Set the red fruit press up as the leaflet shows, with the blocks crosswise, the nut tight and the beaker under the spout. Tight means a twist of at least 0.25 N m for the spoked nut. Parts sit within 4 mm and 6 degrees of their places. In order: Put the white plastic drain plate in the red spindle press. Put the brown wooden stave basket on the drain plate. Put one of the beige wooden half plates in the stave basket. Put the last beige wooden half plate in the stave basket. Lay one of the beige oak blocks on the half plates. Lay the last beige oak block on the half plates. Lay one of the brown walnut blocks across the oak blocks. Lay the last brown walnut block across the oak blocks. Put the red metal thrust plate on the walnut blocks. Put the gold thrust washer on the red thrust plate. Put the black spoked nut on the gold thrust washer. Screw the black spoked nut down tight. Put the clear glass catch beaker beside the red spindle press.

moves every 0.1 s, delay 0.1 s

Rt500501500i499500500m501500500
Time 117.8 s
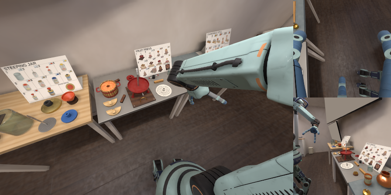C555 R578601325575565515484539409142t500418647i571541647m429541647e553509249

R499504504t500512500i490494500m510494500
R496510511
R493519522504503503500t500511500i491495500m509495500
R490528531510507507500t500507499i491495499m509495499
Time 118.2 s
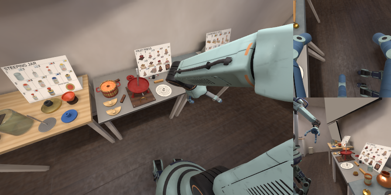C555 R577605330574566515482541411124t500430647i561535647m439535647e551510255

R489533536517514513500t500506500i491495500m509495500
R488534538525521519500t500505500i491495500m509495500
R488533538528526523500t500506500i490494500m510494500
R489533537528528524500t500507500i490494500m510494500
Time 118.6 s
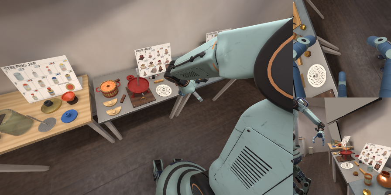C555 R571620346561577518447557437104t500437647i551529647m450529647e549515270

R489532537526529525500t500508500i490494500m510494500
R489532536524530526500t500508500i490494500m510494500
R489532536522532527500t500508500i490494500m510494500
R489532536520533528500t500508500i496498500m504498500
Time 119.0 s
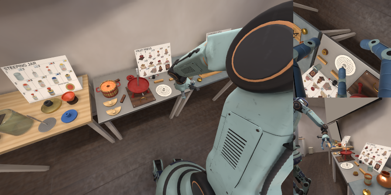C555 R566635362539589525410543490079t500447647i539522647m461522647e550521282

R489532537518533528500t500508500i495498500m505497500
R489532537516534529500t500511500i497499500
R490532537513534529500t500503500i493496499m507496499
R490533537510535530500t500513497i481488494m519489494
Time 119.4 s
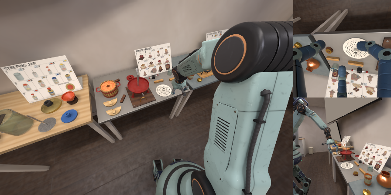C555 R560649378515594531409500542065t500457647i534520647m466519647e553531294

R490532536508534530500t500505499i494496499m506497499
R490531535506533529500t500516497i487492496m513492496
R490531536504529527500t500498502i510506503m489506503
R489533537502524523500t500496501i510506502m490506502
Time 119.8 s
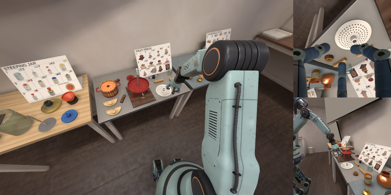C555 R555663393492593537447465577039t500469645i522513644m478513644e557545307

R491529533501516516500
R492522525501508508500
R494512515501503503500
hold
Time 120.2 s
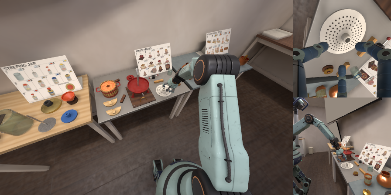C555 R552673404485591539466459584061t500461646i533519646m467519646e558557315

R499500501
hold
Rt500501500i499500500m501499500
Rt500512502i494497500m506497500
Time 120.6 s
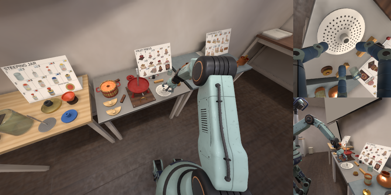C555 R552673404484591539466458584061t500461646i533519646m467519646e558557315

Rt500511503
Rt500512502
Rt500516499
Rt500515498
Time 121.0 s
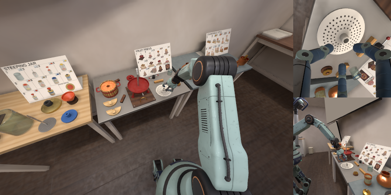C555 R552673404484591539466458584043t500476649i528516646m472517646e558557315

hold
hold
hold
hold
R498507503
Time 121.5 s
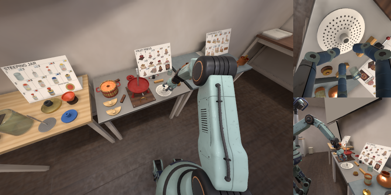C555 R552673404484591539466458584036t500487647i528516646m472516646e558557315

R496515506
R495522508500499501500
R495524509
R495524509
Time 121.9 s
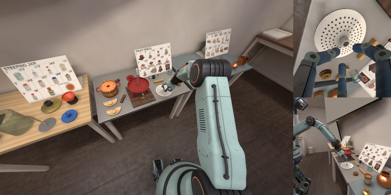C555 R550680407483591539465458584036t500487647i528516646m472516646e558565319

R494523509
R495521508
R497517507
R498509504
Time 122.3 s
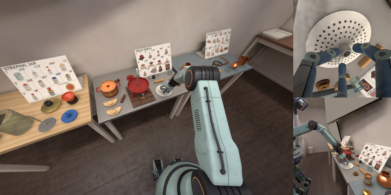C555 R548690410483591539465458584036t500487647i528516646m472516646e557574322

hold
R500500500
hold
Ri491495501m509494501
Ri493496502m507495502
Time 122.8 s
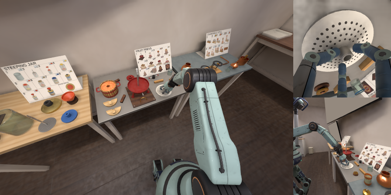C555 R547691411483591539465458584035t500487647i528516646m472516646e557575323

Ri493496502m507495502
Ri493495501m507496501
Ri493495501m508495500
Ri492495501m509495500
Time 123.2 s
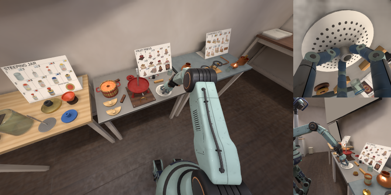C555 R547691411483591539465458584024t500487647i521511649m480511649e557575323

Ri492497501m509496500
R500501500i489497499m510496499
Ri488497498m513495497
hold
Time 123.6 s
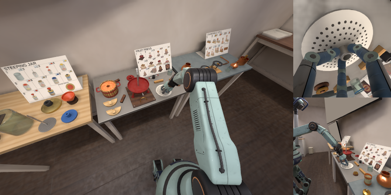C555 R547690411483590539465457583021t500487647i520509652m482509652e557574323

Ri488498497
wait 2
R500493500
R499481499
R498466499
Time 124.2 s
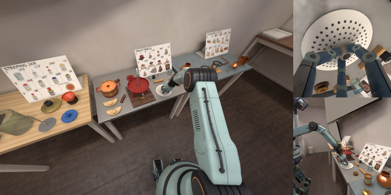C555 R548688411483591539465458584020t500487647i520509653m483507651e556571321

R496456497
R493449495
R491447493
R488447492
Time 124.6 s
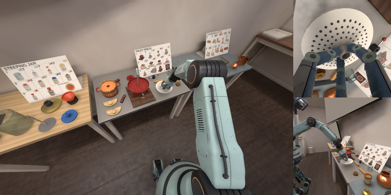C555 R545669409483590539465457584020t500487647i520509653m483506651e555556315

R486447490
R483449488
R480451487
R477452485
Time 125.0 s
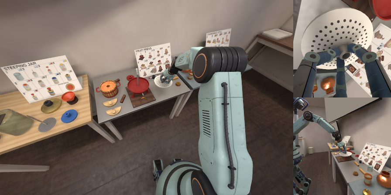C555 R539647405483590539465457584020t500487647i520509653m483505651e552542305

R475453484
R474455483499500501500
R473457481
R473460481
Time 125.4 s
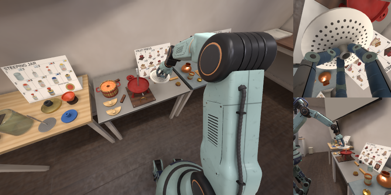C555 R528627398483590539466457584020t500487647i520509653m483505651e548531294

R474465483
R479474486
R486482491
R493490496
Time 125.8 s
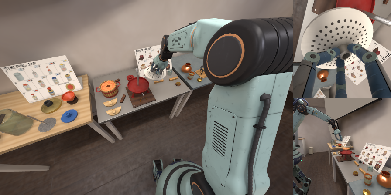C555 R518613391483591539466458584020t500487647i520509653m483505651e546525286

hold
R500499500
hold
R499499500
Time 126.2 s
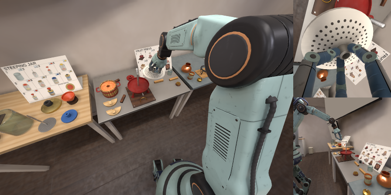C555 R517612390483591538466458584020t500487647i520509653m483505651e545525286

R491500505
R481500510
R473500514500500499500
R467499517
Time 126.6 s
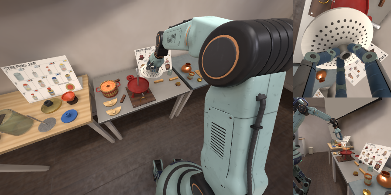C555 R510612394483591538465458584020t500487647i520509653m483505651e542528290

R466499518
R467499518500500499500
R466499518
R467499517
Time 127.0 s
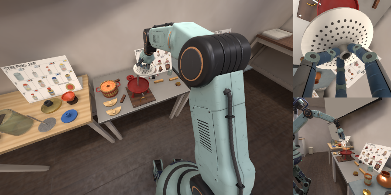C555 R495611401485591538465459584020t500487647i520509653m483505651e534537297

R470500516500500500500
R475503513500500499500
R484507509
R491510504
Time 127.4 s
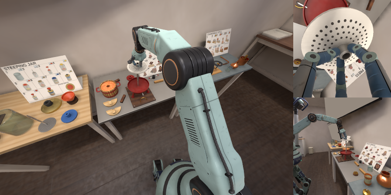C555 R484613407486592537464460585020t500487647i520509653m483505651e528547304

R497510501
R500509500
R501509500
R501508500
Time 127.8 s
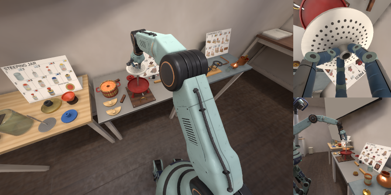C555 R484617407486592538465460584020t500487647i520509653m483505651e527548305

R500505500
R500501500
hold
hold
R500509500
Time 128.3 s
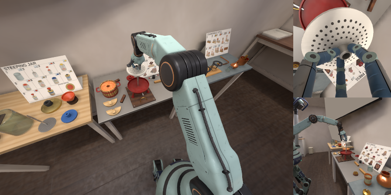C555 R484619407486591538465460584020t500487647i520509653m483505651e527548305

R500520499501500501500
R500527499
R501527500
R501528500501500500500
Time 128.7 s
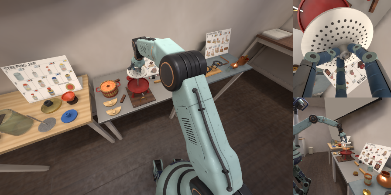C555 R484627407485591538465459584020t500487647i520509653m483505651e527550306

R500529500502500500500
R500529499502500501500
R500528499
R500528500
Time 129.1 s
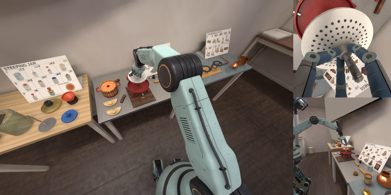C555 R484640407484590540465457583020t500487647i520509653m483505651e526553308

R500529500501500500500
R500528499
R500528499
R500528500
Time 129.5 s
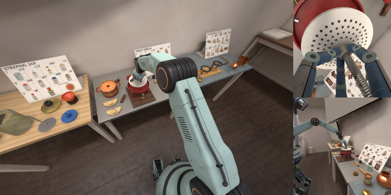C555 R484653407484590541465456583020t500487647i520509653m483505651e525558310

R500528500
R500521500
R500514499
R500509500
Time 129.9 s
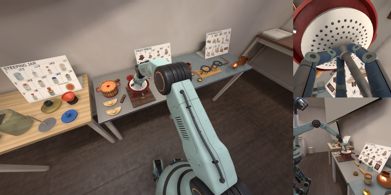C555 R484663407484590541465456583020t500487647i520509653m483505651e524563313

R500507500
R500504500
hold
hold
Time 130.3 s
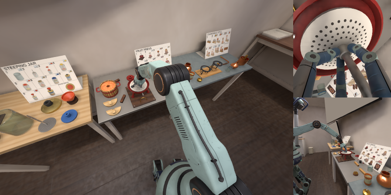C555 R484666407484590541465456583020t500487647i520510653m483505651e524565313

Rt500498500i506504501m491505501
Ri507505499m494506499
Ri507506499m494507499
Ri507505499m494507499
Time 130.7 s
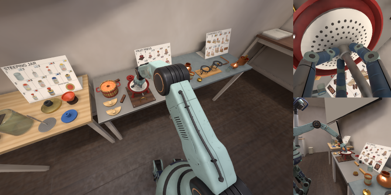C555 R484666407484590541465456583029t500485647i525513652m478510651e524565313

Ri507505498m493506498
Ri506504498m493505498
Ri504503498
Ri501501498m498502498
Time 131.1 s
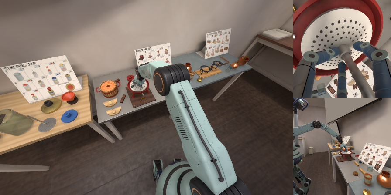C555 R484666407484590541465456583040t500485647i532518650m471516649e524565313

Ri499500497
Ri498499497
Ri498499498
hold
R501499499
R502491495
R504480491
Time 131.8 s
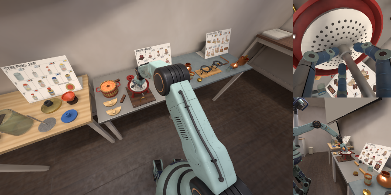C555 R484665407484590541465456583040t500485647i530517647m471517647e524563312

R505469485
R504463480
R496467472499500500500
R487478465498500500500
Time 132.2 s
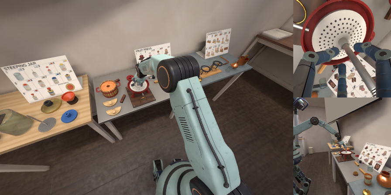C555 R485652400484590542465455583040t500485647i530517647m471517647e526548305

R475491458496500500500
R465501451494500502500
R460508448495499504500
R459510447496498505500
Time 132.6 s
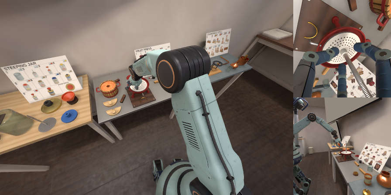C555 R473649380482591536466459585040t500485647i530517647m471517647e522541296

R460510448497498505500
R460510448496499504500
R459510448495499502500
R459510448493499500500
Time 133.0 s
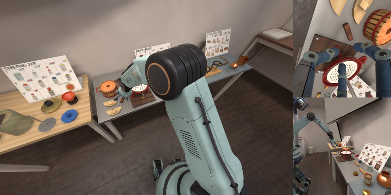C555 R456653357476592532467462586040t500485647i530517647m471517647e514538289

R459509450487500493500
R459509452482500487500
R461509456482500485500
R466508461484499486500
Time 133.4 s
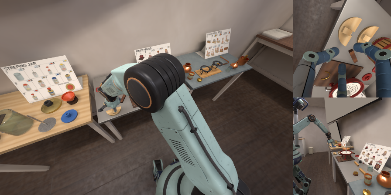C555 R438657335488598513463483592040t500485647i530517647m471517647e500546285

R475505470489500491500
R483504479495500496500
R491502489498500498500
hold
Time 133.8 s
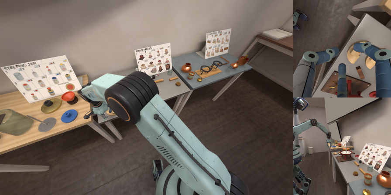C555 R429660323500600501462499593040t500485647i530517647m471517647e493553283

R500500500
hold
hold
B505501500
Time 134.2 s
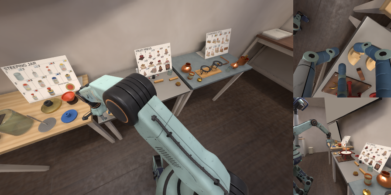C555 R429660323500600500462500593040t500485647i530517647m471517647e493553283

B515503500
B526505500
B536506500
B545508500
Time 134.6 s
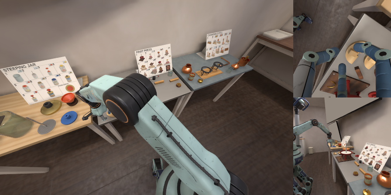C555 R429659323500600500462500593040t500485647i530517647m471517647e492553286

B553510500
B558511500
B562511500
B565512500
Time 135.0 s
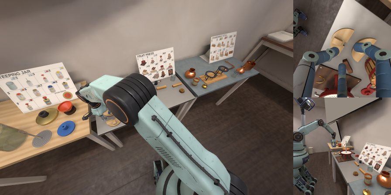C555 R429660323500600500462500593040t500485647i530517647m471517647e492553287

B567512501
B566512501
B562512500
B558511500
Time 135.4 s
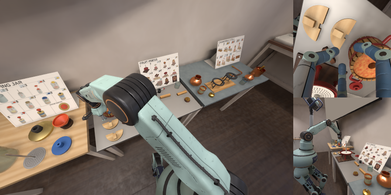C555 R429660323500600500462500593040t500485647i530517647m471517647e492553286

B552510500
B544508500
B535506500
B526504500
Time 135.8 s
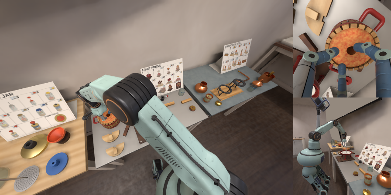C555 R429660322500600500462500593040t500485647i530517647m471517647e493553284

B515503500
hold
hold
hold
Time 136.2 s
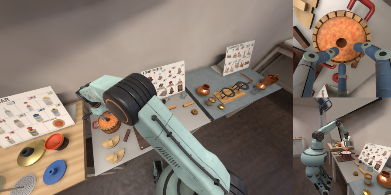C555 R429660323500600500462500593040t500485647i530517647m471517647e493553283

hold
hold
hold
hold
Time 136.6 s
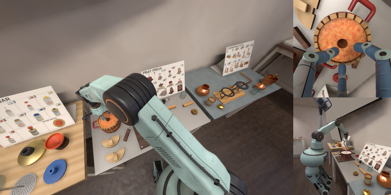C555 R429660323500600500462500593040t500485647i530517647m471517647e493553283

hold
Rt500492502i505503501m494503501
Rt500465506i525514502m475514502
Rt500433498i546526495m454526495
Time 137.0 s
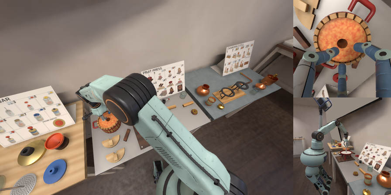C555 R429660323500600500462500593046t500481648i532518648m469518648e493553283

Rt500423483i556533483m443533483
Rt500440476i545527479m454526479
Rt500467480m473516483
Rt500486490
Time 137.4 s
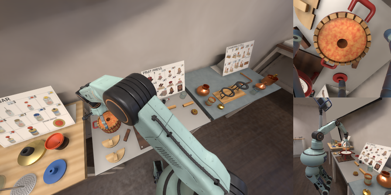C555 R429660323500600500462500593142t500400635i589552634m411551634e493553283

Rt500491493
Rt500494494
Ri501500499
hold
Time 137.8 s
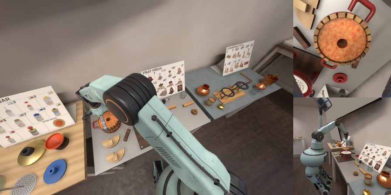C555 R429660323500600500462500593142t500391627i595555629m404555629e493553283

R500502500t500507506i493496505m507496505
R500511500t500512509i489493508m512493508
R501521500500499500500t500511509i489493508
R501528501i496497503m504498502
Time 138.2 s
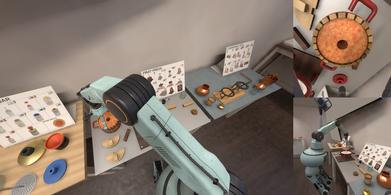C555 R429664323500600500462500592142t500401635i586550635m414550636e491555284

R501530501500499500500t500503503i497498503m503498502
R500528501t500503501i495497503m505497504
R500523500t500508504i487493508m513492508
R501513500t500501500i499500500m500500501
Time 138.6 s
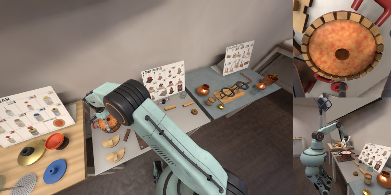C555 R429676323501600500461501592142t500406638i580546639m420546640e489562286

Rt500498499
R500500500t500496498
hold
Rt500504503i498499502m507496504
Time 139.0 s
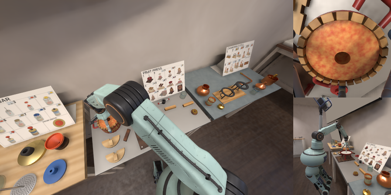C555 R429677323500600500461500592142t500404638i582548638m417548639e489562286

Rt500506504m507496505
hold
Rt500504503i497498503m504498503
Rt500503502i497498503m501500500
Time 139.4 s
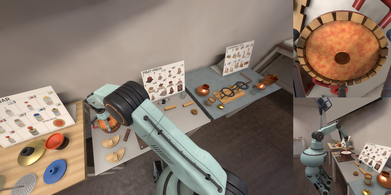C555 R429677323500600500461500592142t500410642i580546640m423545643e489562286

Rt500503502i496498503m500500499
Rt500503502i495497503
Rt500503502i495497504
Rt500499499i499499500m499500499
Rt500511503i484491506m515491506
Rt500523506i467481508m531482509
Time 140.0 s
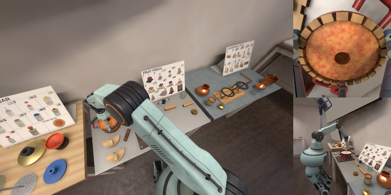C555 R429677323500600500461500592142t500414644i575543644m424544642e489562286

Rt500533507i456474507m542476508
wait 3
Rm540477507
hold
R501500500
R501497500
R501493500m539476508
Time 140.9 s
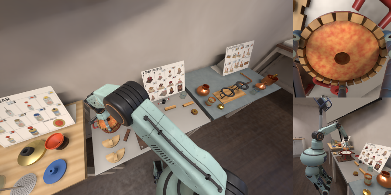C555 R429677323501600500461501592142t500417644i572542644m427543643e489562286

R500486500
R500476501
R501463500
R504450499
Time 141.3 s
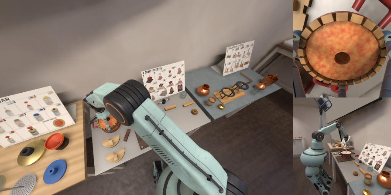C555 R430671323500600500461500592142t500417645i572540645m426542643e491557285

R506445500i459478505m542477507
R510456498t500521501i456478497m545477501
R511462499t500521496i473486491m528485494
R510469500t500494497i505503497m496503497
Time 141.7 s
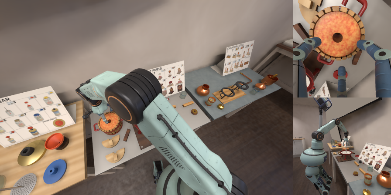C555 R432651323500600500461500592061t500450651i527515649m470517650e498545282

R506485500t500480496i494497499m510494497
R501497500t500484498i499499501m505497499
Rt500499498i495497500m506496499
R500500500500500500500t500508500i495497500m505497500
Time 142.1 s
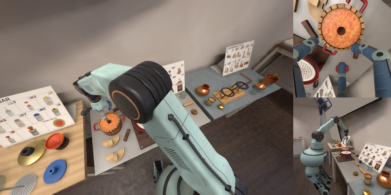C555 R434645323500600500461500592056t500440647i521512647m479512647e500543281

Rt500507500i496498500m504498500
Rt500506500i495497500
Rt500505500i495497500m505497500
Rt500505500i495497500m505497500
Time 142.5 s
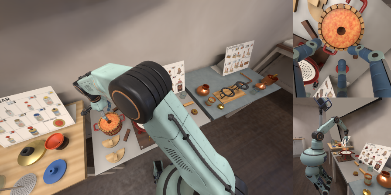C555 R435645323500600500461500592044t500449647i517510647m483510647e500543281

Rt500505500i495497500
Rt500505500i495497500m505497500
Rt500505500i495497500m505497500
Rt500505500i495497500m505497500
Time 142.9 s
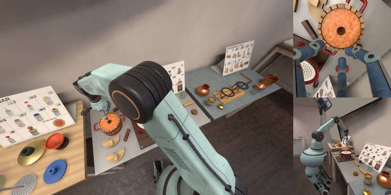C555 R435645323500600500461500592032t500455647i512507647m488507647e500543281

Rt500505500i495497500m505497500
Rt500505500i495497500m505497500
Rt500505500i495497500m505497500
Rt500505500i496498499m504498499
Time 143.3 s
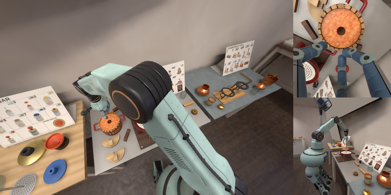C555 R435645323500600500461500592021t500461647i507504648m493504648e500543281

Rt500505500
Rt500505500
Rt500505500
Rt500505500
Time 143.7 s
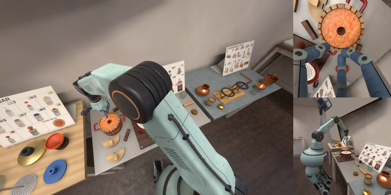C555 R435645323500600500461500592015t500467647i506502648m493503648e500543281

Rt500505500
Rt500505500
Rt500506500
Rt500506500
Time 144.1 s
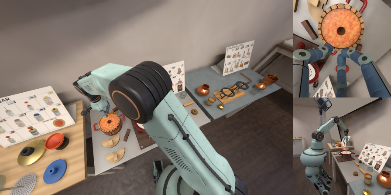C555 R435645323500600500461500592011t500473647i506502648m493503648e500543281

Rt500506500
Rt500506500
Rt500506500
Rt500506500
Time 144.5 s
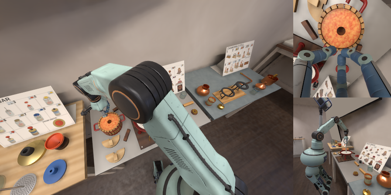C555 R435645323500600500461500592007t500480647i506502648m493503648e500543281

Rt500506500
Rt500499500i509506500m491506500
Rt500488499i517511499m483511499
Rt500475500i529518499m471518499
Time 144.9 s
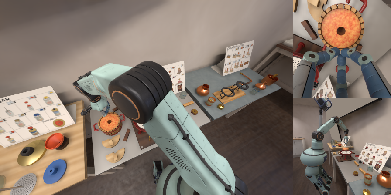C555 R435645323500600500461500592008t500484647i509504647m491505647e500543281

Rt500469501i532519500m469519500
Rt500464501i535521500m465520500
Rt500461500i536521500m464521500
Rt500459495i537522494m462522494
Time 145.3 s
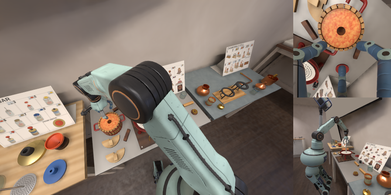C555 R435645323500600500461500592089t500447648i545526648m455526648e500543281

Rt500461487i535520487m465520487
Rt500465480i532518482m468518482
Rt500476484i522513485m478513485
Rt500487490i513507490
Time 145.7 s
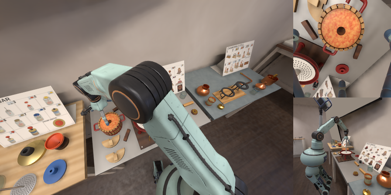C555 R435645323500600500461500592142t500401635i587550636m413550636e500543281

hold
Rt500497497i502501498
Rt500500499m499500499
R500505499t500512510i489494509m511493508
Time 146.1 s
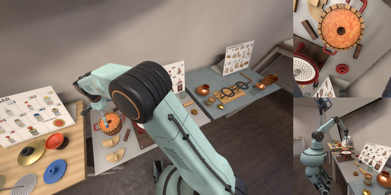C555 R435645323500600500461500592142t500390627i595555629m405555629e500543281

R499513498t500513510i488493509
R498520497
R498524496t500505504i499499500m502499501
R498527495t500501500i498499501m503499502
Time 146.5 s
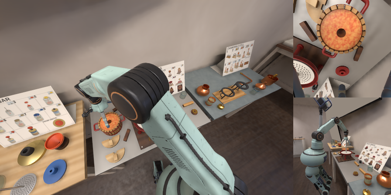C555 R434651322500600500461500592142t500402636i584548637m415549637e497546282

R498527494t500503501i494497504m507496504
R498527495t500501500i498499501m502499501
R498527496
R499527496
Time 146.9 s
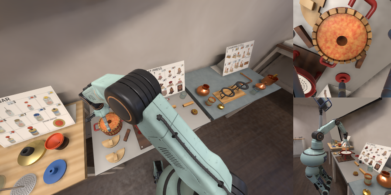C555 R433663320500600500461500592142t500405637i581547639m419547639e494551283

R499527497
R499526498
R499522499
R500515500
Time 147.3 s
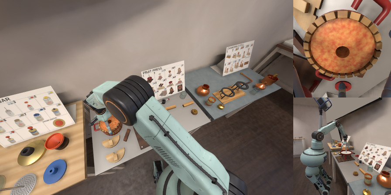C555 R433675319500600500461500592142t500404637i583548638m418548638e490557285

R500507500
hold
hold
hold
Rt500503503i497498503m503498503
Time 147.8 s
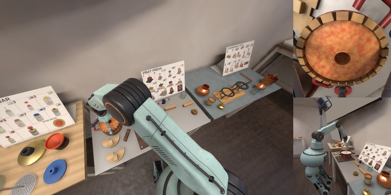C555 R433677319500600500461500592142t500404637i583548638m417548638e490558285

hold
Rt500503503i497498503m503498503
Rt500505503i496498503m504498503
Rt500505503i495497503m505497503
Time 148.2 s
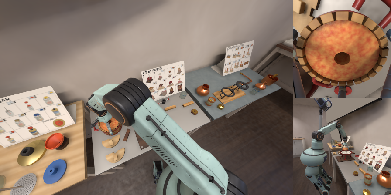C555 R433677319500600500461500592142t500408641i580546641m421546641e490558285

Ri495497503m505497503
Rt500503502i496498503m504498503
Rt500503502i501501500m499501500
Rt500503502
Rt500504501i491495504m509495504
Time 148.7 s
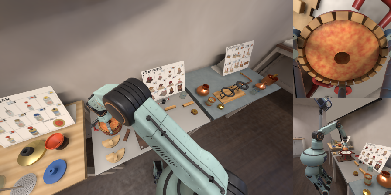C555 R433677319500600500461500592142t500414644i576544643m424544643e490558285

Rt500516505i474485509m527484509
Rt500528507i458476509m543475509
Rt500530507i456475507m545474507
Rt500530507m543476507
Rt500530506
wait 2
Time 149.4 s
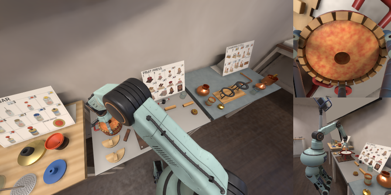C555 R433677319500600500461500592142t500416644i573541644m427542644e490558285

R500498500
R500494500
R500488500
R500480500
R500474500
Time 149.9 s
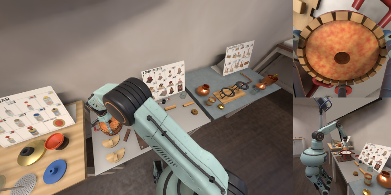C555 R433675318500600500461500592142t500416644i573541644m427542644e491556284

R501469500
R500476500
hold
hold
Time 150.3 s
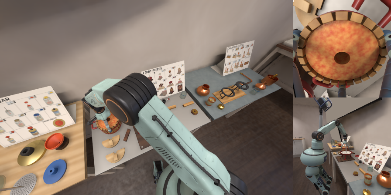C555 R433667319500600500461500592142t500416644i573541644m427542644e493552283

Ri459478507m542475507
hold
R501492499
R501489500
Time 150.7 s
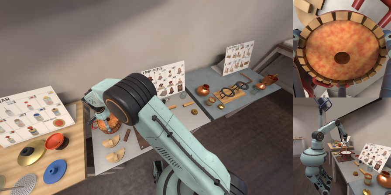C555 R433667319500600500461500592142t500416644i573541644m427542644e493552283

R501484500
R501480500
R502470499
R503461499
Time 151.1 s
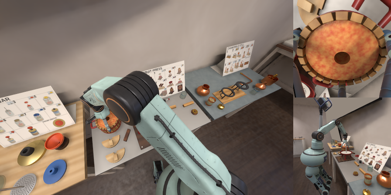C555 R433662319500600500461500592142t500416644i573541644m427542644e495548281

R505454500
R507453500
R510453501
R512453501
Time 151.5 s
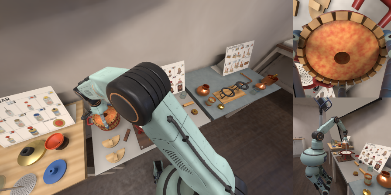C555 R435644319500600500461500592142t500416644i573541644m427542644e502539278

R515454501
R517455500
R521456501t500531507i459479507m542474507
R523458501
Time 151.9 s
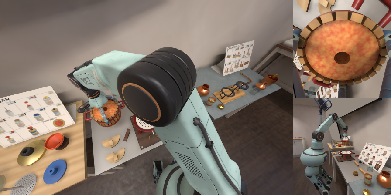C555 R442626319500600500461500592142t500416644i573541644m427542644e511530274

R526461502
R528462502499501500500
R531464502
R533466502
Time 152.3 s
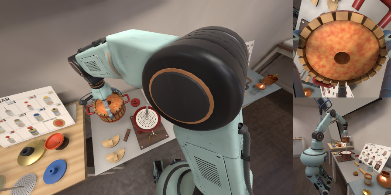C555 R453612320499600499462500592142t500416644i572542644m427542644e522522270

R535469502
R537472503
R539474502
R540476502
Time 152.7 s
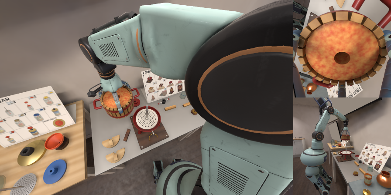C555 R469601322499600499462500592142t500416644i572542644m427542644e533516264

R540479502
R541481503
R541483503500501499500
R541487503
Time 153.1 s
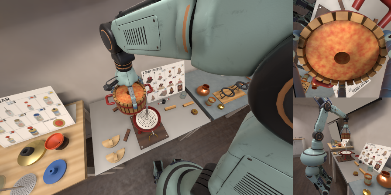C555 R486594323499600499462500592142t500416644i572542644m427542644e543512258

R538496502
R532504502
R521512501
R510514501
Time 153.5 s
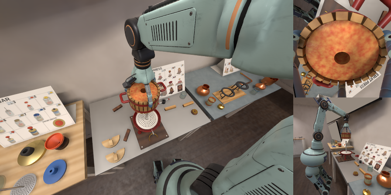C555 R501595324500600499462501593142t500416644i572542644m426542644e548510254

R503508500
Rt500530507i458476506m543476507
R500495499
hold
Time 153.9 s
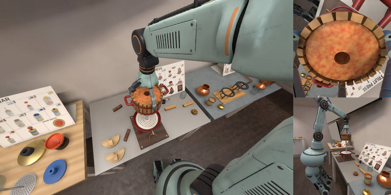C555 R502599324500600499462501593142t500416644i573541644m427542644e548511255

hold
hold
R501502500
R501510499500500501500
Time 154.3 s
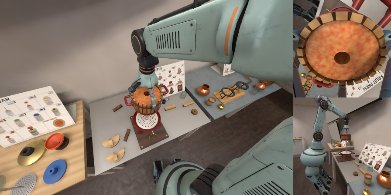C555 R502600324500600499462501593142t500416644i573541644m427542644e548511255

R501520499
R500526499
R500530499
R501530499
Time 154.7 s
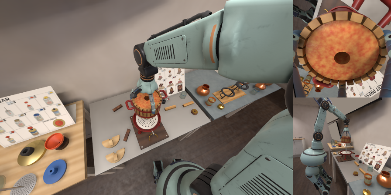C555 R502613324499600499462501593142t500416644i573541644m427542644e546512259

R501531499
R501531499
R500531499
R500530500
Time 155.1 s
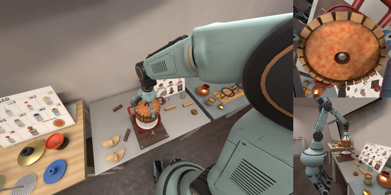C555 R502629324499600499462501593142t500415644i573541644m427542644e541515266

R501525499
R501519499
R501509499
hold
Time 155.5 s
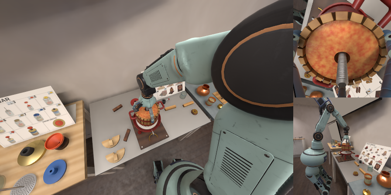C555 R503640324499600499462501593142t500415644i573541644m427542644e538518271

hold
hold
hold
R500497500
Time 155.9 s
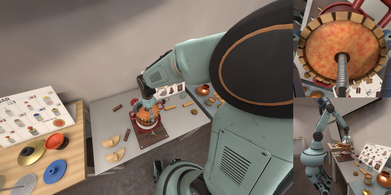C555 R503640324499600499462501593142t500415644i573541644m427542644e538518271

R499500500
R499501499
R500500499
R500500499
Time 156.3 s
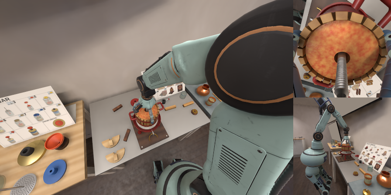C555 R502642324499600499462501593142t500415644i573541644m427542644e538518272

R500501499
R500501500
R500501500
R501500500
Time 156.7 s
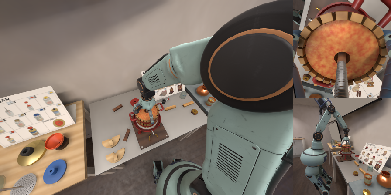C555 R502644324499600499462501593142t500415644i573541644m427542644e537519274

R501499499
hold
hold
hold
R500500500t500517505i477487507m524486507
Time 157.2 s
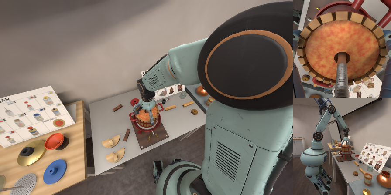C555 R502645324499600499462501593142t500415644i573541644m427542644e536520274

Rt500501500i498499501m502499501
Rt500499500i501501500m499501500
Rt500499500
Rt500508503i492497503
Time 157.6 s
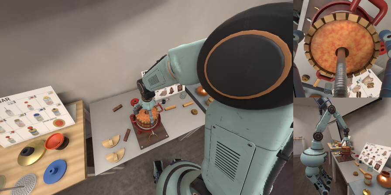C555 R502645325499600499462500593142t500415644i573541645m426543644e536520275

R500501499t500512505i487493505m506497503
Rt500512505i487493505m507496503
Rt500507502m505497502
Ri491495503
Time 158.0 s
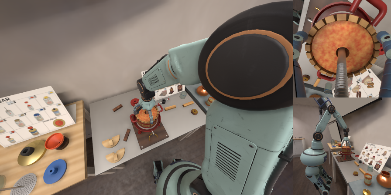C555 R502645324499600499462500593142t500422647i567539647m428542645e536519275

Rt500504501i494497502m502499501
R500502500500500499500t500494498i504502498m496502498
Rt500484493i513508493m491505495
R501501500t500482491i517510490m489506493
R501498500t500486492i516509490
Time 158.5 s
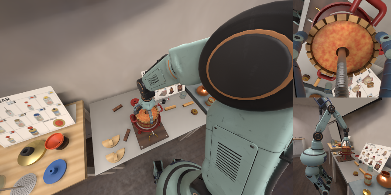C555 R502645324499600499462500593142t500414644i572542645m424544643e536519274

R500491500i508505494
R500485500i503502498
R500481500
R500481500
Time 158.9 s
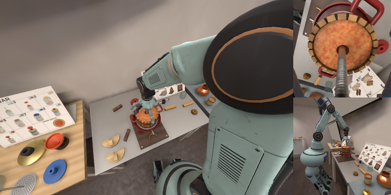C555 R502640324500600499462500593142t500404637i583549637m417548638e538517271

R500484500
R500489500i500499500
R499494501
hold
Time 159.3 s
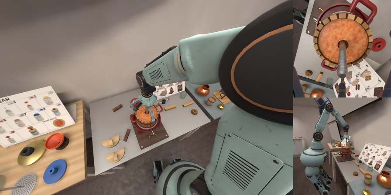C555 R502634324500600499462500593142t500404637i583548638m417548638e540516269

R500500500
hold
R496500500t500510507i491495507m509495507
R487501500t500511508i490495508m510494508
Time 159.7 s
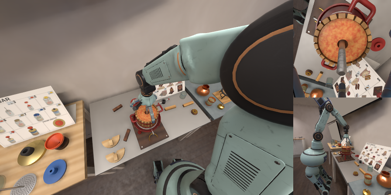C555 R501634324500600499462500593142t500405639i582547639m418547639e539516269

R475503499502500502500t500511507i490495507m511494507
R462503497507500505500t500510504i489494505m512493504
R452504494512500509500t500509502i488493502m512493502
R445505489516500514500m511494501
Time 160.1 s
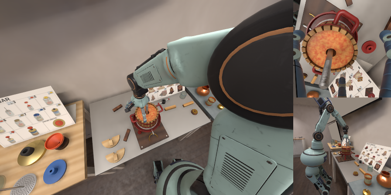C555 R486636323493599509463489592141t500420646i568540646m433539647e535517268

R442506483515499516500t500504500i489494500m511494500
R441505477509499514500t500504500i490494500m510494500
R442505470503499511500t500509500i489494500m510494500
R447506464500498508500t500510500i489494500m510494500
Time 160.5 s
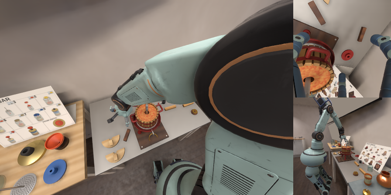C555 R460638314475594523466469589117t500427647i556532647m446531647e528518265

R455506459496498503500t500510500i496497500m504498500
R462504457493499498500t500509500i496497500m504498500
R470507460491499494500t500508500i497498500
R477515466490499490500t500509500
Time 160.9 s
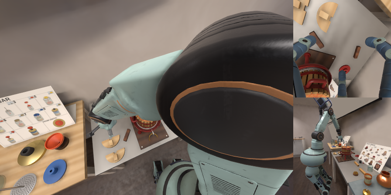C555 R444640296477596514464478591100t500439647i549528646m451528647e518521263

R483527473490499486500t500504501i490494500m510494500
R487543480490500484500t500501500i499500500m500499500
R491553487492500486500t500502500i495497500m505497500
R495554492496500492500t500502499i504502500m496502500
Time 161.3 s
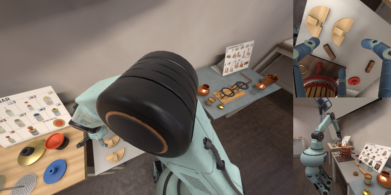C555 R439657287498600501461498592090t500443647i545526647m455526647e499534267

R498545496i503502500
R500533498
R500521500
R500509500
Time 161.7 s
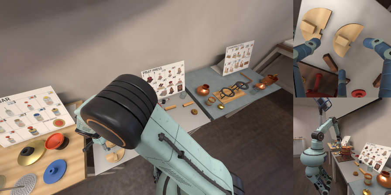C555 R438673285500600500461500592093t500445646i547527647m453527647e491543269

R500502500
hold
hold
R500506500499499500500t500511500i491495500m509495500
R501512499t500512500i490494500m510494500
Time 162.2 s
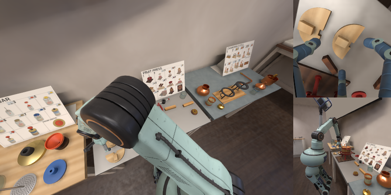C555 R438673285500600500461500592093t500445646i547527647m453527647e491544270

R501515499500499500500t500512500i490494500m510494500
R501515499t500512500i490494500m511494500
R501515499t500512500i490494500m511494500
R501515500t500512500i490494500m511494500
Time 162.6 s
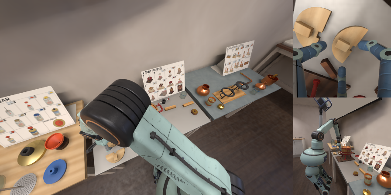C555 R439680285500600500460500592064t500461647i535520647m465520647e488548271

R501515500500499500500t500512500i489494500m511494500
R500515500t500512500i489494500m511494500
R500514500t500512500i489494500m511494500
R501513500t500512500i489494500m511493500
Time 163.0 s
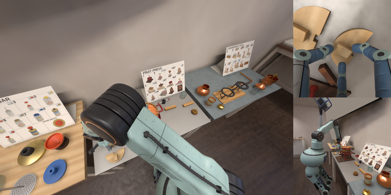C555 R439686285500600500459500591035t500476647i523513647m478513647e485552272

R500508500t500510500i489494500m510494500
R500503500t500501499i497499498m503498498
Rt500502497i493497495m508497495
Rt500505495i489495492m512495492
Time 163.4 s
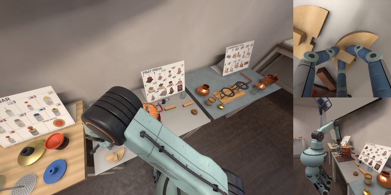C555 R439689285500600500459500591023t500483647i519510648m482509648e485554273

hold
Rt500505498i489496495m511496495
Rm511497495
hold
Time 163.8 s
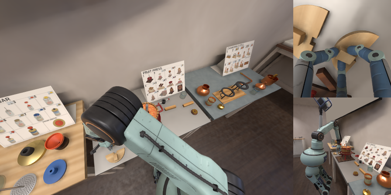C555 R439689285500600500459500591021t500484645i518509646m483508646e485554273

R500498500
R500489500t500504498
R501478500
R502463501500501501500
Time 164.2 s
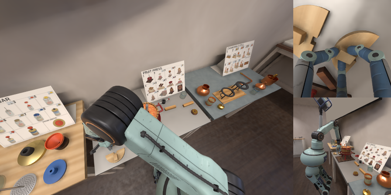C555 R439686285500600500459500591021t500484645i518510646m483509646e487550272

R504452502501503503500
R507444504504513510500
R512441506506524517500m512497494
R517443508505531521500
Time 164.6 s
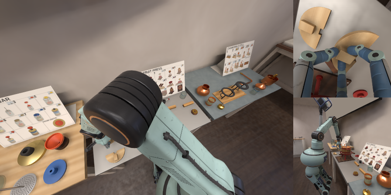C555 R441665286489599505472493596021t500484645i518509646m483509646e503531267

R521446511502535520500
R527450516498538514500
R534454522494540509500t500503499i488497495m512497495
R541462528491540504500
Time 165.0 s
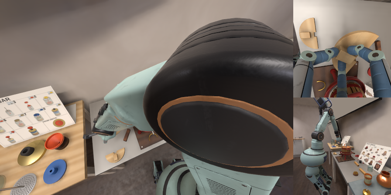C555 R451642293470594517527491596021t500484645i518510646m483509646e526517260

R546472532489540500500
R546484533487539493500
R544493532485536488500
R541499531485530486500m512498495
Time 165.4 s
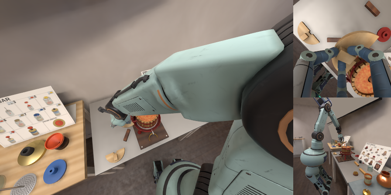C555 R470631306483597515576503565021t500484645i518510646m483509646e535514260

R538504528487523487500
R531506522492514491500
R522505515496507495500m513497495
R511503508
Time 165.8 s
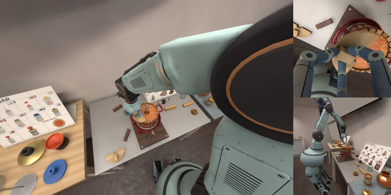C555 R486633316500600502592500540021t500484645i518510646m483509646e535516267

hold
R500501500m513497494
hold
R501501500t500502499
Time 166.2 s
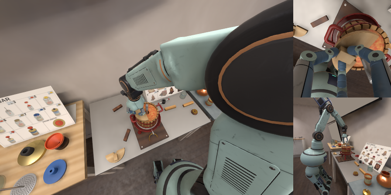C555 R488633318501600501592499539021t500484645i518510646m483509646e535517268

R505505504i488497495
R509509507500501499500
R508511507m512498495
R505510504501501499500i488498495
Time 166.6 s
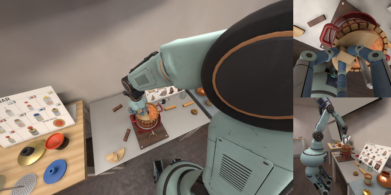C555 R491637320502600501593498538021t500484645i518510646m483509646e534518270

R503509502
R501508500i487497495m513498495
R499507500
R498506500
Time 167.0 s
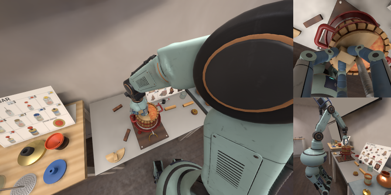C555 R491641320502600501593497537022t500484645i518510646m483509646e533519272

R499504500
Ri487497494
Ri487497495
Rt500501500i488497495
Ri491498496m510498496
Ri497499499m503500499
R500500500t500499500i501501500m499501500
R500499500t500497500i502502500m497502500
R500498500t500495500i504503500m496503500
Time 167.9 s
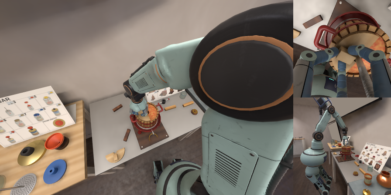C555 R491641320502600502593497537025t500483645i520511646m481510646e532519272

R500489500t500482501i515509500m485509500
R500478499t500471501i525514500m476514500
R500466500500500501500t500469501i524514500m475515500
R499458500501499501500t500478500
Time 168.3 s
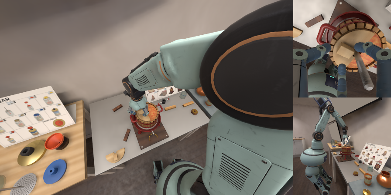C555 R491632320502600502593498537073t500456647i540523647m462522647e536516267

R497460498502496502500
R494468497504494503500
R488485495505492504500
R482501491506490505500
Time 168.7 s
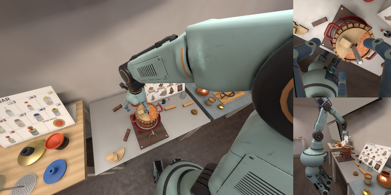C555 R488619319497600507589499545093t500445646i547527646m453527646e541513260

R473514487509483507500
R467522482512476509500
R462529474513470509500
R460534468513467507500
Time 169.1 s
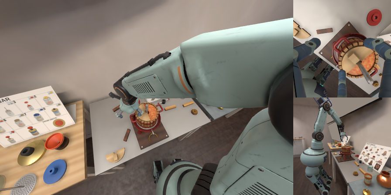C555 R474627312481596520570499572093t500445646i547528646m453528646e539512258

R461537463510465503500
R464537459507464499500
R469537455505464495500
R474537452503464492500
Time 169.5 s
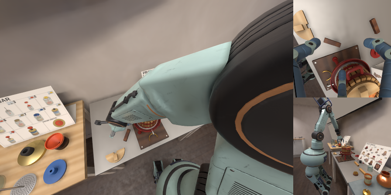C555 R458643294473594519524488596093t500445646i547528646m453528646e526517261

R479535451499465487500
R484533451495466482500
R489530453494472482500
R493526460494479486500
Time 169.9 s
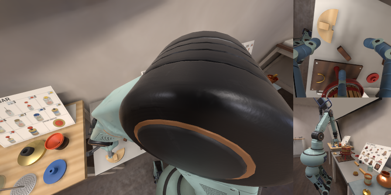C555 R452657273490599505475492596093t500445646i547528646m453528646e509525260

R497528470495486490500
R499530480497493494500
R500529489499497497500
R500524495
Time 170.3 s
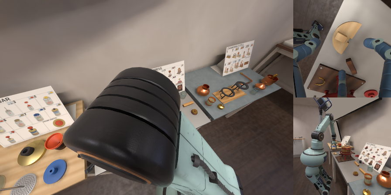C555 R451670263500600500461500592093t500445646i547528646m453528646e497533259

R500514499
hold
hold
hold
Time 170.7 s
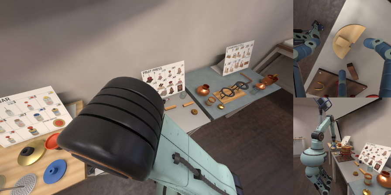C555 R451673263500600500461500592093t500445646i547528646m453528646e494535260

R500506500t500513500i489493500m511494500
R500512500
R500515499t500512500i489493500m510494500
R500515499t500512500i490494500m510494500
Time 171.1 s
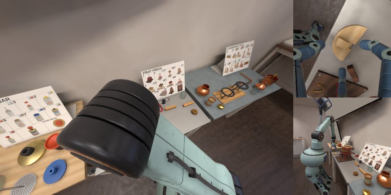C555 R451677263500600500461500592071t500457647i538522646m462522646e492538260

R500515499t500512500i490494500m510494500
R501515500t500512500i490494500m510494500
R500514500t500512500i490494500m510494500
R500515500t500512500i490494500m510494500
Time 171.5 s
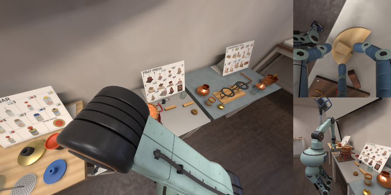C555 R451684263500600500461500592044t500471647i527515646m473516647e488542261

R500515500t500512500i490494500m510494500
R501513499t500512500i490494500m510494500
R501508499499500500500t500503500i490494500m510494500
Rt500501499i498499499m502499499
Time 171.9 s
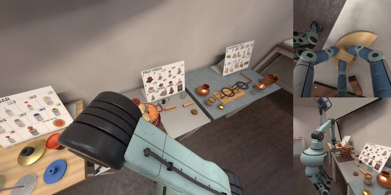C555 R451689262500600500461500592023t500483647i518509648m482510648e485546262

Rt500503497i494498496m506498496
Rt500507496i490497493m510496493
Ri490496494m510495494
Rt500503499i494498497m506497497
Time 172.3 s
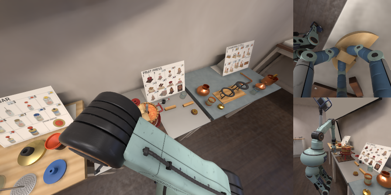C555 R451689262500600499461501592021t500484645i518509646m482509646e485546262

Rt500502499
hold
R500498500m506498498
R500488501
R500476502
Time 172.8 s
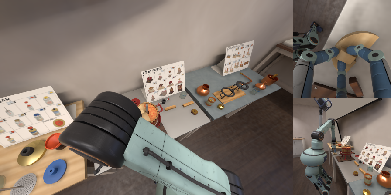C555 R451689262500600499461501592022t500484645i518509646m482509646e486545262

R503461507501499501500m507498497
R505450514502497503500t500503499m508498497
R510447526503492507500t500504498i492497497m509497496
R514449537505487509500i491496496m510497496
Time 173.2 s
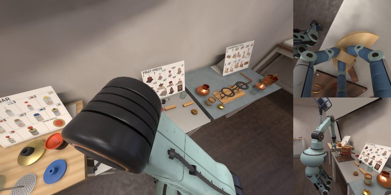C555 R453670267496600501458497590021t500484645i518509646m482509646e501530262

R518452544509481510500t500505498i490496496m510496495
R521454547513478511500
R523454546515477508500
R525453544515476504500
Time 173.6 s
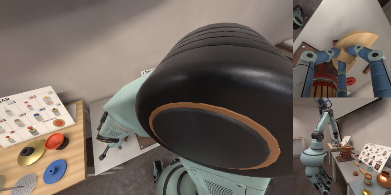C555 R460650287478597512436477573021t500485645i518509646m483509646e525517261

R527454542514477499500
R529453542512477495500
R532452540511477492500
R534452537510477491500
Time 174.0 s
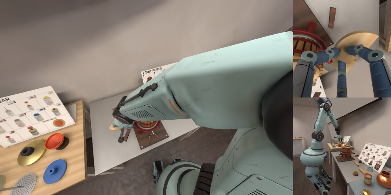C555 R472629305474594522415467541021t500485645i518509646m483509646e544511254

R537452534509478489500
R540453531507478488500
R542454528502477486500
R543455524498477485500
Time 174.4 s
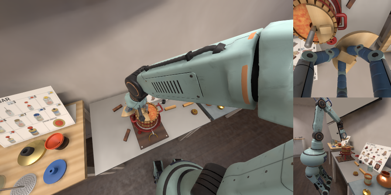C555 R489609319480595525403478506021t500485645i518509646m483509646e554508246

R541465521495480486500
R538479517493483488500
R532501514493486490500
R527521512493487492500
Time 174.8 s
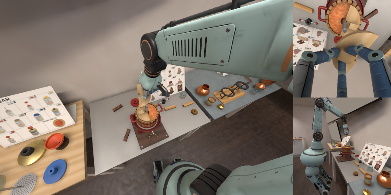C555 R507596327492599513403495478021t500485645i518509646m483509645e553509247

R520543509492488493500
R514557507491490495500i489497495m510497496
R509561504494494497500
R505555502498497498500
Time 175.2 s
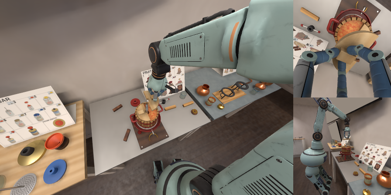C555 R515616330499600500407500462021t500485645i518509646m483510646e547512262

R503543500500499499500
R501530500
R500515500
hold
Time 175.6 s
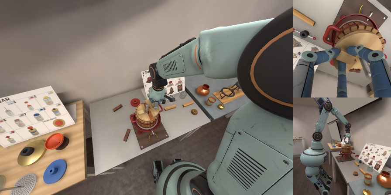C555 R516633331501600499408500461020t500485645i518509646m482510646e544516269

hold
hold
R496506499499501502500
R493512498498501504500
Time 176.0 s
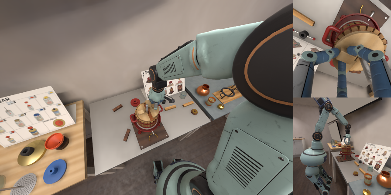C555 R516633331500600500408500461020t500485645i518509646m482510646e544516270

R494513498498501503500i489497496m510497496
R497510499
R499508499500500501500
R499507500
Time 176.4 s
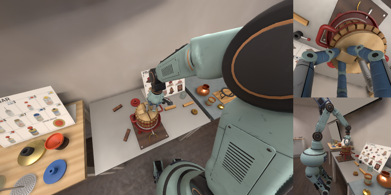C555 R514638330497600498407496462021t500485645i518510646m482510646e543517273

R500507500
R500506500
R500503500
Rm510497496
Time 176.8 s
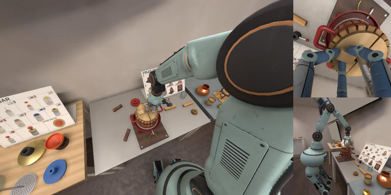C555 R514641330496600498408496462021t500486645i518510646m483510646e542518274

hold
Ri489496495
Rt500502499i491497496m508498497
Rt500501500i497499499m503499499
Rt500499500i501501500m499501500
R500500500t500497500i503502500m497502500
R500498500t500495500i504503500m496503500
R502489501t500480501i515509500m485509500
R507481503t500470501i524514500m476514500
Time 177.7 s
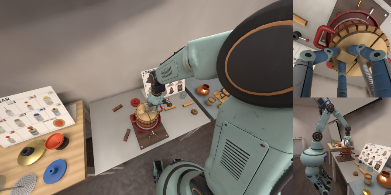C555 R514639330496600498408496462034t500478645i523513646m477513646e543517273

R520479508502499500500t500461501i531518500m469518500
R533483514505498500500t500460500i534520500m466520500
R547492519512495500500t500463500i530518500m468518500
R557500523519492498500t500477500i520512500m480512500
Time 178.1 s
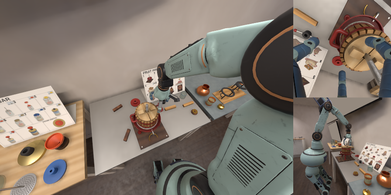C555 R527633336495600506409499458124t500430647i561535647m439535647e549514267

R561504524522491496500i510506499m490506499
R562505524521490494500t500496500
R562505525514490492500
R562507526507490490500
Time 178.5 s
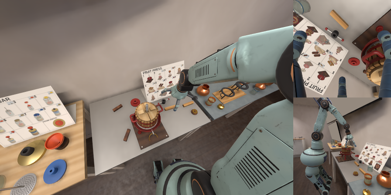C555 R554634347499595533417517448142t500418647i571541647m429541647e554513265

R561510527502490490500
R560514526498490490500t500501500
R553519524489491492500
R544522521480493493500
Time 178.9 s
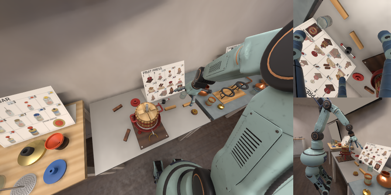C555 R579640358506596528428523435142t500418647i571541647m429541647e561520279

R536524519476494494500
R528524516475495495500
R522524512475496496500
R519526510476497497500
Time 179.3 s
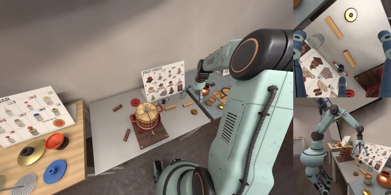C555 R592650364512599492435502424142t500418647i571541647m429541647e568537300

R517532510478497498500
R515537509481498499500
R512543507487499499500
R509546504494500499500
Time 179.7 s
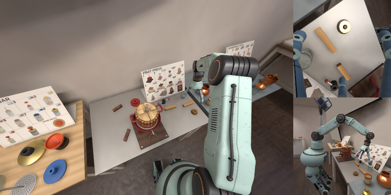C555 R599665366514593465437481425142t500418647i571541647m429541647e572562316

R505539502
R502528501
R501514501
R500505500
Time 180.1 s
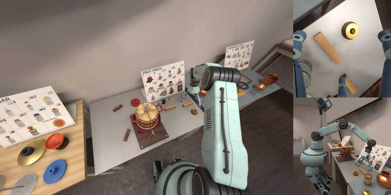C555 R600678367514592464436480425142t500418647i571541647m429541647e574571320

hold
hold
R501506498500499500500t500503500i497498500m503498500
R503514496t500508502i489494504m510494504
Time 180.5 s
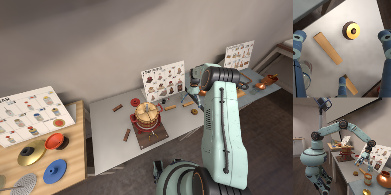C555 R600679367514592464437481425142t500419647i570540647m430541647e574572320

R504519494500499500500t500503500i498499500m502498500
R503521493t500509503i487493504m513492504
R503519493t500498499i503502499m497502499
R502515494t500507501i490494502m510495502
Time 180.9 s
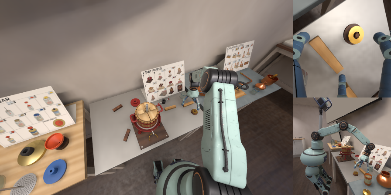C555 R602688364515592464437481424127t500426649i561535650m439535650e575575321

R501508497t500495498i507504497m493504497
hold
hold
Rt500498499
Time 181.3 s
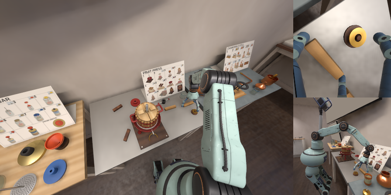C555 R602690363515592464437481424138t500422647i566538647m433539647e575576321

Rt500506499i496498499m504498499
Rt500515500i490494500m510494500
Rt500513500i490494500m510494500
Rt500509500i490494500m510494500
Rt500496500i499499500m502497501
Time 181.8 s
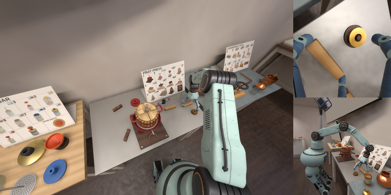C555 R602690363515592464437481424121t500432647i558534647m439536646e575576321

Rt500499501i497498501m506494502
Rm504494502
Rt500508501i494497501m507494501
Rt500509501
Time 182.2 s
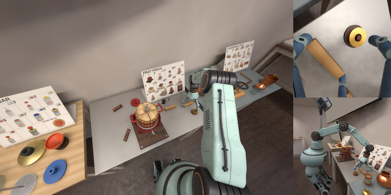C555 R602690363515592465437481424119t500429647i555531647m442534647e575576321

Ri496498500
Rt500506501m506493501
R500498500i499499500m506491501
R499489500
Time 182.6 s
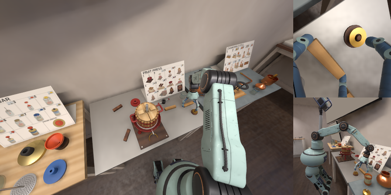C555 R602690363515592464437481424114t500431647i550529648m442536647e575576321

R497478499
R491465498500502500500
R483454496500507500500
R472450493500518500500
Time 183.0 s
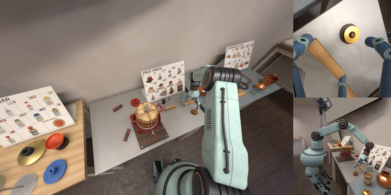C555 R599678363514592464436481426114t500430647i550529648m442535647e573565317

R464453491499529500500
R462460491499536500500t501506501m505491501
R462467491499540501500
R462471490499541501500
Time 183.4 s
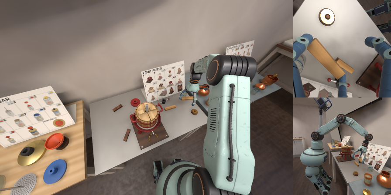C555 R584659359498593462410482460114t500430647i550529648m441534647e569552311

R462472490499541501500
R462472490500541501500
R462472489500541501500
R461472489499542501500
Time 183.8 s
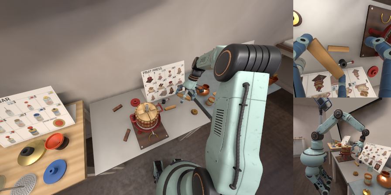C555 R567647355477593471403482518115t500430647i550529648m441534647e566538301

R461472489499542501500
R461472490500541501500
R461471489500541501500
R461472489500541501500
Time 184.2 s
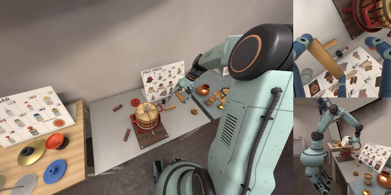C555 R550635351464593490431481570115t500430647i550529648m441534647e560524285

R461472489500541500500
R461472489499541500500
R461472489500540501500
R462474489500538501500
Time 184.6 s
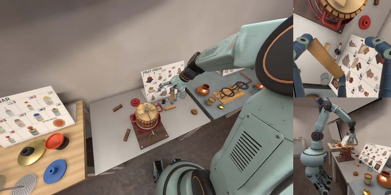C555 R533623347465593512485481597115t500430647i550529648m441534647e554513265

R465477490500535501500
R468480492500531501500
R469483493500528501500
R468488492500525500500
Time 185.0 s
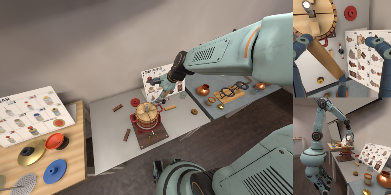C555 R518613343474592529533481592115t500430647i550529648m441534647e552510252

R465493492500522501500
R464503492500518501500
R466515492500513501500
R474530493499508501500
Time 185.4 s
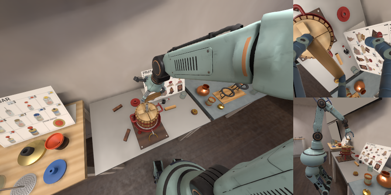C555 R503612340484592535559480579115t500430647i550529648m441534647e550510253

R483540496
R492537498500501500500
R497527498
R499514499
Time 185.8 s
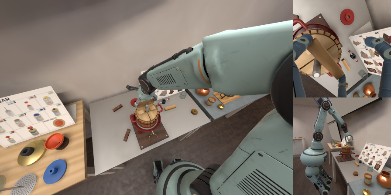C555 R497627338486592536563481576115t500430647i550529648m441534647e544513262

hold
R501500500
hold
hold
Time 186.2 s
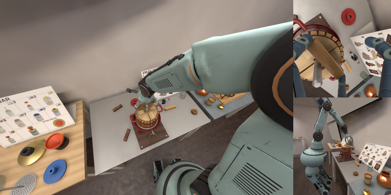C555 R497630338485592536563481576115t500430647i550529648m441534647e543513263

R500500500
R500504501
R499511501501499501500
R499514501
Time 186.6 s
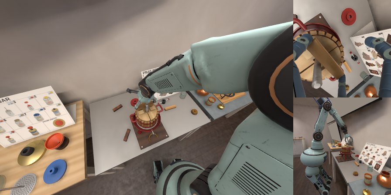C555 R497632338485592536562481576115t500430647i550529648m441534647e542514264

R499512500
R500510499
R500510498
R500507499
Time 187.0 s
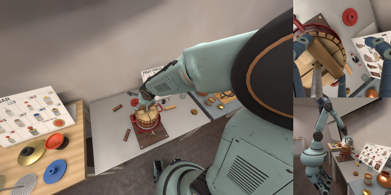C555 R496637338484592536562481576115t500430647i550529648m441534647e541515267

R500503499
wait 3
Rt500503501m503496501
R501500501t500499500m500500501
Rt500498500i502501500m498501500
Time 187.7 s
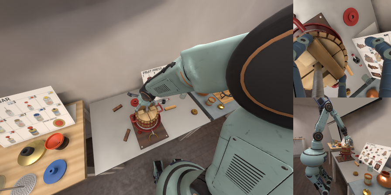C555 R496637338484592536562481576115t500430647i550529648m441535647e540515267

R500498501t500496500i504502500m496502500
R500489501t500491500i514508500m491505500
R502480502t500488499i519511499m487507498
R505478507t500492500m492504500
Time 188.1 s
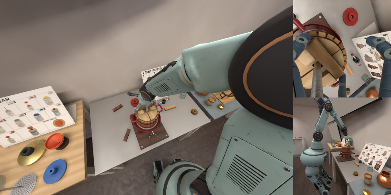C555 R497634338484592536562481576131t500423647i558533648m434539647e542514264

R509481515t500497500m497501500
R515491525499501500500t500501500i503502499
R523500533498502499500
R533506540499502498500
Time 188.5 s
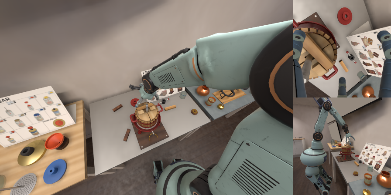C555 R502628346484592536563482576142t500418647i570540647m428542646e544515267

R543508541500503497500
R552508536501504496500
R558508529501504496500
R561508518501503498500
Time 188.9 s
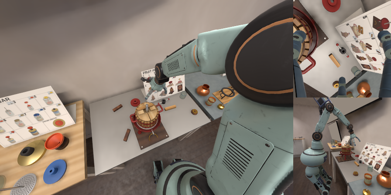C555 R521631362490593535565479573142t500418646i571541647m429541646e547518276

R562508509500503499500
R556507500500502501500
R546507496500502502500
R533513495500501501500
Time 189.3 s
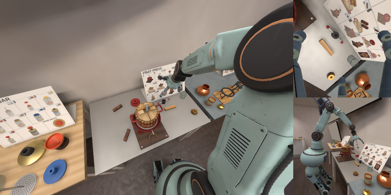C555 R546635365490593536568480571142t500418646i571541647m429541646e554519277

R523521496499500501500
R513524497
R506522499
R502514500
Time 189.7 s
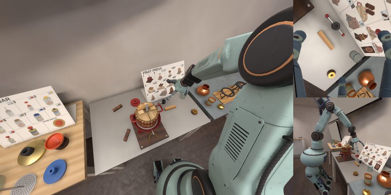C555 R555643364488593535568482571142t500418646i571541647m429541646e557522283

hold
hold
hold
R499502499
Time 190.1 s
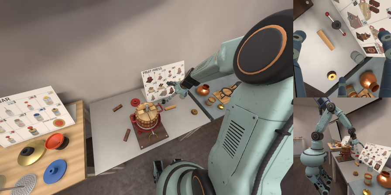C555 R555645364489593535568482571142t500418646i571541647m429541646e557523284

R499508498e499508499
R500516498e499517497
R500521498e500524497
R500523499e500525499
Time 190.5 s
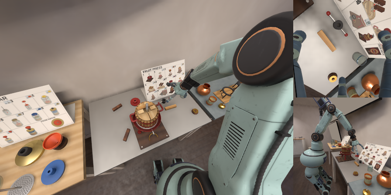C555 R555646363489593535568482571142t500418646i571541647m429541646e557523283

R500524501e500524501
R500521502e500522499
R500518501e500521498
R500520500e500521499
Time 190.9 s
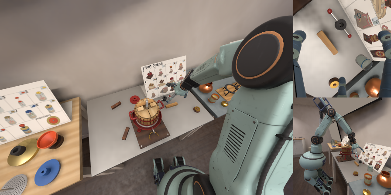C555 R555647363489593535568482571142t500418646i571541647m429541646e557524282

R500521501e500521500
R500519501e500520500
R500518501e500519499
R500519501e500520500
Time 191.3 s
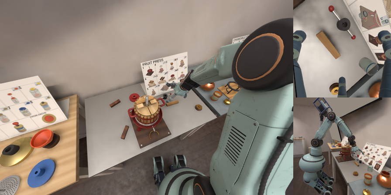C555 R555647363489593535568482571142t500418646i571541647m429541646e557524282

R500521501e500521501
R500519500e500519500
R500514500e499517497
R500507500e499511496
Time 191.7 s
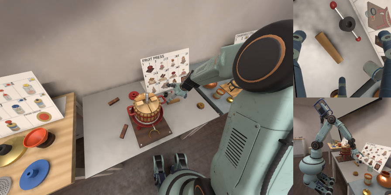C555 R555646362489593535568482571142t500418646i571541647m429541646e557524280

hold
hold
hold
hold
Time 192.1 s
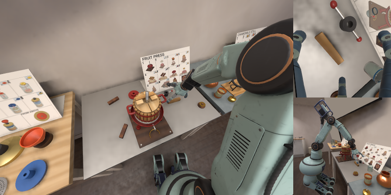C555 R555645361489593535568482571142t500418646i571541647m429541646e557524279

R500502500t500501500i499499500m501499500
R499507502t500504501i495497502m505497502
R499513505500499500500t500515504i482490505m518489506
R498519507t500506502i493496503m507496503
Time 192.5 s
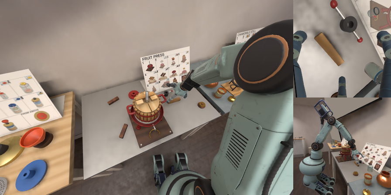C555 R555648362489593535568482571137t500423648i566538648m434538648e557525282

R498521507500499500500t500514503i482490504m519489504
R497518506t500498499i501501499m498501499
R498514506t500507501i490494501m510495501
R499510503t500491497i514508495m487506495
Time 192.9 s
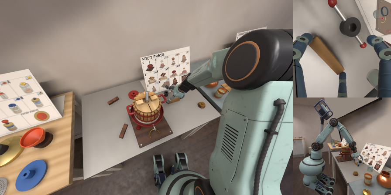C555 R554656365488593534567482572120t500428649i556532651m442535650e557530288

Rt500491497m487506494
Rt500490496m484506494
Rt500497499m494502498
Rt500501500m501500500
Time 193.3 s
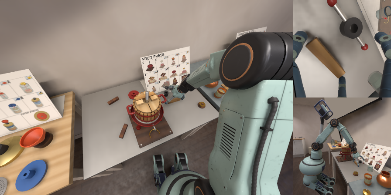C555 R554656365488593535567482572142t500419646i567539647m428541645e557531288

Rt500512502i493496500m511494502
Rt500516501i490494500m513493501
Rt500512500i490494500m512493501
Rt500507500i491495500m510495500
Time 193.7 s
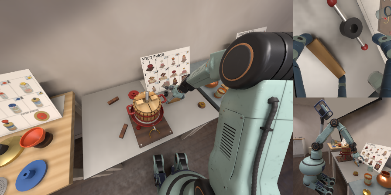C555 R554656365488593535567482572122t500432647i559534647m439536646e557531288

Rt500495501i499499501m503497502
Rt500499502i497498502m505494502
Rm503494502
Rt500508500i494497500m505494500
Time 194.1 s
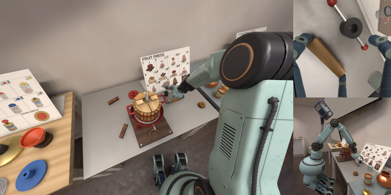C555 R554656365488593535567482572119t500428648i555532648m442534647e557531288

Rm504495500
hold
Rt500504501m505494501
R500497500m506493501
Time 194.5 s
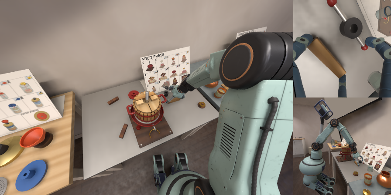C555 R554656365488593535567482572115t500430647i550529648m441535647e557531288

R500486500
R499473500t500506501m505493501
R498457499
R496446497
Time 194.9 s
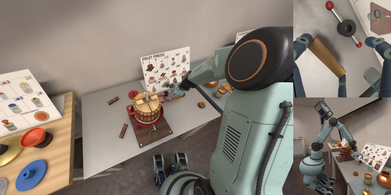C555 R553645365488593535567482572115t500430647i550529648m442534647e556525282

R494437495500499500500t501505501m504492501
R491433493
R487432490500499500500
R483435486
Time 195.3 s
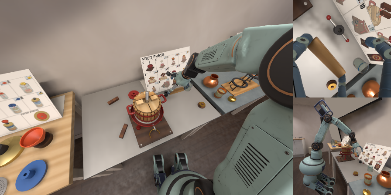C555 R549617362488593535566481572115t500429647i550529648m441534647e555515264

R478437482500499500500
R473441477
R468446473499499500500
R462452468
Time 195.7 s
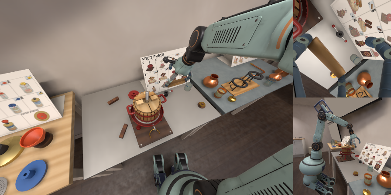C555 R538592352488593535566480573115t500429647i550529648m441533647e554509246

R457460464500498500500
R453468460
R451478459
R452490460499499501500
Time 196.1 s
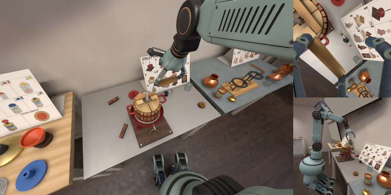C555 R519577336488592536565479573115t500429647i550529648m441533647e559508233

R459506465
R467522472
R476537480
R485544488
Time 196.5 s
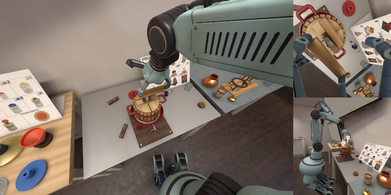C555 R505585323488593536564480574115t500429647i550529648m441533647e563508233

R493538494
R497526497
R499513498
hold
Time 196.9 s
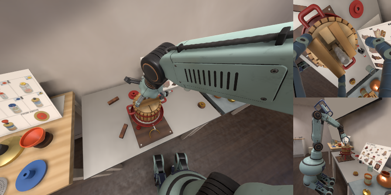C555 R503597321487593535564480574115t500429647i550529648m441533647e562508236

R500500500
hold
R500502500500499500500
R500508500501499501500
R501513501501499501500
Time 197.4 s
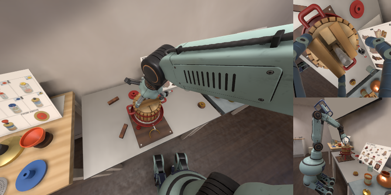C555 R503598321487593535564481575115t500429647i550529648m441533647e561508236

R501512501501499501500
R500510501
R499509501
R499508501
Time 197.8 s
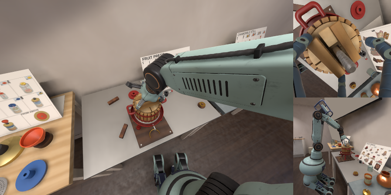C555 R503603322485592536563480575115t500429647i550529648m441533647e560508237

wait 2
Rt501504501m505494501
Rt500502500m502497500
R500500500t500499500m499500500
R500498501t500497500i502501500m498501500
R500489501t500496500i505503500m496502500
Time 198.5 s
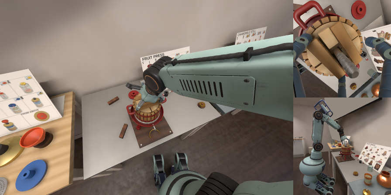C555 R502604322485592536563481575117t500428647i550529648m440534646e560508238

R499478501t500489499i517509500m489506500
R496468505t500492499i517509499m492505500
R493467511500499500500t500496500i513507499
R489479519499498500500
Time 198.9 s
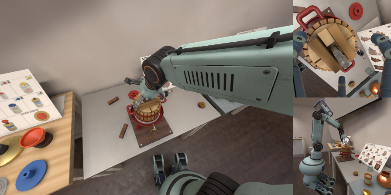C555 R501594324485592537563480575142t500418646i566538648m430540646e561508236

R484496527499498501500m501500500
R476511536498497501500t500501500
R468519542499495500500
R461524543500493500500
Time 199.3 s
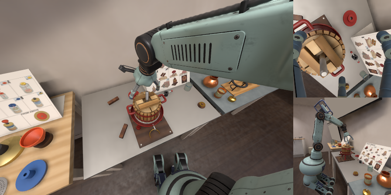C555 R493593337483593533560483578142t500420647i569539647m431540646e550511251

R455527541501492501500
R450528536503492501500
R445528530503493501500
R441527522503493502500
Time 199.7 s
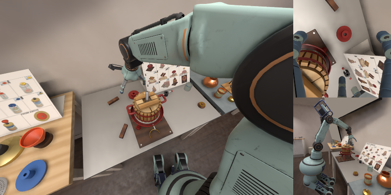C555 R473605353480592532551482584142t500420647i569539647m431540646e534521270

R440527515503492502500
R443525508503493502500
R449524502502494501500
R458532499502495501500
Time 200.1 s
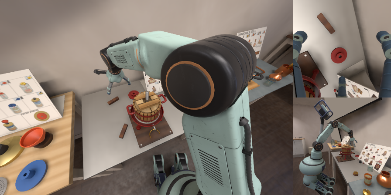C555 R448616359475591532542480588142t500420647i569539647m431540646e519533280

R468543499502496501500
R479551499
R488552499
R495542499501499501500
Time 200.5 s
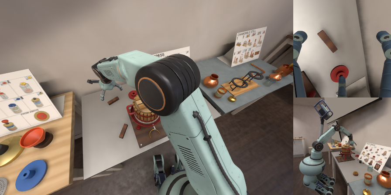C555 R436635358474591532538479590142t500420647i569539647m431540646e510543285

R498529499
R500515499
R500506499500500500500
R500500500
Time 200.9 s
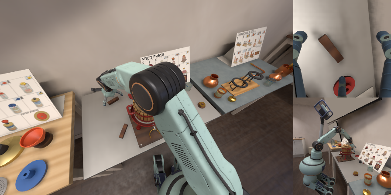C555 R435646358473591533538479590142t500420647i569539647m431540646e508546287

hold
R500501500t500506500i496498499m506497500
R499506502500499500500t500512500i490495499m511494500
R497512504t500512500
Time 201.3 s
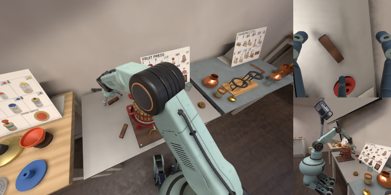C555 R435647359473591533537479590132t500426647i564537647m436537647e508547287

R495517506500499500500t500506501i492495502m509495502
R494520507500499500500t500498500i498499500m501499500
R495518506500499500500t500498500
R496514505t500500499
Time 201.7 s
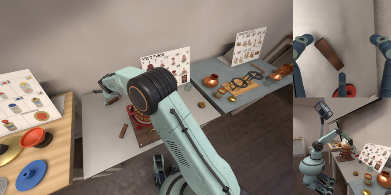C555 R433655361473591532536479591120t500430647i558534647m442533647e505554290

R498508503t500505501i493496501m507496501
Rt500517501i478487501m522487501
Rt500501500i501500500m499501500
hold
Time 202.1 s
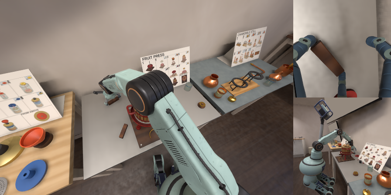C555 R432657362472591532536479591098t500438648i546526648m452529648e504555291

Rt500493498m487506498
Rt500497499m494503499
Rt500509499i492496499m507495499
Rt500517500m510494500
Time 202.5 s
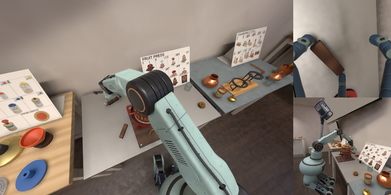C555 R432657362472591532536479591116t500434646i557532647m442534647e504555291

Ri490495500m510494500
Rt500505500m503498500
Rt500492500i495497500m500499500
hold
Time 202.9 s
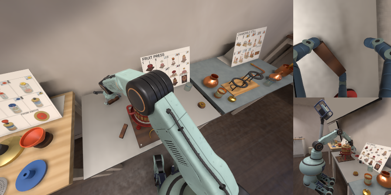C555 R432657362472591532536479591100t500442646i547527647m448532646e504555291

Rt500499501i496498500m504496501
Rt500507500i493496499m510493500
Rt500509500m510494500
Rt500508500i494496500m509494500
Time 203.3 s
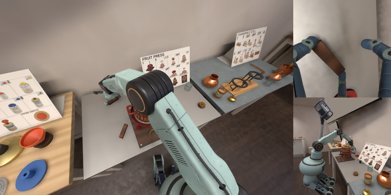C555 R432657362472591532536479591093t500440647i540524646m452530647e504555291

Rm507493500
Rm506492500
hold
hold
R501489500
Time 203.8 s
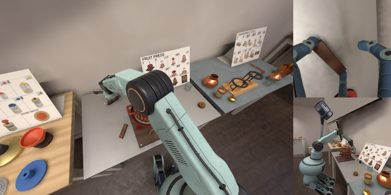C555 R432657362472591532536479591090t500440647i537521646m453530647e504555291

R501477499
R504462497500499500500m505491500
R508452494500498500500
R514445489500491500500
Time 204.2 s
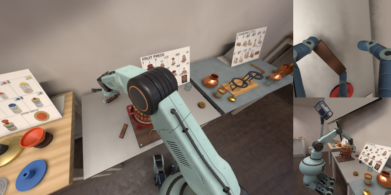C555 R433645361472590532535479591090t500440647i537521646m452530647e509547287

R521442484500483500500
R528443480500477500500
R534447476499472500500
R538453472499470501500
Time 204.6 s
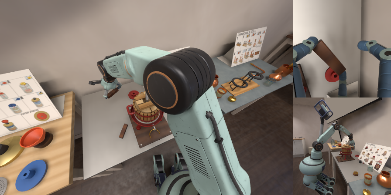C555 R443621353464590524510478597090t500440647i537521646m452530647e523530278

R542458469499470501500
R544463467499470500500
R546465466499469500500
R546467466499469500500
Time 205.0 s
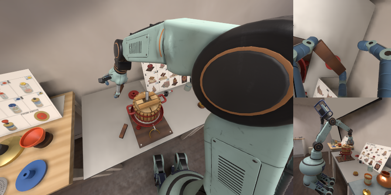C555 R461603340456590507467477592090t500440647i537521646m452530647e539518267

R546468466499471500500
R543470468498474500500
R540474470498479500500
R534485475499487500500
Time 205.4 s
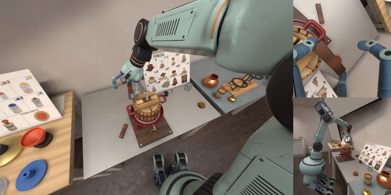C555 R480589325456589489434477572090t500440647i537521646m452530647e549512256

R527498480499493499500
R517510487499497499500
R508516494
R502512498
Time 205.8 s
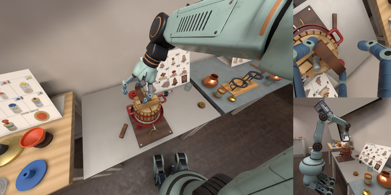C555 R490590317457589484428477566090t500440647i537521646m452530647e552511251

hold
hold
hold
R502507501
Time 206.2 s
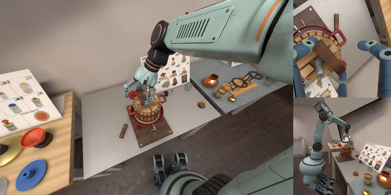C555 R490592317458589484428478566090t500440647i537521646m452530647e552511251

R504513501501499500500
R504513500
R502510500
R501510500
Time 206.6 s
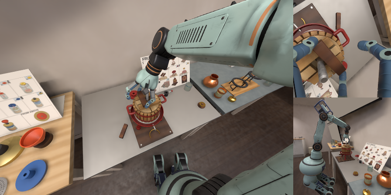C555 R492597317458589484427477565090t500440647i537521646m452530647e551511252

R500509500m505491500
R500505500
R500502500
hold
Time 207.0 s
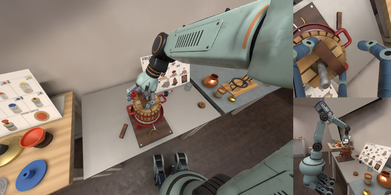C555 R492599317458589484427477565090t500441647i537521646m452529647e551511253

hold
Rt500503500m502496500
R500500500t500499500m500501500
Rt500498500i502501500m498501500
R499498500t500496500i504502500m496502500
R497490498t500490500i515508500m491504500
R494483495501500499500t500485499i523513500m484507499
R486487488505499496500t500491500i520512500m490504500
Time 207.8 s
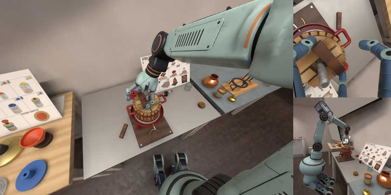C555 R491596316458590485427477565105t500433647i545525647m446533647e552511251

R477497481511498491500t500498500m496501500
R471509476517495487500
R468518474521492486500t500502500
R465532473517488487500t500501500
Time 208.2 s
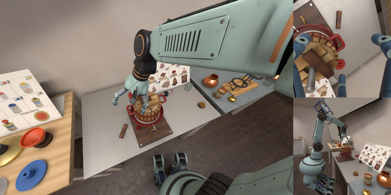C555 R481597309472596501421477557126t500428647i561535647m438536647e553509246

R464543473509485488500
R472549480499484483500
R481550487492485477500
R487546494488488472500
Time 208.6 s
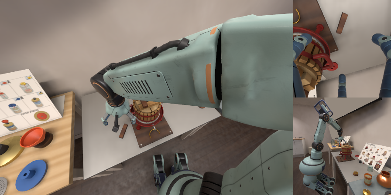C555 R468616299495600506407493535126t500429647i561535647m439535647e535515258

R492543498488492470500
R496546500491495477500
R499548500495498488500
R501540500
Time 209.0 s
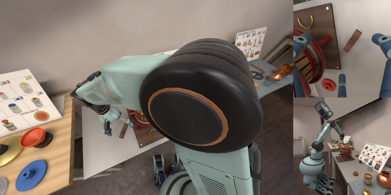C555 R467636297532595492408533523126t500429647i561535647m439535647e511531270

R501529500500500499500
R501515500
R500505500
hold
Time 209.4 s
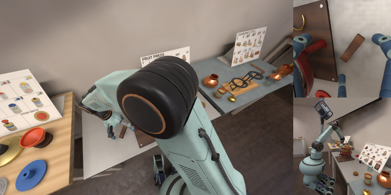C555 R467646297534594491409535523126t500429647i561535647m439535647e508534272

hold
R503506499t500504501i496497501m504497501
R506512499t500514502i482490502m518490502
R508517498t500506501i492496501m507496501
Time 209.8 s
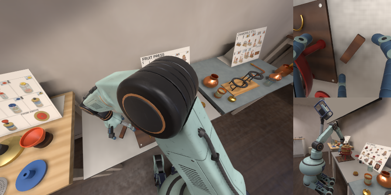C555 R468649297534594492409535523116t500433648i557533648m443533648e507535272

R508519498t500517500i479488500m521488500
R507518498t500494498i508505498m492505498
R505515499
R505511499500500500500t500489499i514510499m486510499
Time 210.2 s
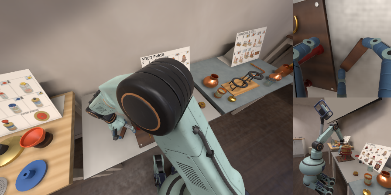C555 R470655296533594492409534523106t500436647i552529647m448529647e506536274

Ri511508498m490507498
Ri503502499m497502499
Rm500499500
Rt500499500i491495501m509495501
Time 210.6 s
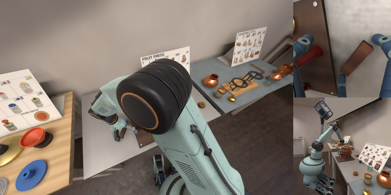C555 R471657296533594492409534523122t500432647i560535646m440535646e506537274

Ri482490502m518490502
Ri483490501m517490501
Ri486492500m514492500
Ri482491499m518492499
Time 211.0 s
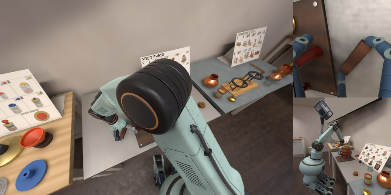C555 R471657296533594492409534523106t500431647i551527647m449526647e506537274

Ri481493500m519494500
Ri482495500
Ri482498500m518497500
Rm518497499
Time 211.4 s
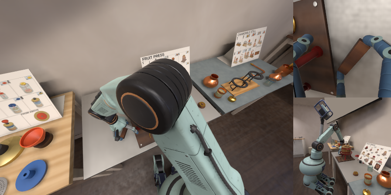C555 R471657296533594492409534523104t500431647i550524648m450524648e506537274

hold
hold
R500489500
R500477500
R499462500
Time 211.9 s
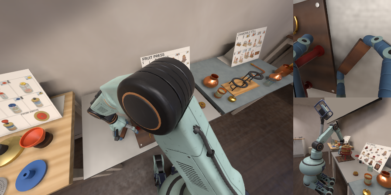C555 R471652296533594492409534523104t500431647i551524648m450524648e508534273

R500451499500499500500
R500441499500495500500
R500436500500492500500
R501433501500489500500
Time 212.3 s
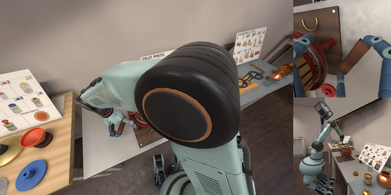C555 R471628296533594494407533517104t500431647i551524648m450524648e518525266

R504434502500486500500
R511435507500485501500
R519439513500486501500
R529445520500486500500
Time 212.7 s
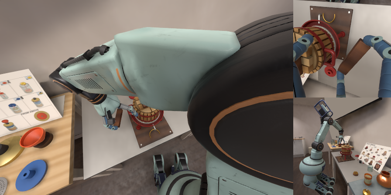C555 R476600299531595502405531498104t500431647i551524648m450524648e530517258

R537452526500485500500
R543460530500485500500
R546465533500486500500
R547470533500487500500
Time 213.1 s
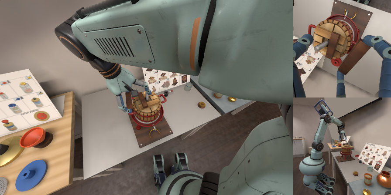C555 R493581312529595508407530477104t500431647i551524648m450524648e543512254

R545477532500488500500
R539492527501492500500
R531508522501495499500
R521526515
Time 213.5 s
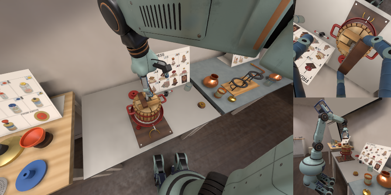C555 R510577323527596511411529465104t500431647i551524648m450524648e550511250

R513537510
R506536505
R502527502
R500515500
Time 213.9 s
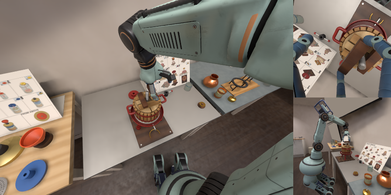C555 R514591326528595512411530465104t500431647i551524648m450524648e549511252

hold
hold
hold
R500507500500500501500
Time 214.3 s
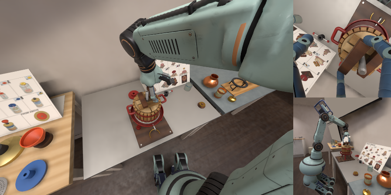C555 R514592326528595512411530465104t500431647i551524648m450524648e549511252

R500513499
R500513499500500501500
R500511499
R500510500
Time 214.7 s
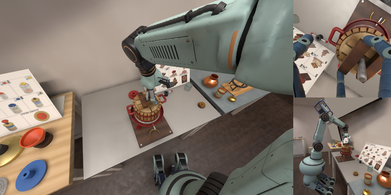C555 R514598326527596512411529465104t500431647i551524648m450524648e548511253

R500508500
R500505500
hold
hold
Ri491499500m509499500
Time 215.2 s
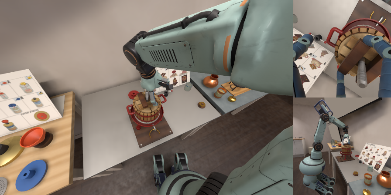C555 R514600326526596512411529465106t500431647i552524648m449524648e548512254

R500501500i500500501m500500501
Rt500498500i502501500m498501500
R500499500t500495499i503503500m497503500
R499489501t500494500i508507500m492507500
R499478502t500499500i508509499m492509499
R496465505501500501500t500503500i506507499m494507499
R492457510502500503500i502504499m498504499
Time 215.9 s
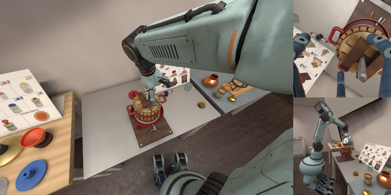C555 R513593326526596512411529465121t500427647i559531648m442531648e549511252

R485461518504500509500t500503500i500502499m499502499
R479471527506501516500
R472485537510502523500
R467499545514504527500i500501500m500501500
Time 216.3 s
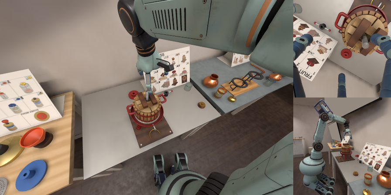C555 R505578336510598519407516467121t500431647i559534647m440534647e549511253

R464513547512505523500
R464524546508506516500
R465535545505507511500
R469543539502508507500
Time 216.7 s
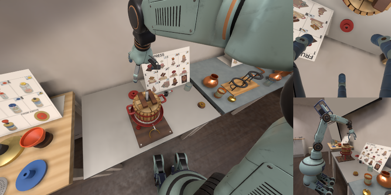C555 R489585356484593533403492476122t500431647i559534647m440534647e543516264

R474549532496508501500
R478553527491507497500
R484553521486507494500
R489549515483506492500
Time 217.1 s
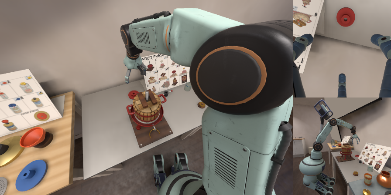C555 R479606369488596526401491487122t500431647i559535647m440534647e530531283

R492548511483505492500
R493551509484504494500
R495552506490502497500
R497550504496501499500
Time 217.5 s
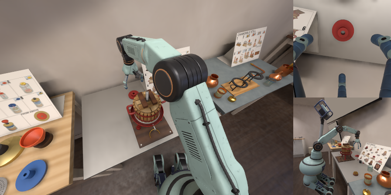C555 R476627373499600502400499495122t500431647i559535647m440534647e520552298

R499539502
R500527501500500500500
R500514500
hold
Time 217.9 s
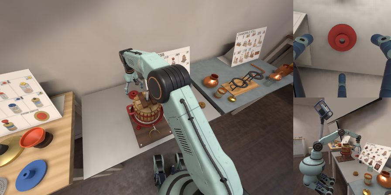C555 R475643373500600500400500496122t500431647i559535647m440534647e518558301

hold
hold
R500505500t500506500i495497500m505497500
R500510500t500512500i490494500m510494500
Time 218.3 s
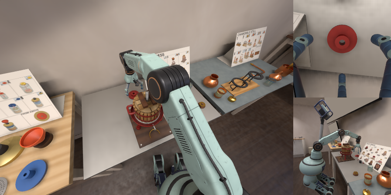C555 R475643373500600500400500496122t500431647i559534647m440534647e518558301

R500513500i490494500m510494500
R500512500t500508500i490494500m510494500
R500512500t500504500i490494500m510494500
R500513500t500504500i490494500m510494500
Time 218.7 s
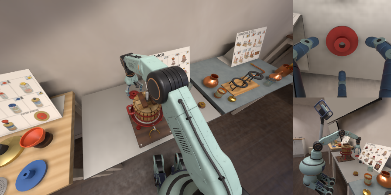C555 R475648373500600500400500496096t500443647i548528647m452528647e518560302

R500513500t500505500i490494500m510494500
R500513500t500508500i490494500m510494500
R500512500t500508500i490494500m511494500
R500512500t500511500i490494500m511494500
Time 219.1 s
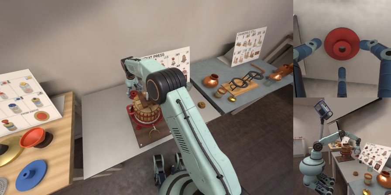C555 R475654373500600500400500496074t500450647i536521647m463521647e517562303

R500512500t500512500i489494500m511494500
R500511500t500512500i489494500m511494500
R500507500t500512500i489494500m511494500
Rt500512500i489494500m511494500
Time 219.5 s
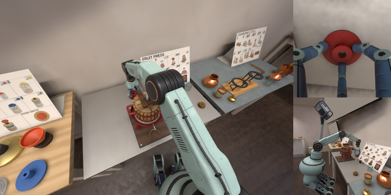C555 R475659373500600500400500496046t500464647i524514647m476514647e517564304

Rt500512500i500500499m500500499
Rt500512500
Rt500503499i492496497m509495497
Rt500507496i482489493m519489493
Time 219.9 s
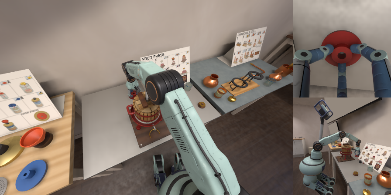C555 R475659373500600500400500496038t500474648i524514647m476515647e517564304

Rt500512493i474485488m526484487
Rt500511495i479489491m521488490
R501498500t500512495i480492491
R501489500i479492491
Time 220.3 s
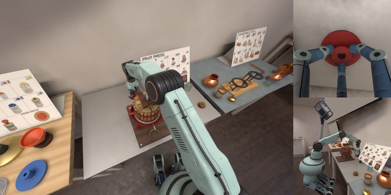C555 R475659373500600500400500496035t500473647i522511647m478512647e517564304

R500476500t500514494i478491490m523490489
R500459498502499500500t500515494i476489489m525489488
R501447496504500502500t500517493i474488487m527488486
R503444494509500505500
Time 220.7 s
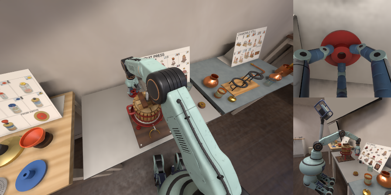C555 R475647373499600502400500495035t500473646i522512647m478512648e519555300

R505448492514501508500
R506450490518501510500
R507448487519501510500
R509443482514502508500
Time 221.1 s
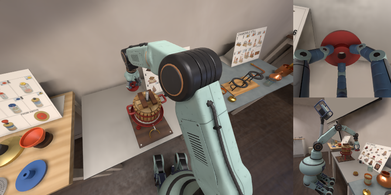C555 R477625370487596524401488495035t500473646i522512647m478512647e530531283

R511439478508502505500
R514438473502502502500
R517441467497501499500
R520448461488502494500m528488486
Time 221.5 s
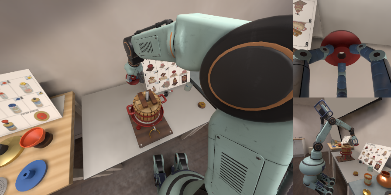C555 R482599360482592534402482496035t500473646i522512647m478512647e541517266

R522455458479502490500
R521464458477501489500
R520474459479501490500
R517484466486501493500
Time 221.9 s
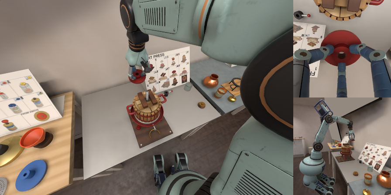C555 R492582341495599509400494502035t500473646i522512647m478512648e543515262

R513490475493500496500
R507495487
R502498496498500499500
Ri473489487m528489486
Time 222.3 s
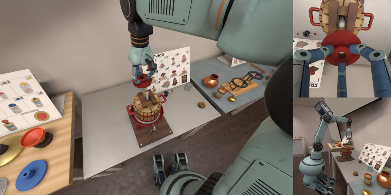C555 R497579333499600501400499502035t500473646i522512647m478512648e544514260

hold
R501498498
R505500491500500501500
R509501483
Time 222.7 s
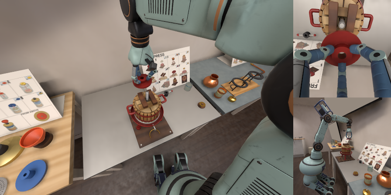C555 R497579332500600500400500503035t500474646i522512648m478513648e546513258

R512503478500500502500
R512504477
R509507484500500501500
R505509491
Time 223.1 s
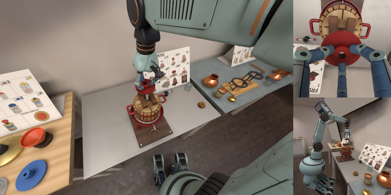C555 R502581323497600500400497503035t500474646i522512648m478513648e551510250

R502509496
R501509499
R500511500
R500514500
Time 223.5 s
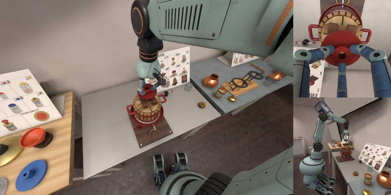C555 R502586322497600500400497503035t500474646i522512648m478513648e551510250

R500516500i473489486m528489485
R500516500
R500514500
R500510500
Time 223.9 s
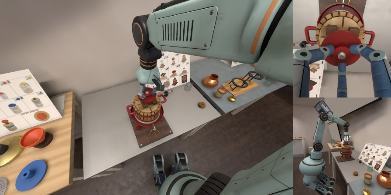C555 R502593322497600500400497503035t500474646i522513648m478513648e551511251

hold
hold
R500501500t500512495i479491490m522491490
Rt500504499i492497498m508497498
R500500500t500499500i501500500m499501500
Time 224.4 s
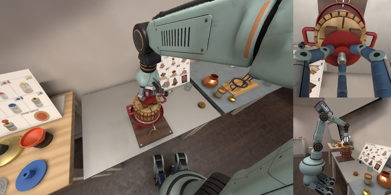C555 R502595322497600500400497503036t500474646i522513648m478513648e550511251

R500498500t500497500i503502500m498502500
R501490500t500495500i504502500m496502500
R504480501t500482499i515509498m484509498
R511475502t500472500i523514498m475514498
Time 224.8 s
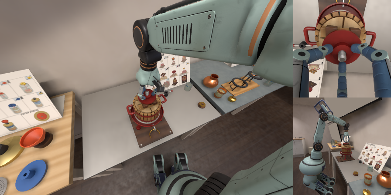C555 R503591322497600500400497503048t500467646i527516648m473516648e551511250

R520476505501500501500t500475500i523514499m476514498
R533486508505502502500m485509499
R545499510509503502500
R553513511513505501500m498501500
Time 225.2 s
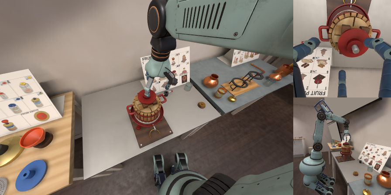C555 R516585325494600507400494505099t500442646i549529647m450529646e556509243

R557522512516508501500i501500500
R558526512517509500500
R558526512515509499500
R558526513510509497500
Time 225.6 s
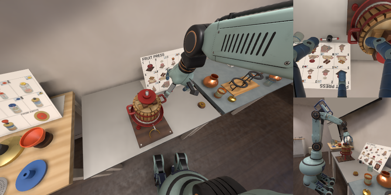C555 R541595332495595529402490515100t500442646i550529647m450529647e556508232

R558526514505510496500
R558527515502510497500
R558527515501509497500
R558527514497509497500
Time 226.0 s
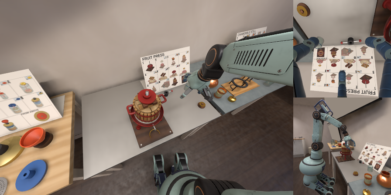C555 R566606338502594534404493527100t500442646i550529647m450529647e554508240

R558527515493510498500
R558527516488509501500
R557529516484509503500
R554534516483508504500
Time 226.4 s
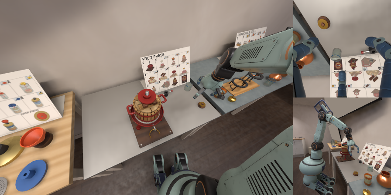C555 R591618344504599517409497541100t500442646i550529647m450529647e561515262

R548540514485506504500
R536544510490504502500
R523543506495502501500
R512536503
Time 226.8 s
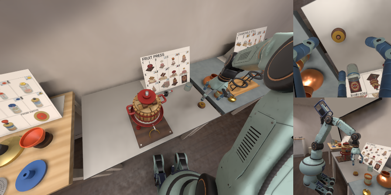C555 R607636348499600500411500546100t500442646i550529647m450529647e573528282

R505526501
R501513500
hold
R499500500
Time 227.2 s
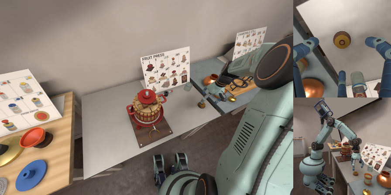C555 R609643348500600500411500546100t500442646i550529647m450529647e575531285

hold
R500501500t500506500i495497500m505497500
R500507500t500512500i490494500m510494500
R500514500i490494500m510494500
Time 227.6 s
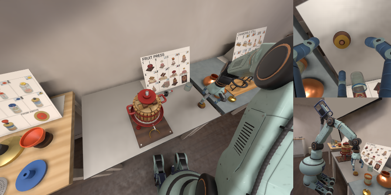C555 R609644348500600500411500547091t500447647i547527647m453527647e575531286

R500518500t500508500i490494500m510494500
R500520500500499499500t500510500i490494500m510494500
R500521500t500511500i489494500m510494500
R500520500t500511500i489494500m510494500
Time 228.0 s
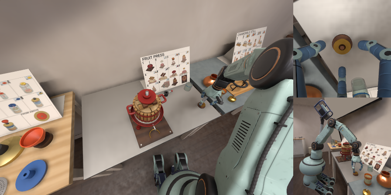C555 R609652348501600500411501546064t500460647i535520647m465520647e576534289

R500519500t500512500i489494500m510494500
R500516500t500512500i489494500m511494500
R500510500t500512500i489494500m511494500
Rt500512500i489494500m511494500
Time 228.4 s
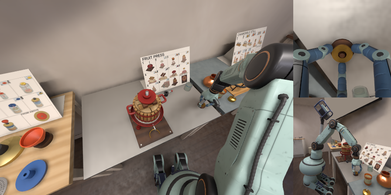C555 R609659348501600500411500546040t500472647i524514648m475514647e578537292

Rt500502499i495498498m503498498
Rt500505497i491495495m508495496
Rt500508495i487492492m512492493
Ri488493494m512493494
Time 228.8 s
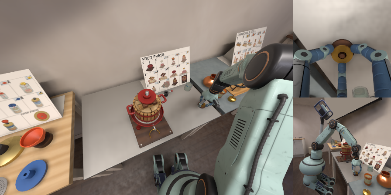C555 R609659348501600500411500546039t500473647i523513647m475514647e578537292

Rm512494495
hold
R499498500
R495491499
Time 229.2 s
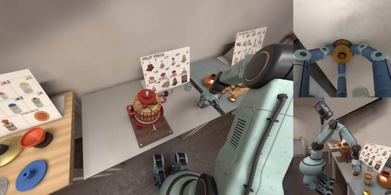C555 R609659348501600500411500546038t500473646i523513647m476513646e578537292

R489482498501500500500
R477473495504499499500
R465467492507498498500
R454463489511496496500
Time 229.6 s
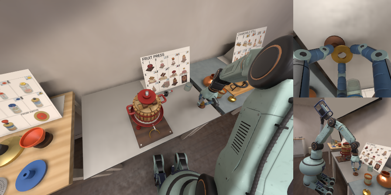C555 R599648347502600506410499544038t500473646i523513647m476513646e570528283

R449461487515494496500
R448461487516493497500
R448461488514492498500
R447461488510491500500
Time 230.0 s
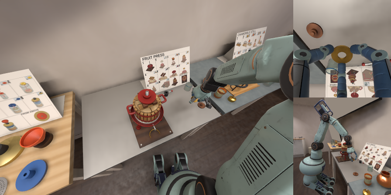C555 R577631342506596529406496535038t500473646i523514647m476513646e558514260

R447460489506491501500
R447460489502492502500i490493496m512495496
R448460490499492503500
R447459490498491503500
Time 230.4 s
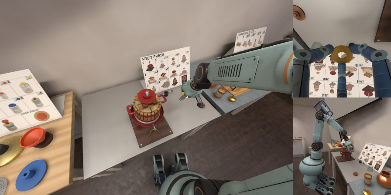C555 R554614337501594534403492523038t500473646i523513647m476514646e554509242

R447459491497491503500
R447460491492491502500
R447460492488491500500
R447460493485492498500
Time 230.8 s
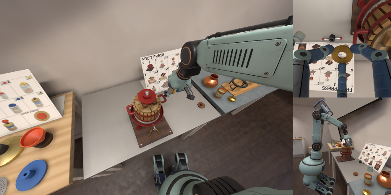C555 R531596332496597525401493511038t500473646i523513647m476514646e557508237

R447461492483492497500
R449463492484494496500
R453468493488496496500
R460480494492497498500
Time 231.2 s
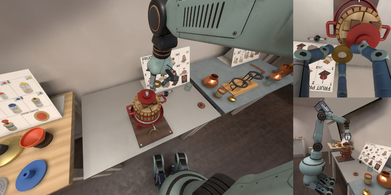C555 R509580328501600505400501503039t500473646i523513647m476514646e552510249

R469494495
R482508497
R491515498499500500500
R497511500
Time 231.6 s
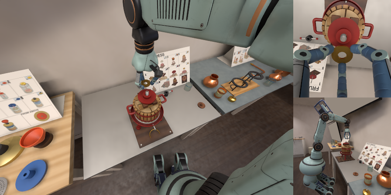C555 R500582326502600501400502502038t500473646i523513647m476514646e549512254

R499504500
hold
hold
R503504494
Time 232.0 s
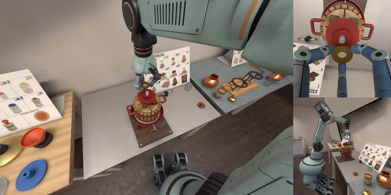C555 R500583326501600501400501502038t500473646i523513647m476514646e548512254

R507508489499500501500
R507510489
R505511493
R502510497
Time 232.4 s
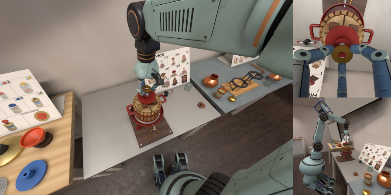C555 R502587322500600500400500502038t500473646i523513647m476514646e551511251

R501509499
R500510500
R500512500
R500511500
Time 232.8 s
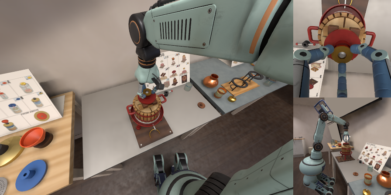C555 R503592322501600500400501502039t500473646i523513647m476514646e550511251

R500509500
R500505500
R500502500
hold
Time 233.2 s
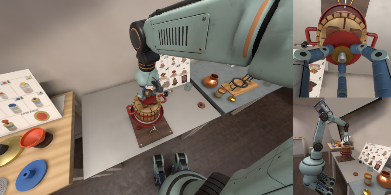C555 R503594322501600500400501502041t500472647i524514647m475514647e550511252

hold
Rt500504499i494497498m506497498
R500500500t500499500i499500500m501500500
Rt500498500i502501500m498501500
R500498500t500496500i504502500m496502500
R501489501t500490500i510505500m491505500
R502479503t500478500i520511500m481511500
R507472509501499501500t500476500i521512500m479512500
R513470516503498501500
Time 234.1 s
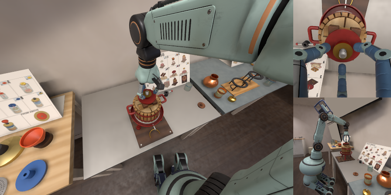C555 R503588323500600500400500501069t500457647i537521647m463521647e551511251

R522479527509493503500i508505499
R529492537516487504500
R535505543521481502500
R538515546524477499500
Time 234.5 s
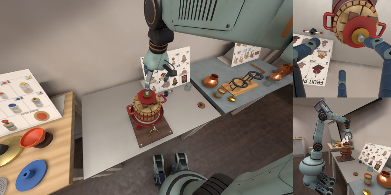C555 R513581336494598516401497487095t500444647i548528647m452528647e554510247

R537524546518476495500
R536530546511476491500
R532537543506476488500
R530544539501476488500
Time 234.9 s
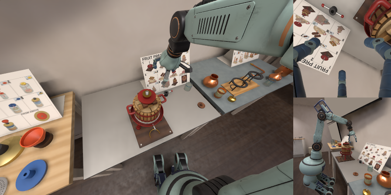C555 R529591356492594534412510453096t500444647i548528647m451528647e552512254

R525549534492476489500
R520554530483477489500
R515558524479479492500
R512559518480484495500
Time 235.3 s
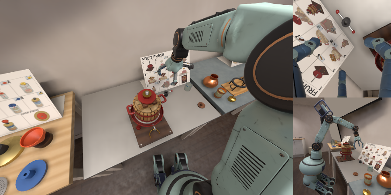C555 R539613370498599516436511424096t500444647i548528647m451528647e550525281

R508556511487491497500
R504550506495497499500
R502538502
R501526500
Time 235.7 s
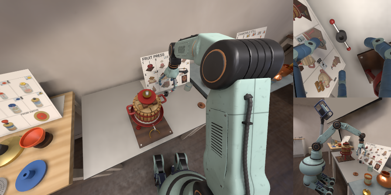C555 R542636374500600499446499416096t500444647i548528647m451528647e550538295

R501514500
hold
hold
hold
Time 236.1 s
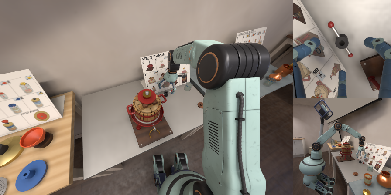C555 R542641374500600500446500416096t500444647i548528647m451528647e550539297

R499507500t500513500i489494500m510494500
R499514500500499500500
R500519500i489494500m510494500
R500520500t500512500i490494500m510494500
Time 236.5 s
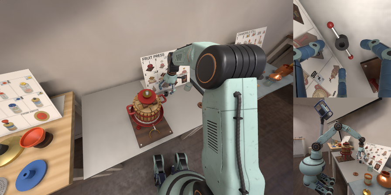C555 R542646374500600500447500415074t500456647i539523647m460523647e549541298

R500520500t500511500i490494500m510494500
R499520500t500512500i490494500m511494500
R500519500t500512500i489494500m511494500
R500516500t500512500i489494500m511494500
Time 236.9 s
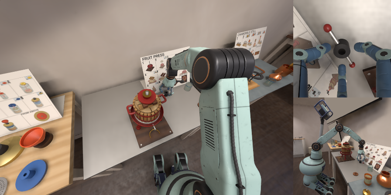C555 R542655374500600500447500415048t500470647i528516647m472516647e549545301

R500509500t500512500i489494500m511494500
Rt500507500i489494500m511494500
Rt500502499i498499499m504498499
Rt500508496i490494495m509494495
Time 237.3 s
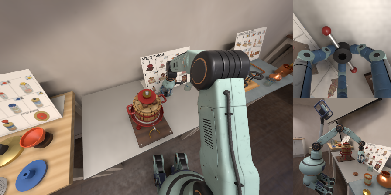C555 R542657374500600500447500415034t500475648i522513648m478513648e549545302

Rt500516493i483490490m517490490
Rt500520491i477487487m522487487
Rm522488488
hold
R500498500
R500490500
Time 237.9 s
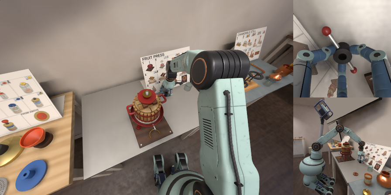C555 R542657374500600500447500415032t500477647i521512647m479512647e549545302

R499478499
R498463497
R497452495502499500500
R494443491509495500500
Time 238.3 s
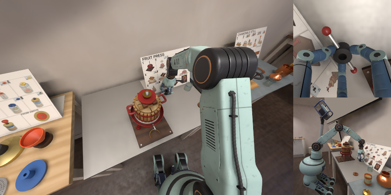C555 R541646373500600501447501415032t500477647i521512647m479512647e549538296

R491439486515491501500
R487438481520487501500
R484440477521484500500
R481444473516483499500
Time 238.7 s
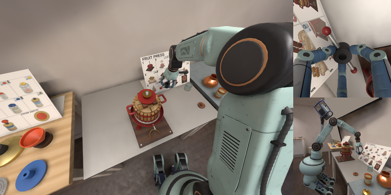C555 R537620367497597525460522411032t500477647i521512647m479512647e550519271

R478446471510482497500
R476450468504482496500
R473453465500482496500
R470456463496482496500
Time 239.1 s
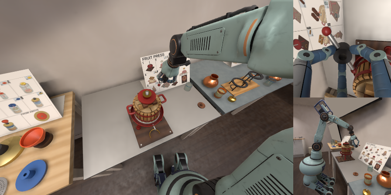C555 R527597354493593537486535408032t500477647i521512647m479512647e553510250

R468459461492482496500
R467462460486482494500
R466465460481482492500
R466469462480485492500
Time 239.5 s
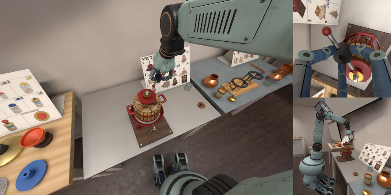C555 R513580337493597522514522403032t500477647i521512647m479512647e554509246

R468475464483489494500
R474487469488493496500
R480498475493497498500
R488509485497499499500
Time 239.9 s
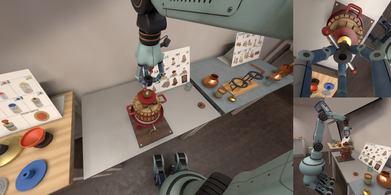C555 R502572321500600501529501404032t500477647i521512647m479512647e552510249

R494516493
R498512497
hold
R500499500
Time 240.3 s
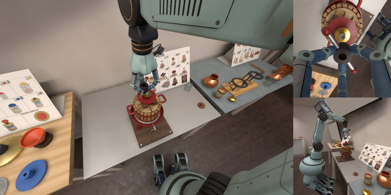C555 R499577318500600500529500404032t500477647i521512647m479512647e552510249

hold
R501500501i478487487m523489488
R504502505
R508505509
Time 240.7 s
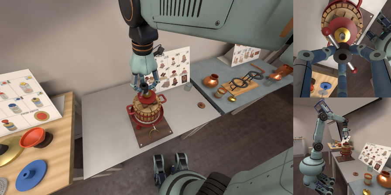C555 R500578319500600500529500404032t500477647i521512647m479513647e551510249

R508508510501500499500
R506510507
R503509503
R501508501
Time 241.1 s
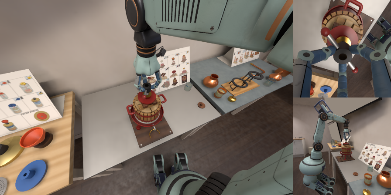C555 R502582322501600500529500404032t500477647i522512647m479513647e551510250

R500506500
R500505500t500517492m521487488
R500503500
R500501500
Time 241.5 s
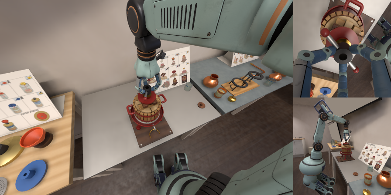C555 R502584322501600501529500404032t500478646i522512647m480514647e551511250

Ri476489488m521485488
hold
R500500500500503500500
R500501500500520500500
R501501500500539500500
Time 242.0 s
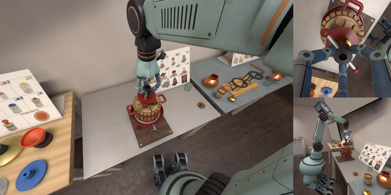C555 R502584322501600501517501401031t500478646i522512647m480514647e551511250

R501501500500548500500
R501501500500549500500
R501501499500549500500
R501501499500550499500
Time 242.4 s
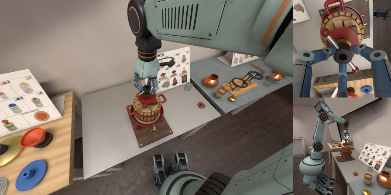C555 R503584322501600501448501415032t500478646i521512647m479513647e551510250

R500501499499549499500
R500501499499549500500
R500501499500549500500i476489487
R500501498500549500500
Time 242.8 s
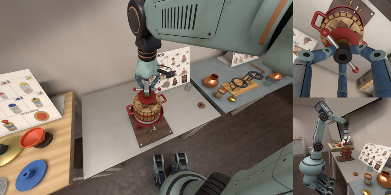C555 R503584322501600500404501471032t500478646i521512647m479513647e551511250

R500501498500549500500
R500501498500549500500
R499500499500549500500
R499500499500549500500
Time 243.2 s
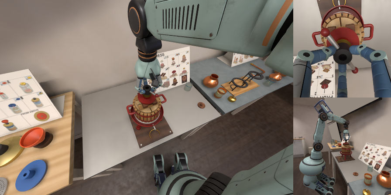C555 R503584321500600500410501543032t500478646i521513646m479513647e551510250

R499501499500549500500
R499501499500546501500
R499500499500528501500
R499500499500510500500
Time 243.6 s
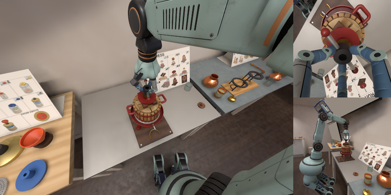C555 R503584321500600500450500587032t500478646i521513646m478513647e551510250

hold
hold
Rt500512495i482492491m517489491
Rt500504499i494497498m506496498
Rt500499500i501500500m499500500
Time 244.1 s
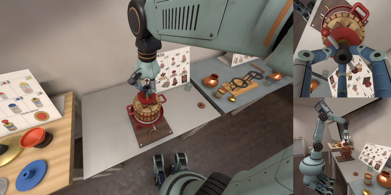C555 R503584321500600500452500588032t500478646i521513646m478513647e551510250

R500498500t500497500i503501500m498501500
R500491501500500501500t500495500i504502500m496502500
R500484503501500501500t500482499i515508499m486508499
R500483509504500502500t500472500i524513500m477513499
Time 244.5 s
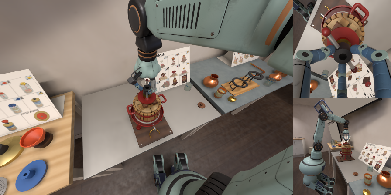C555 R503582321499600500452500588040t500474646i524515647m475515647e552510249

R500487517507500504500t500464500i531517500m470517499
R501491522510500505500t500463500i533519500m468518499
R501492523511500505500t500468500i528516500m473515500
R502492524511500506500t500481500i518510499m482510499
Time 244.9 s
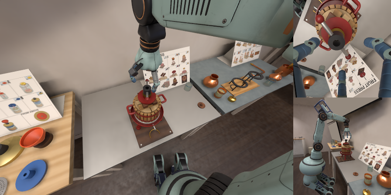C555 R503577329494599511452487587120t500432647i558534648m442534647e553510248

R501493524511500506500
R501494524511500505500t500498500m498501500
R501495519510500505500
R502504499507500503500
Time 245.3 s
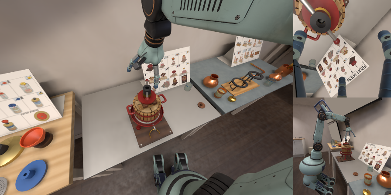C555 R503573340486595526454470584142t500418647i571541647m429541646e554510246

R501512478503500501500
R492513469
R479510473
R461507488
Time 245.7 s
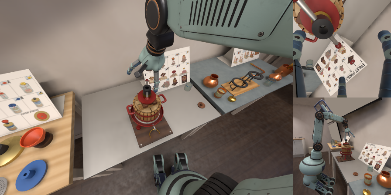C555 R501578332484594530455465582142t500418647i571541647m429541647e558508240

R449503506
R461501529t500502500
R485501545
R515501544
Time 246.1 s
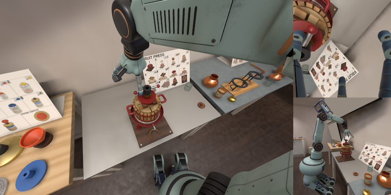C555 R484579337484594530454466582142t500416646i571541647m429541647e548512253

R537501530t500504501
R547500503
R543500478
R523500459t500499500
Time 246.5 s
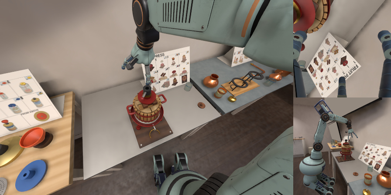C555 R499579345483594530455466582142t500421647i571541647m429541647e553510248

R499500452
R473500463t500497499
R456501482t500497499
R454502510t500497499
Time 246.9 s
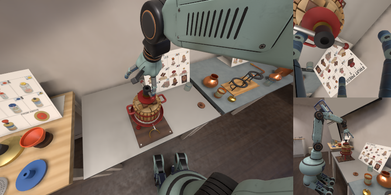C555 R495579329484594531455465582142t500419647i571541647m429541647e557509242

R464501533
R489501545
R514501545
R537500528t500502501
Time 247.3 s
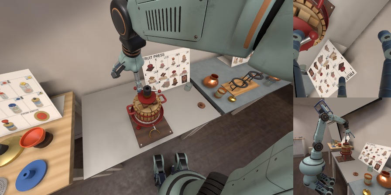C555 R485580342484594529455467583142t500416646i571541647m429541647e547512255

R548500506t500503501
R541500478
R525500458
R498501453t500498500
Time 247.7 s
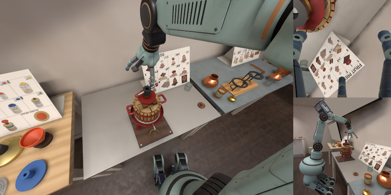C555 R502580341483594530455465582142t500421647i571541647m429541647e555509243

R474501461
R457501484t500497500
R453501508t500498499
R466501532
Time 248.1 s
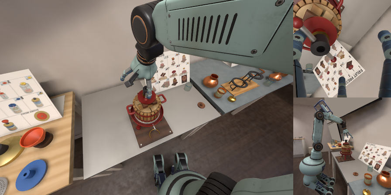C555 R490580330484594531454465582142t500417647i571541647m429541647e554509246

R486501546
R515500544t500503501
R537500531t500504501
R546500504t500504501
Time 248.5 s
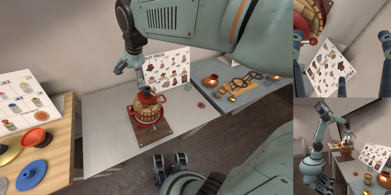C555 R489581346484594529455467583142t500416646i571541647m429541647e548512255

R543500479
R523500459
R500501452
R474501462t500497499
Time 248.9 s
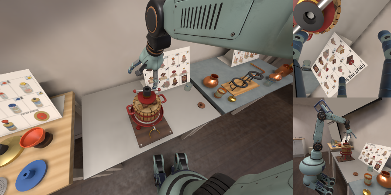C555 R502581336483594531455465582142t500421647i571541647m429541647e557508241

R457501481t500497499
R454501509t500497499
R464501532
R488501545
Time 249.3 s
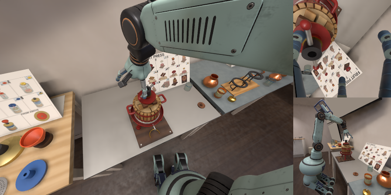C555 R486581332484594530454466582142t500416645i571541647m429541647e550510250

R511501546t500502501
R524500531
R525500514t500502502
R520500503t500501501
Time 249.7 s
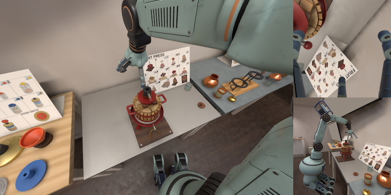C555 R490581348484594529455466583142t500417646i571541647m429541647e548512256

R515500499
R508500499
hold
Rt500498499
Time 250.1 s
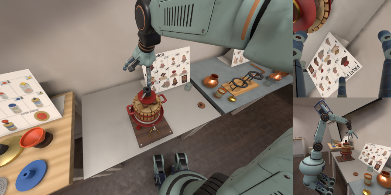C555 R496581348483594530455466582142t500420648i571541647m429541647e549512254

hold
R501499500
R505499498t500497498
R509499497
R511499495t500496498
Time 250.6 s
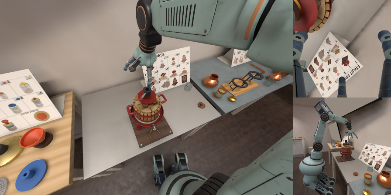C555 R497581348483594530455465582142t500421647i571541647m429541647e550511253

R511500494t500495498
R510500493t500494498
R509500492t500493497
R509500490t500491497
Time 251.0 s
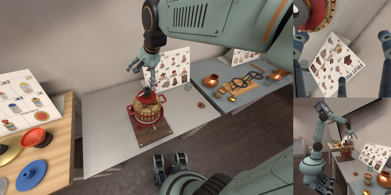C555 R501581345483594531456465582142t500424648i571541647m429541647e552510250

R509500490t500488496
R507501492t500485495
R504501495t500481493
Rt500479492
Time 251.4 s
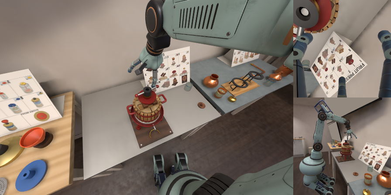C555 R502581343483594531456465582141t500428650i571541647m429541647e553510247

Rt500477491
Rt500488495i495497500m505497500
R502501498t500502497i490494500m510494500
R500501501t500503497i490494500m510495500
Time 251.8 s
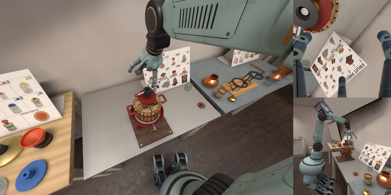C555 R502581343483594531455465582133t500429649i566538647m434538647e553510248

R496500505t500504497i491495499m509495499
R493497508t500506499i491495499m509495499
R493488507t500506500i491495500m509495500
R494479504t500507500i490494500m510494500
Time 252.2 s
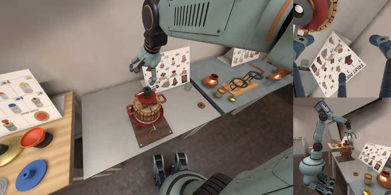C555 R500579346484594530455466582111t500435647i554531646m446531646e551511251

R500478501t500507500i495497500m505497500
R507483501t500507500i496498500m504498500
R516494508500501500500t500507500i497499500m503498500
R523506518501503500500t500503501i489494500m511494500
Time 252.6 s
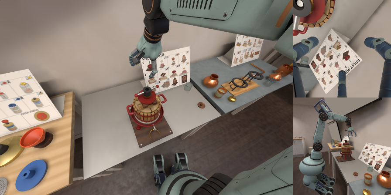C555 R503572348484594530455466583097t500443647i548528647m452528647e552511251

R531517529502507499500t500501500i498499500m502499500
R538524536503510498500i499499500m501499500
R542528540503512499500t500502499i504502500m496502500
R543531542502513500500
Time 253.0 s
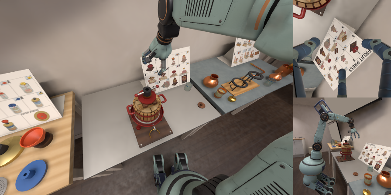C555 R518582362489593535466464587090t500444647i545526647m455526647e551513258

R542534541501513500500
R541538539500513500500
R537545535498513501500
R530551530496511501500
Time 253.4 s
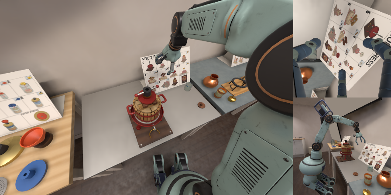C555 R535598379494594534483465592091t500446646i546527647m454527647e551520273

R521554522497507500500
R513551513
R507540506
R503529502
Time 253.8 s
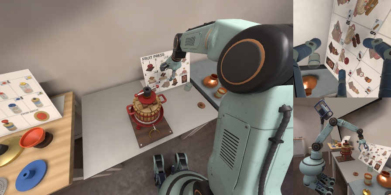C555 R542619385496595532489468594091t500446646i546527647m454527647e551527284

R500515500
R500505500
hold
hold
hold
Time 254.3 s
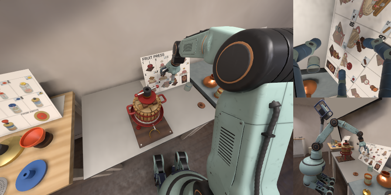C555 R542623386496595532489467594091t500446646i546527647m454527647e551528286

B499497500
B496491500
B493484500
R501499499 B491478500
B489473500
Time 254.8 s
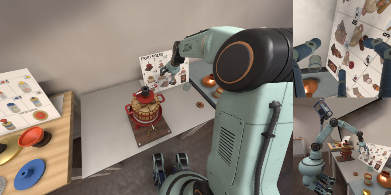C555 R543623386496595532489468594091t500446646i546527647m454527647e553528285

B488469500
B486467499
B485466499
B486465500
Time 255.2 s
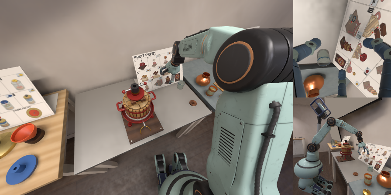C555 R542623385496595532489468594091t500446646i546527647m454527647e553528285

B487466500
B487469500
R500500500 B488473500
B491478500
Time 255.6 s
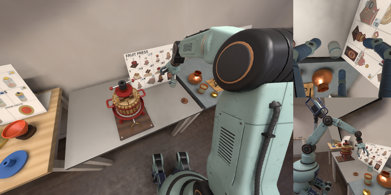C555 R542623386496595532489467594091t500446646i546527647m454527647e552528285

B493483500
B496489500
hold
hold
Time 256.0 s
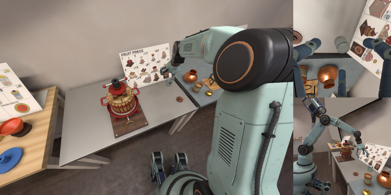C555 R542622386496595532489467594091t500446646i546527647m454527647e551528286

hold
hold
hold
hold
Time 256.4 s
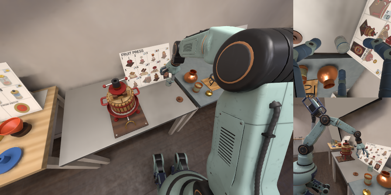C555 R542623386496595532489467594091t500446646i546527647m454527647e551528286

hold
R504506505
R510512511500501500500
R515520519500504500500
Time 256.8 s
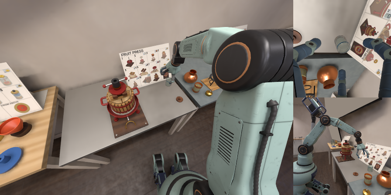C555 R544625388496595532489468594091t500446646i546527647m454527647e552530288

R518524523500507500500
R517523520500507500500
R512516515501504500500
R507508508501502500500
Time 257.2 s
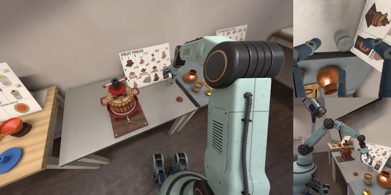C555 R551634396499595532497468595091t500446646i546527647m454527647e553539296

hold
hold
hold
R499507501
R499515502
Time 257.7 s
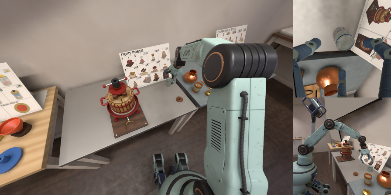C555 R551635397499595533498467595091t500446646i546527647m454527647e554540297

R499521503
R499522504
R500523505
R500523505
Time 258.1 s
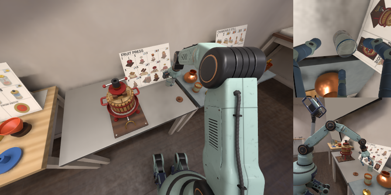C555 R551644398499595532498468595091t500446646i546527647m454527647e553544301

R500521505
R500515505
R500508503
R500503501
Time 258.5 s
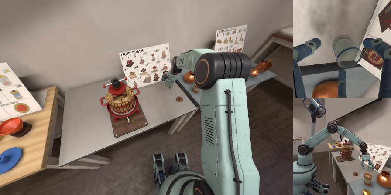C555 R551652400499595532498468595091t500446646i546527647m454527647e553549304

hold
hold
Ri491495500m509495500
Ri487493501m513493501
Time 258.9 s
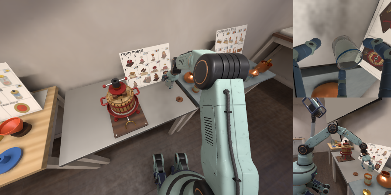C555 R551652400499595533498467595090t500446646i545526647m455526647e553549305

Ri487493501m513493501
Ri488493500m512493500
Ri488493500m512493500
Ri488493499m512493499
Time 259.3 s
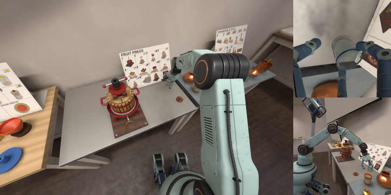C555 R551652400499595533498467595071t500446646i533518648m467518648e553549305

Ri487494499m513494499
hold
Ri487497498m513497498
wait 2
R499491498
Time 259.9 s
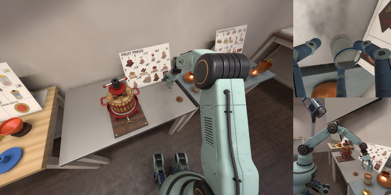C555 R551652401499594533498467594068t500446646i533516649m467516649e553549304

R498480494
R496475484
R493477471500499500500
R489485456500498500500
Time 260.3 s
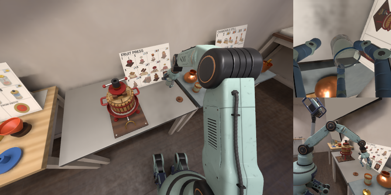C555 R549643393499594533497467594068t500446646i533515649m467515649e553540297

R485492445499496500500
R481495438499495501500
R477496435499494501500
R474496436498493501500
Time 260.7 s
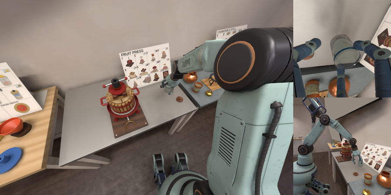C555 R541640368496594533491467594068t500446646i533515649m467515649e551525281

R471496436498493500500
R468496438498493500500
R466497440498493501500
R464497442498493501500
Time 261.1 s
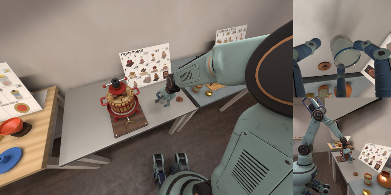C555 R528638341492595531482468593068t500446646i533515649m467515649e550515264

R461496444498493501500
R457496446498493501500
R454496448499493501500
R452497449499493501500
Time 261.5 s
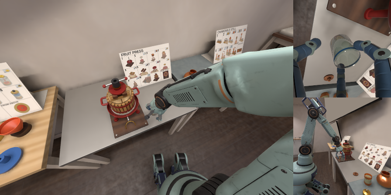C555 R510637318489595529473469591068t500446646i533515649m467515649e550511253

R450497451498493501500
R451498455498494501500
R453499460498495501500
R461507469
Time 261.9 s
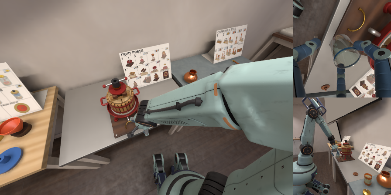C555 R490635298486595527465470589068t500446646i533515649m467515649e548511250

R471516479499498501500
R482522488
R492522494
R497513498
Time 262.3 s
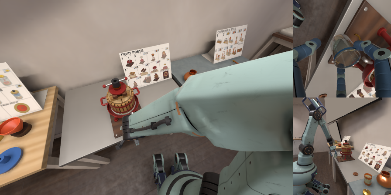C555 R482644292486595526464470588068t500446646i533515649m467515649e539514255

R499504499
R500500500
hold
R500501501
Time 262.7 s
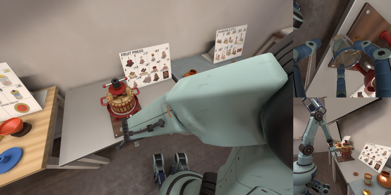C555 R481645292485595526464470588068t500446646i533515649m467515649e538514256

R497504506501500500500
R495506512502500499500
R494506513502500498500
R495504512
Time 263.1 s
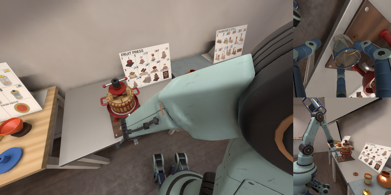C555 R480647296486595528463469588068t500446646i533515649m467515649e534516259

R495502512501500500500
R495501512
R495500512
R495500511
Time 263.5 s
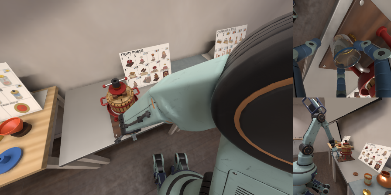C555 R478648301487595529463468588068t500446646i533515649m467515649e532517261

R496501508
R498503505
hold
hold
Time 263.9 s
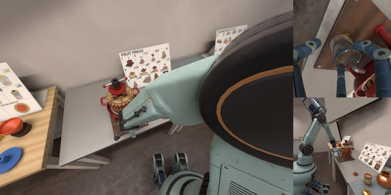C555 R476648303486595529463468587068t500446646i533515649m467515649e530518263

hold
Ri490498498m510498498
R500500500i497499500m503499500
Rt500499500i501501500m499501500
R501499499t500496500i503502500m497502500
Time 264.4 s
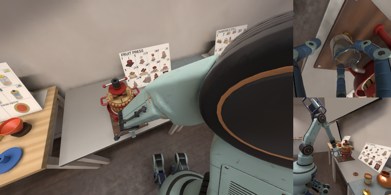C555 R476648303486595529463468587069t500446646i534515649m466515649e531518263

R504494493t500494500i504503499m496503499
R507488487t500484500i522516497m478515497
R511482484t500484500i524517497m476517497
R515476484t500488500i518514498m481514498
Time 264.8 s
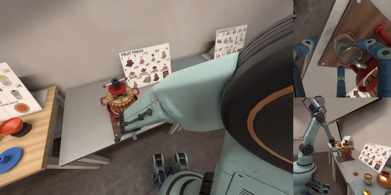C555 R479643299486595529463468587104t500432647i550527648m451526648e536515258

R520470489t500498500m492506499
R525464493t500505500
R526462497t500507500i499500500m501500500
R525464499i499500500
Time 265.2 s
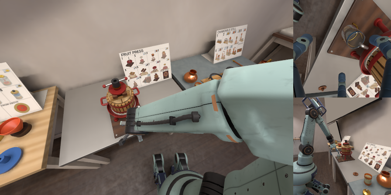C555 R489629295486595529463468587117t500433647i557533647m443532647e553509246

R521470501
R515478501
R508488501
hold
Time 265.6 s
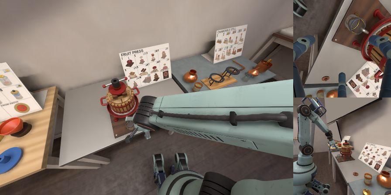C555 R496619295486595529463468587114t500435646i556533647m444532647e563508238

hold
R499500500
hold
hold
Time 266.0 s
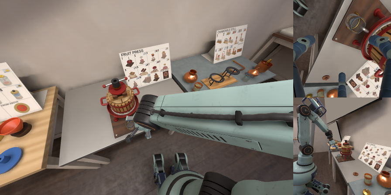C555 R496619295486595529463468587114t500435646i556533647m444532647e563508238

hold
hold
hold
hold
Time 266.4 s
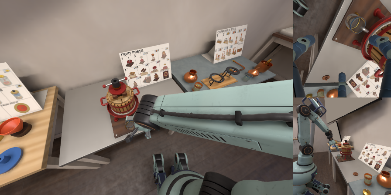C555 R496619295487595529463468587114t500435646i556533647m444532647e563508238

hold
hold
hold
hold
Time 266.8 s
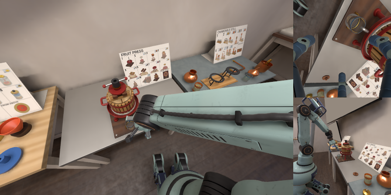C555 R496619295487595529463468587114t500435646i556533647m444532647e563508238

done
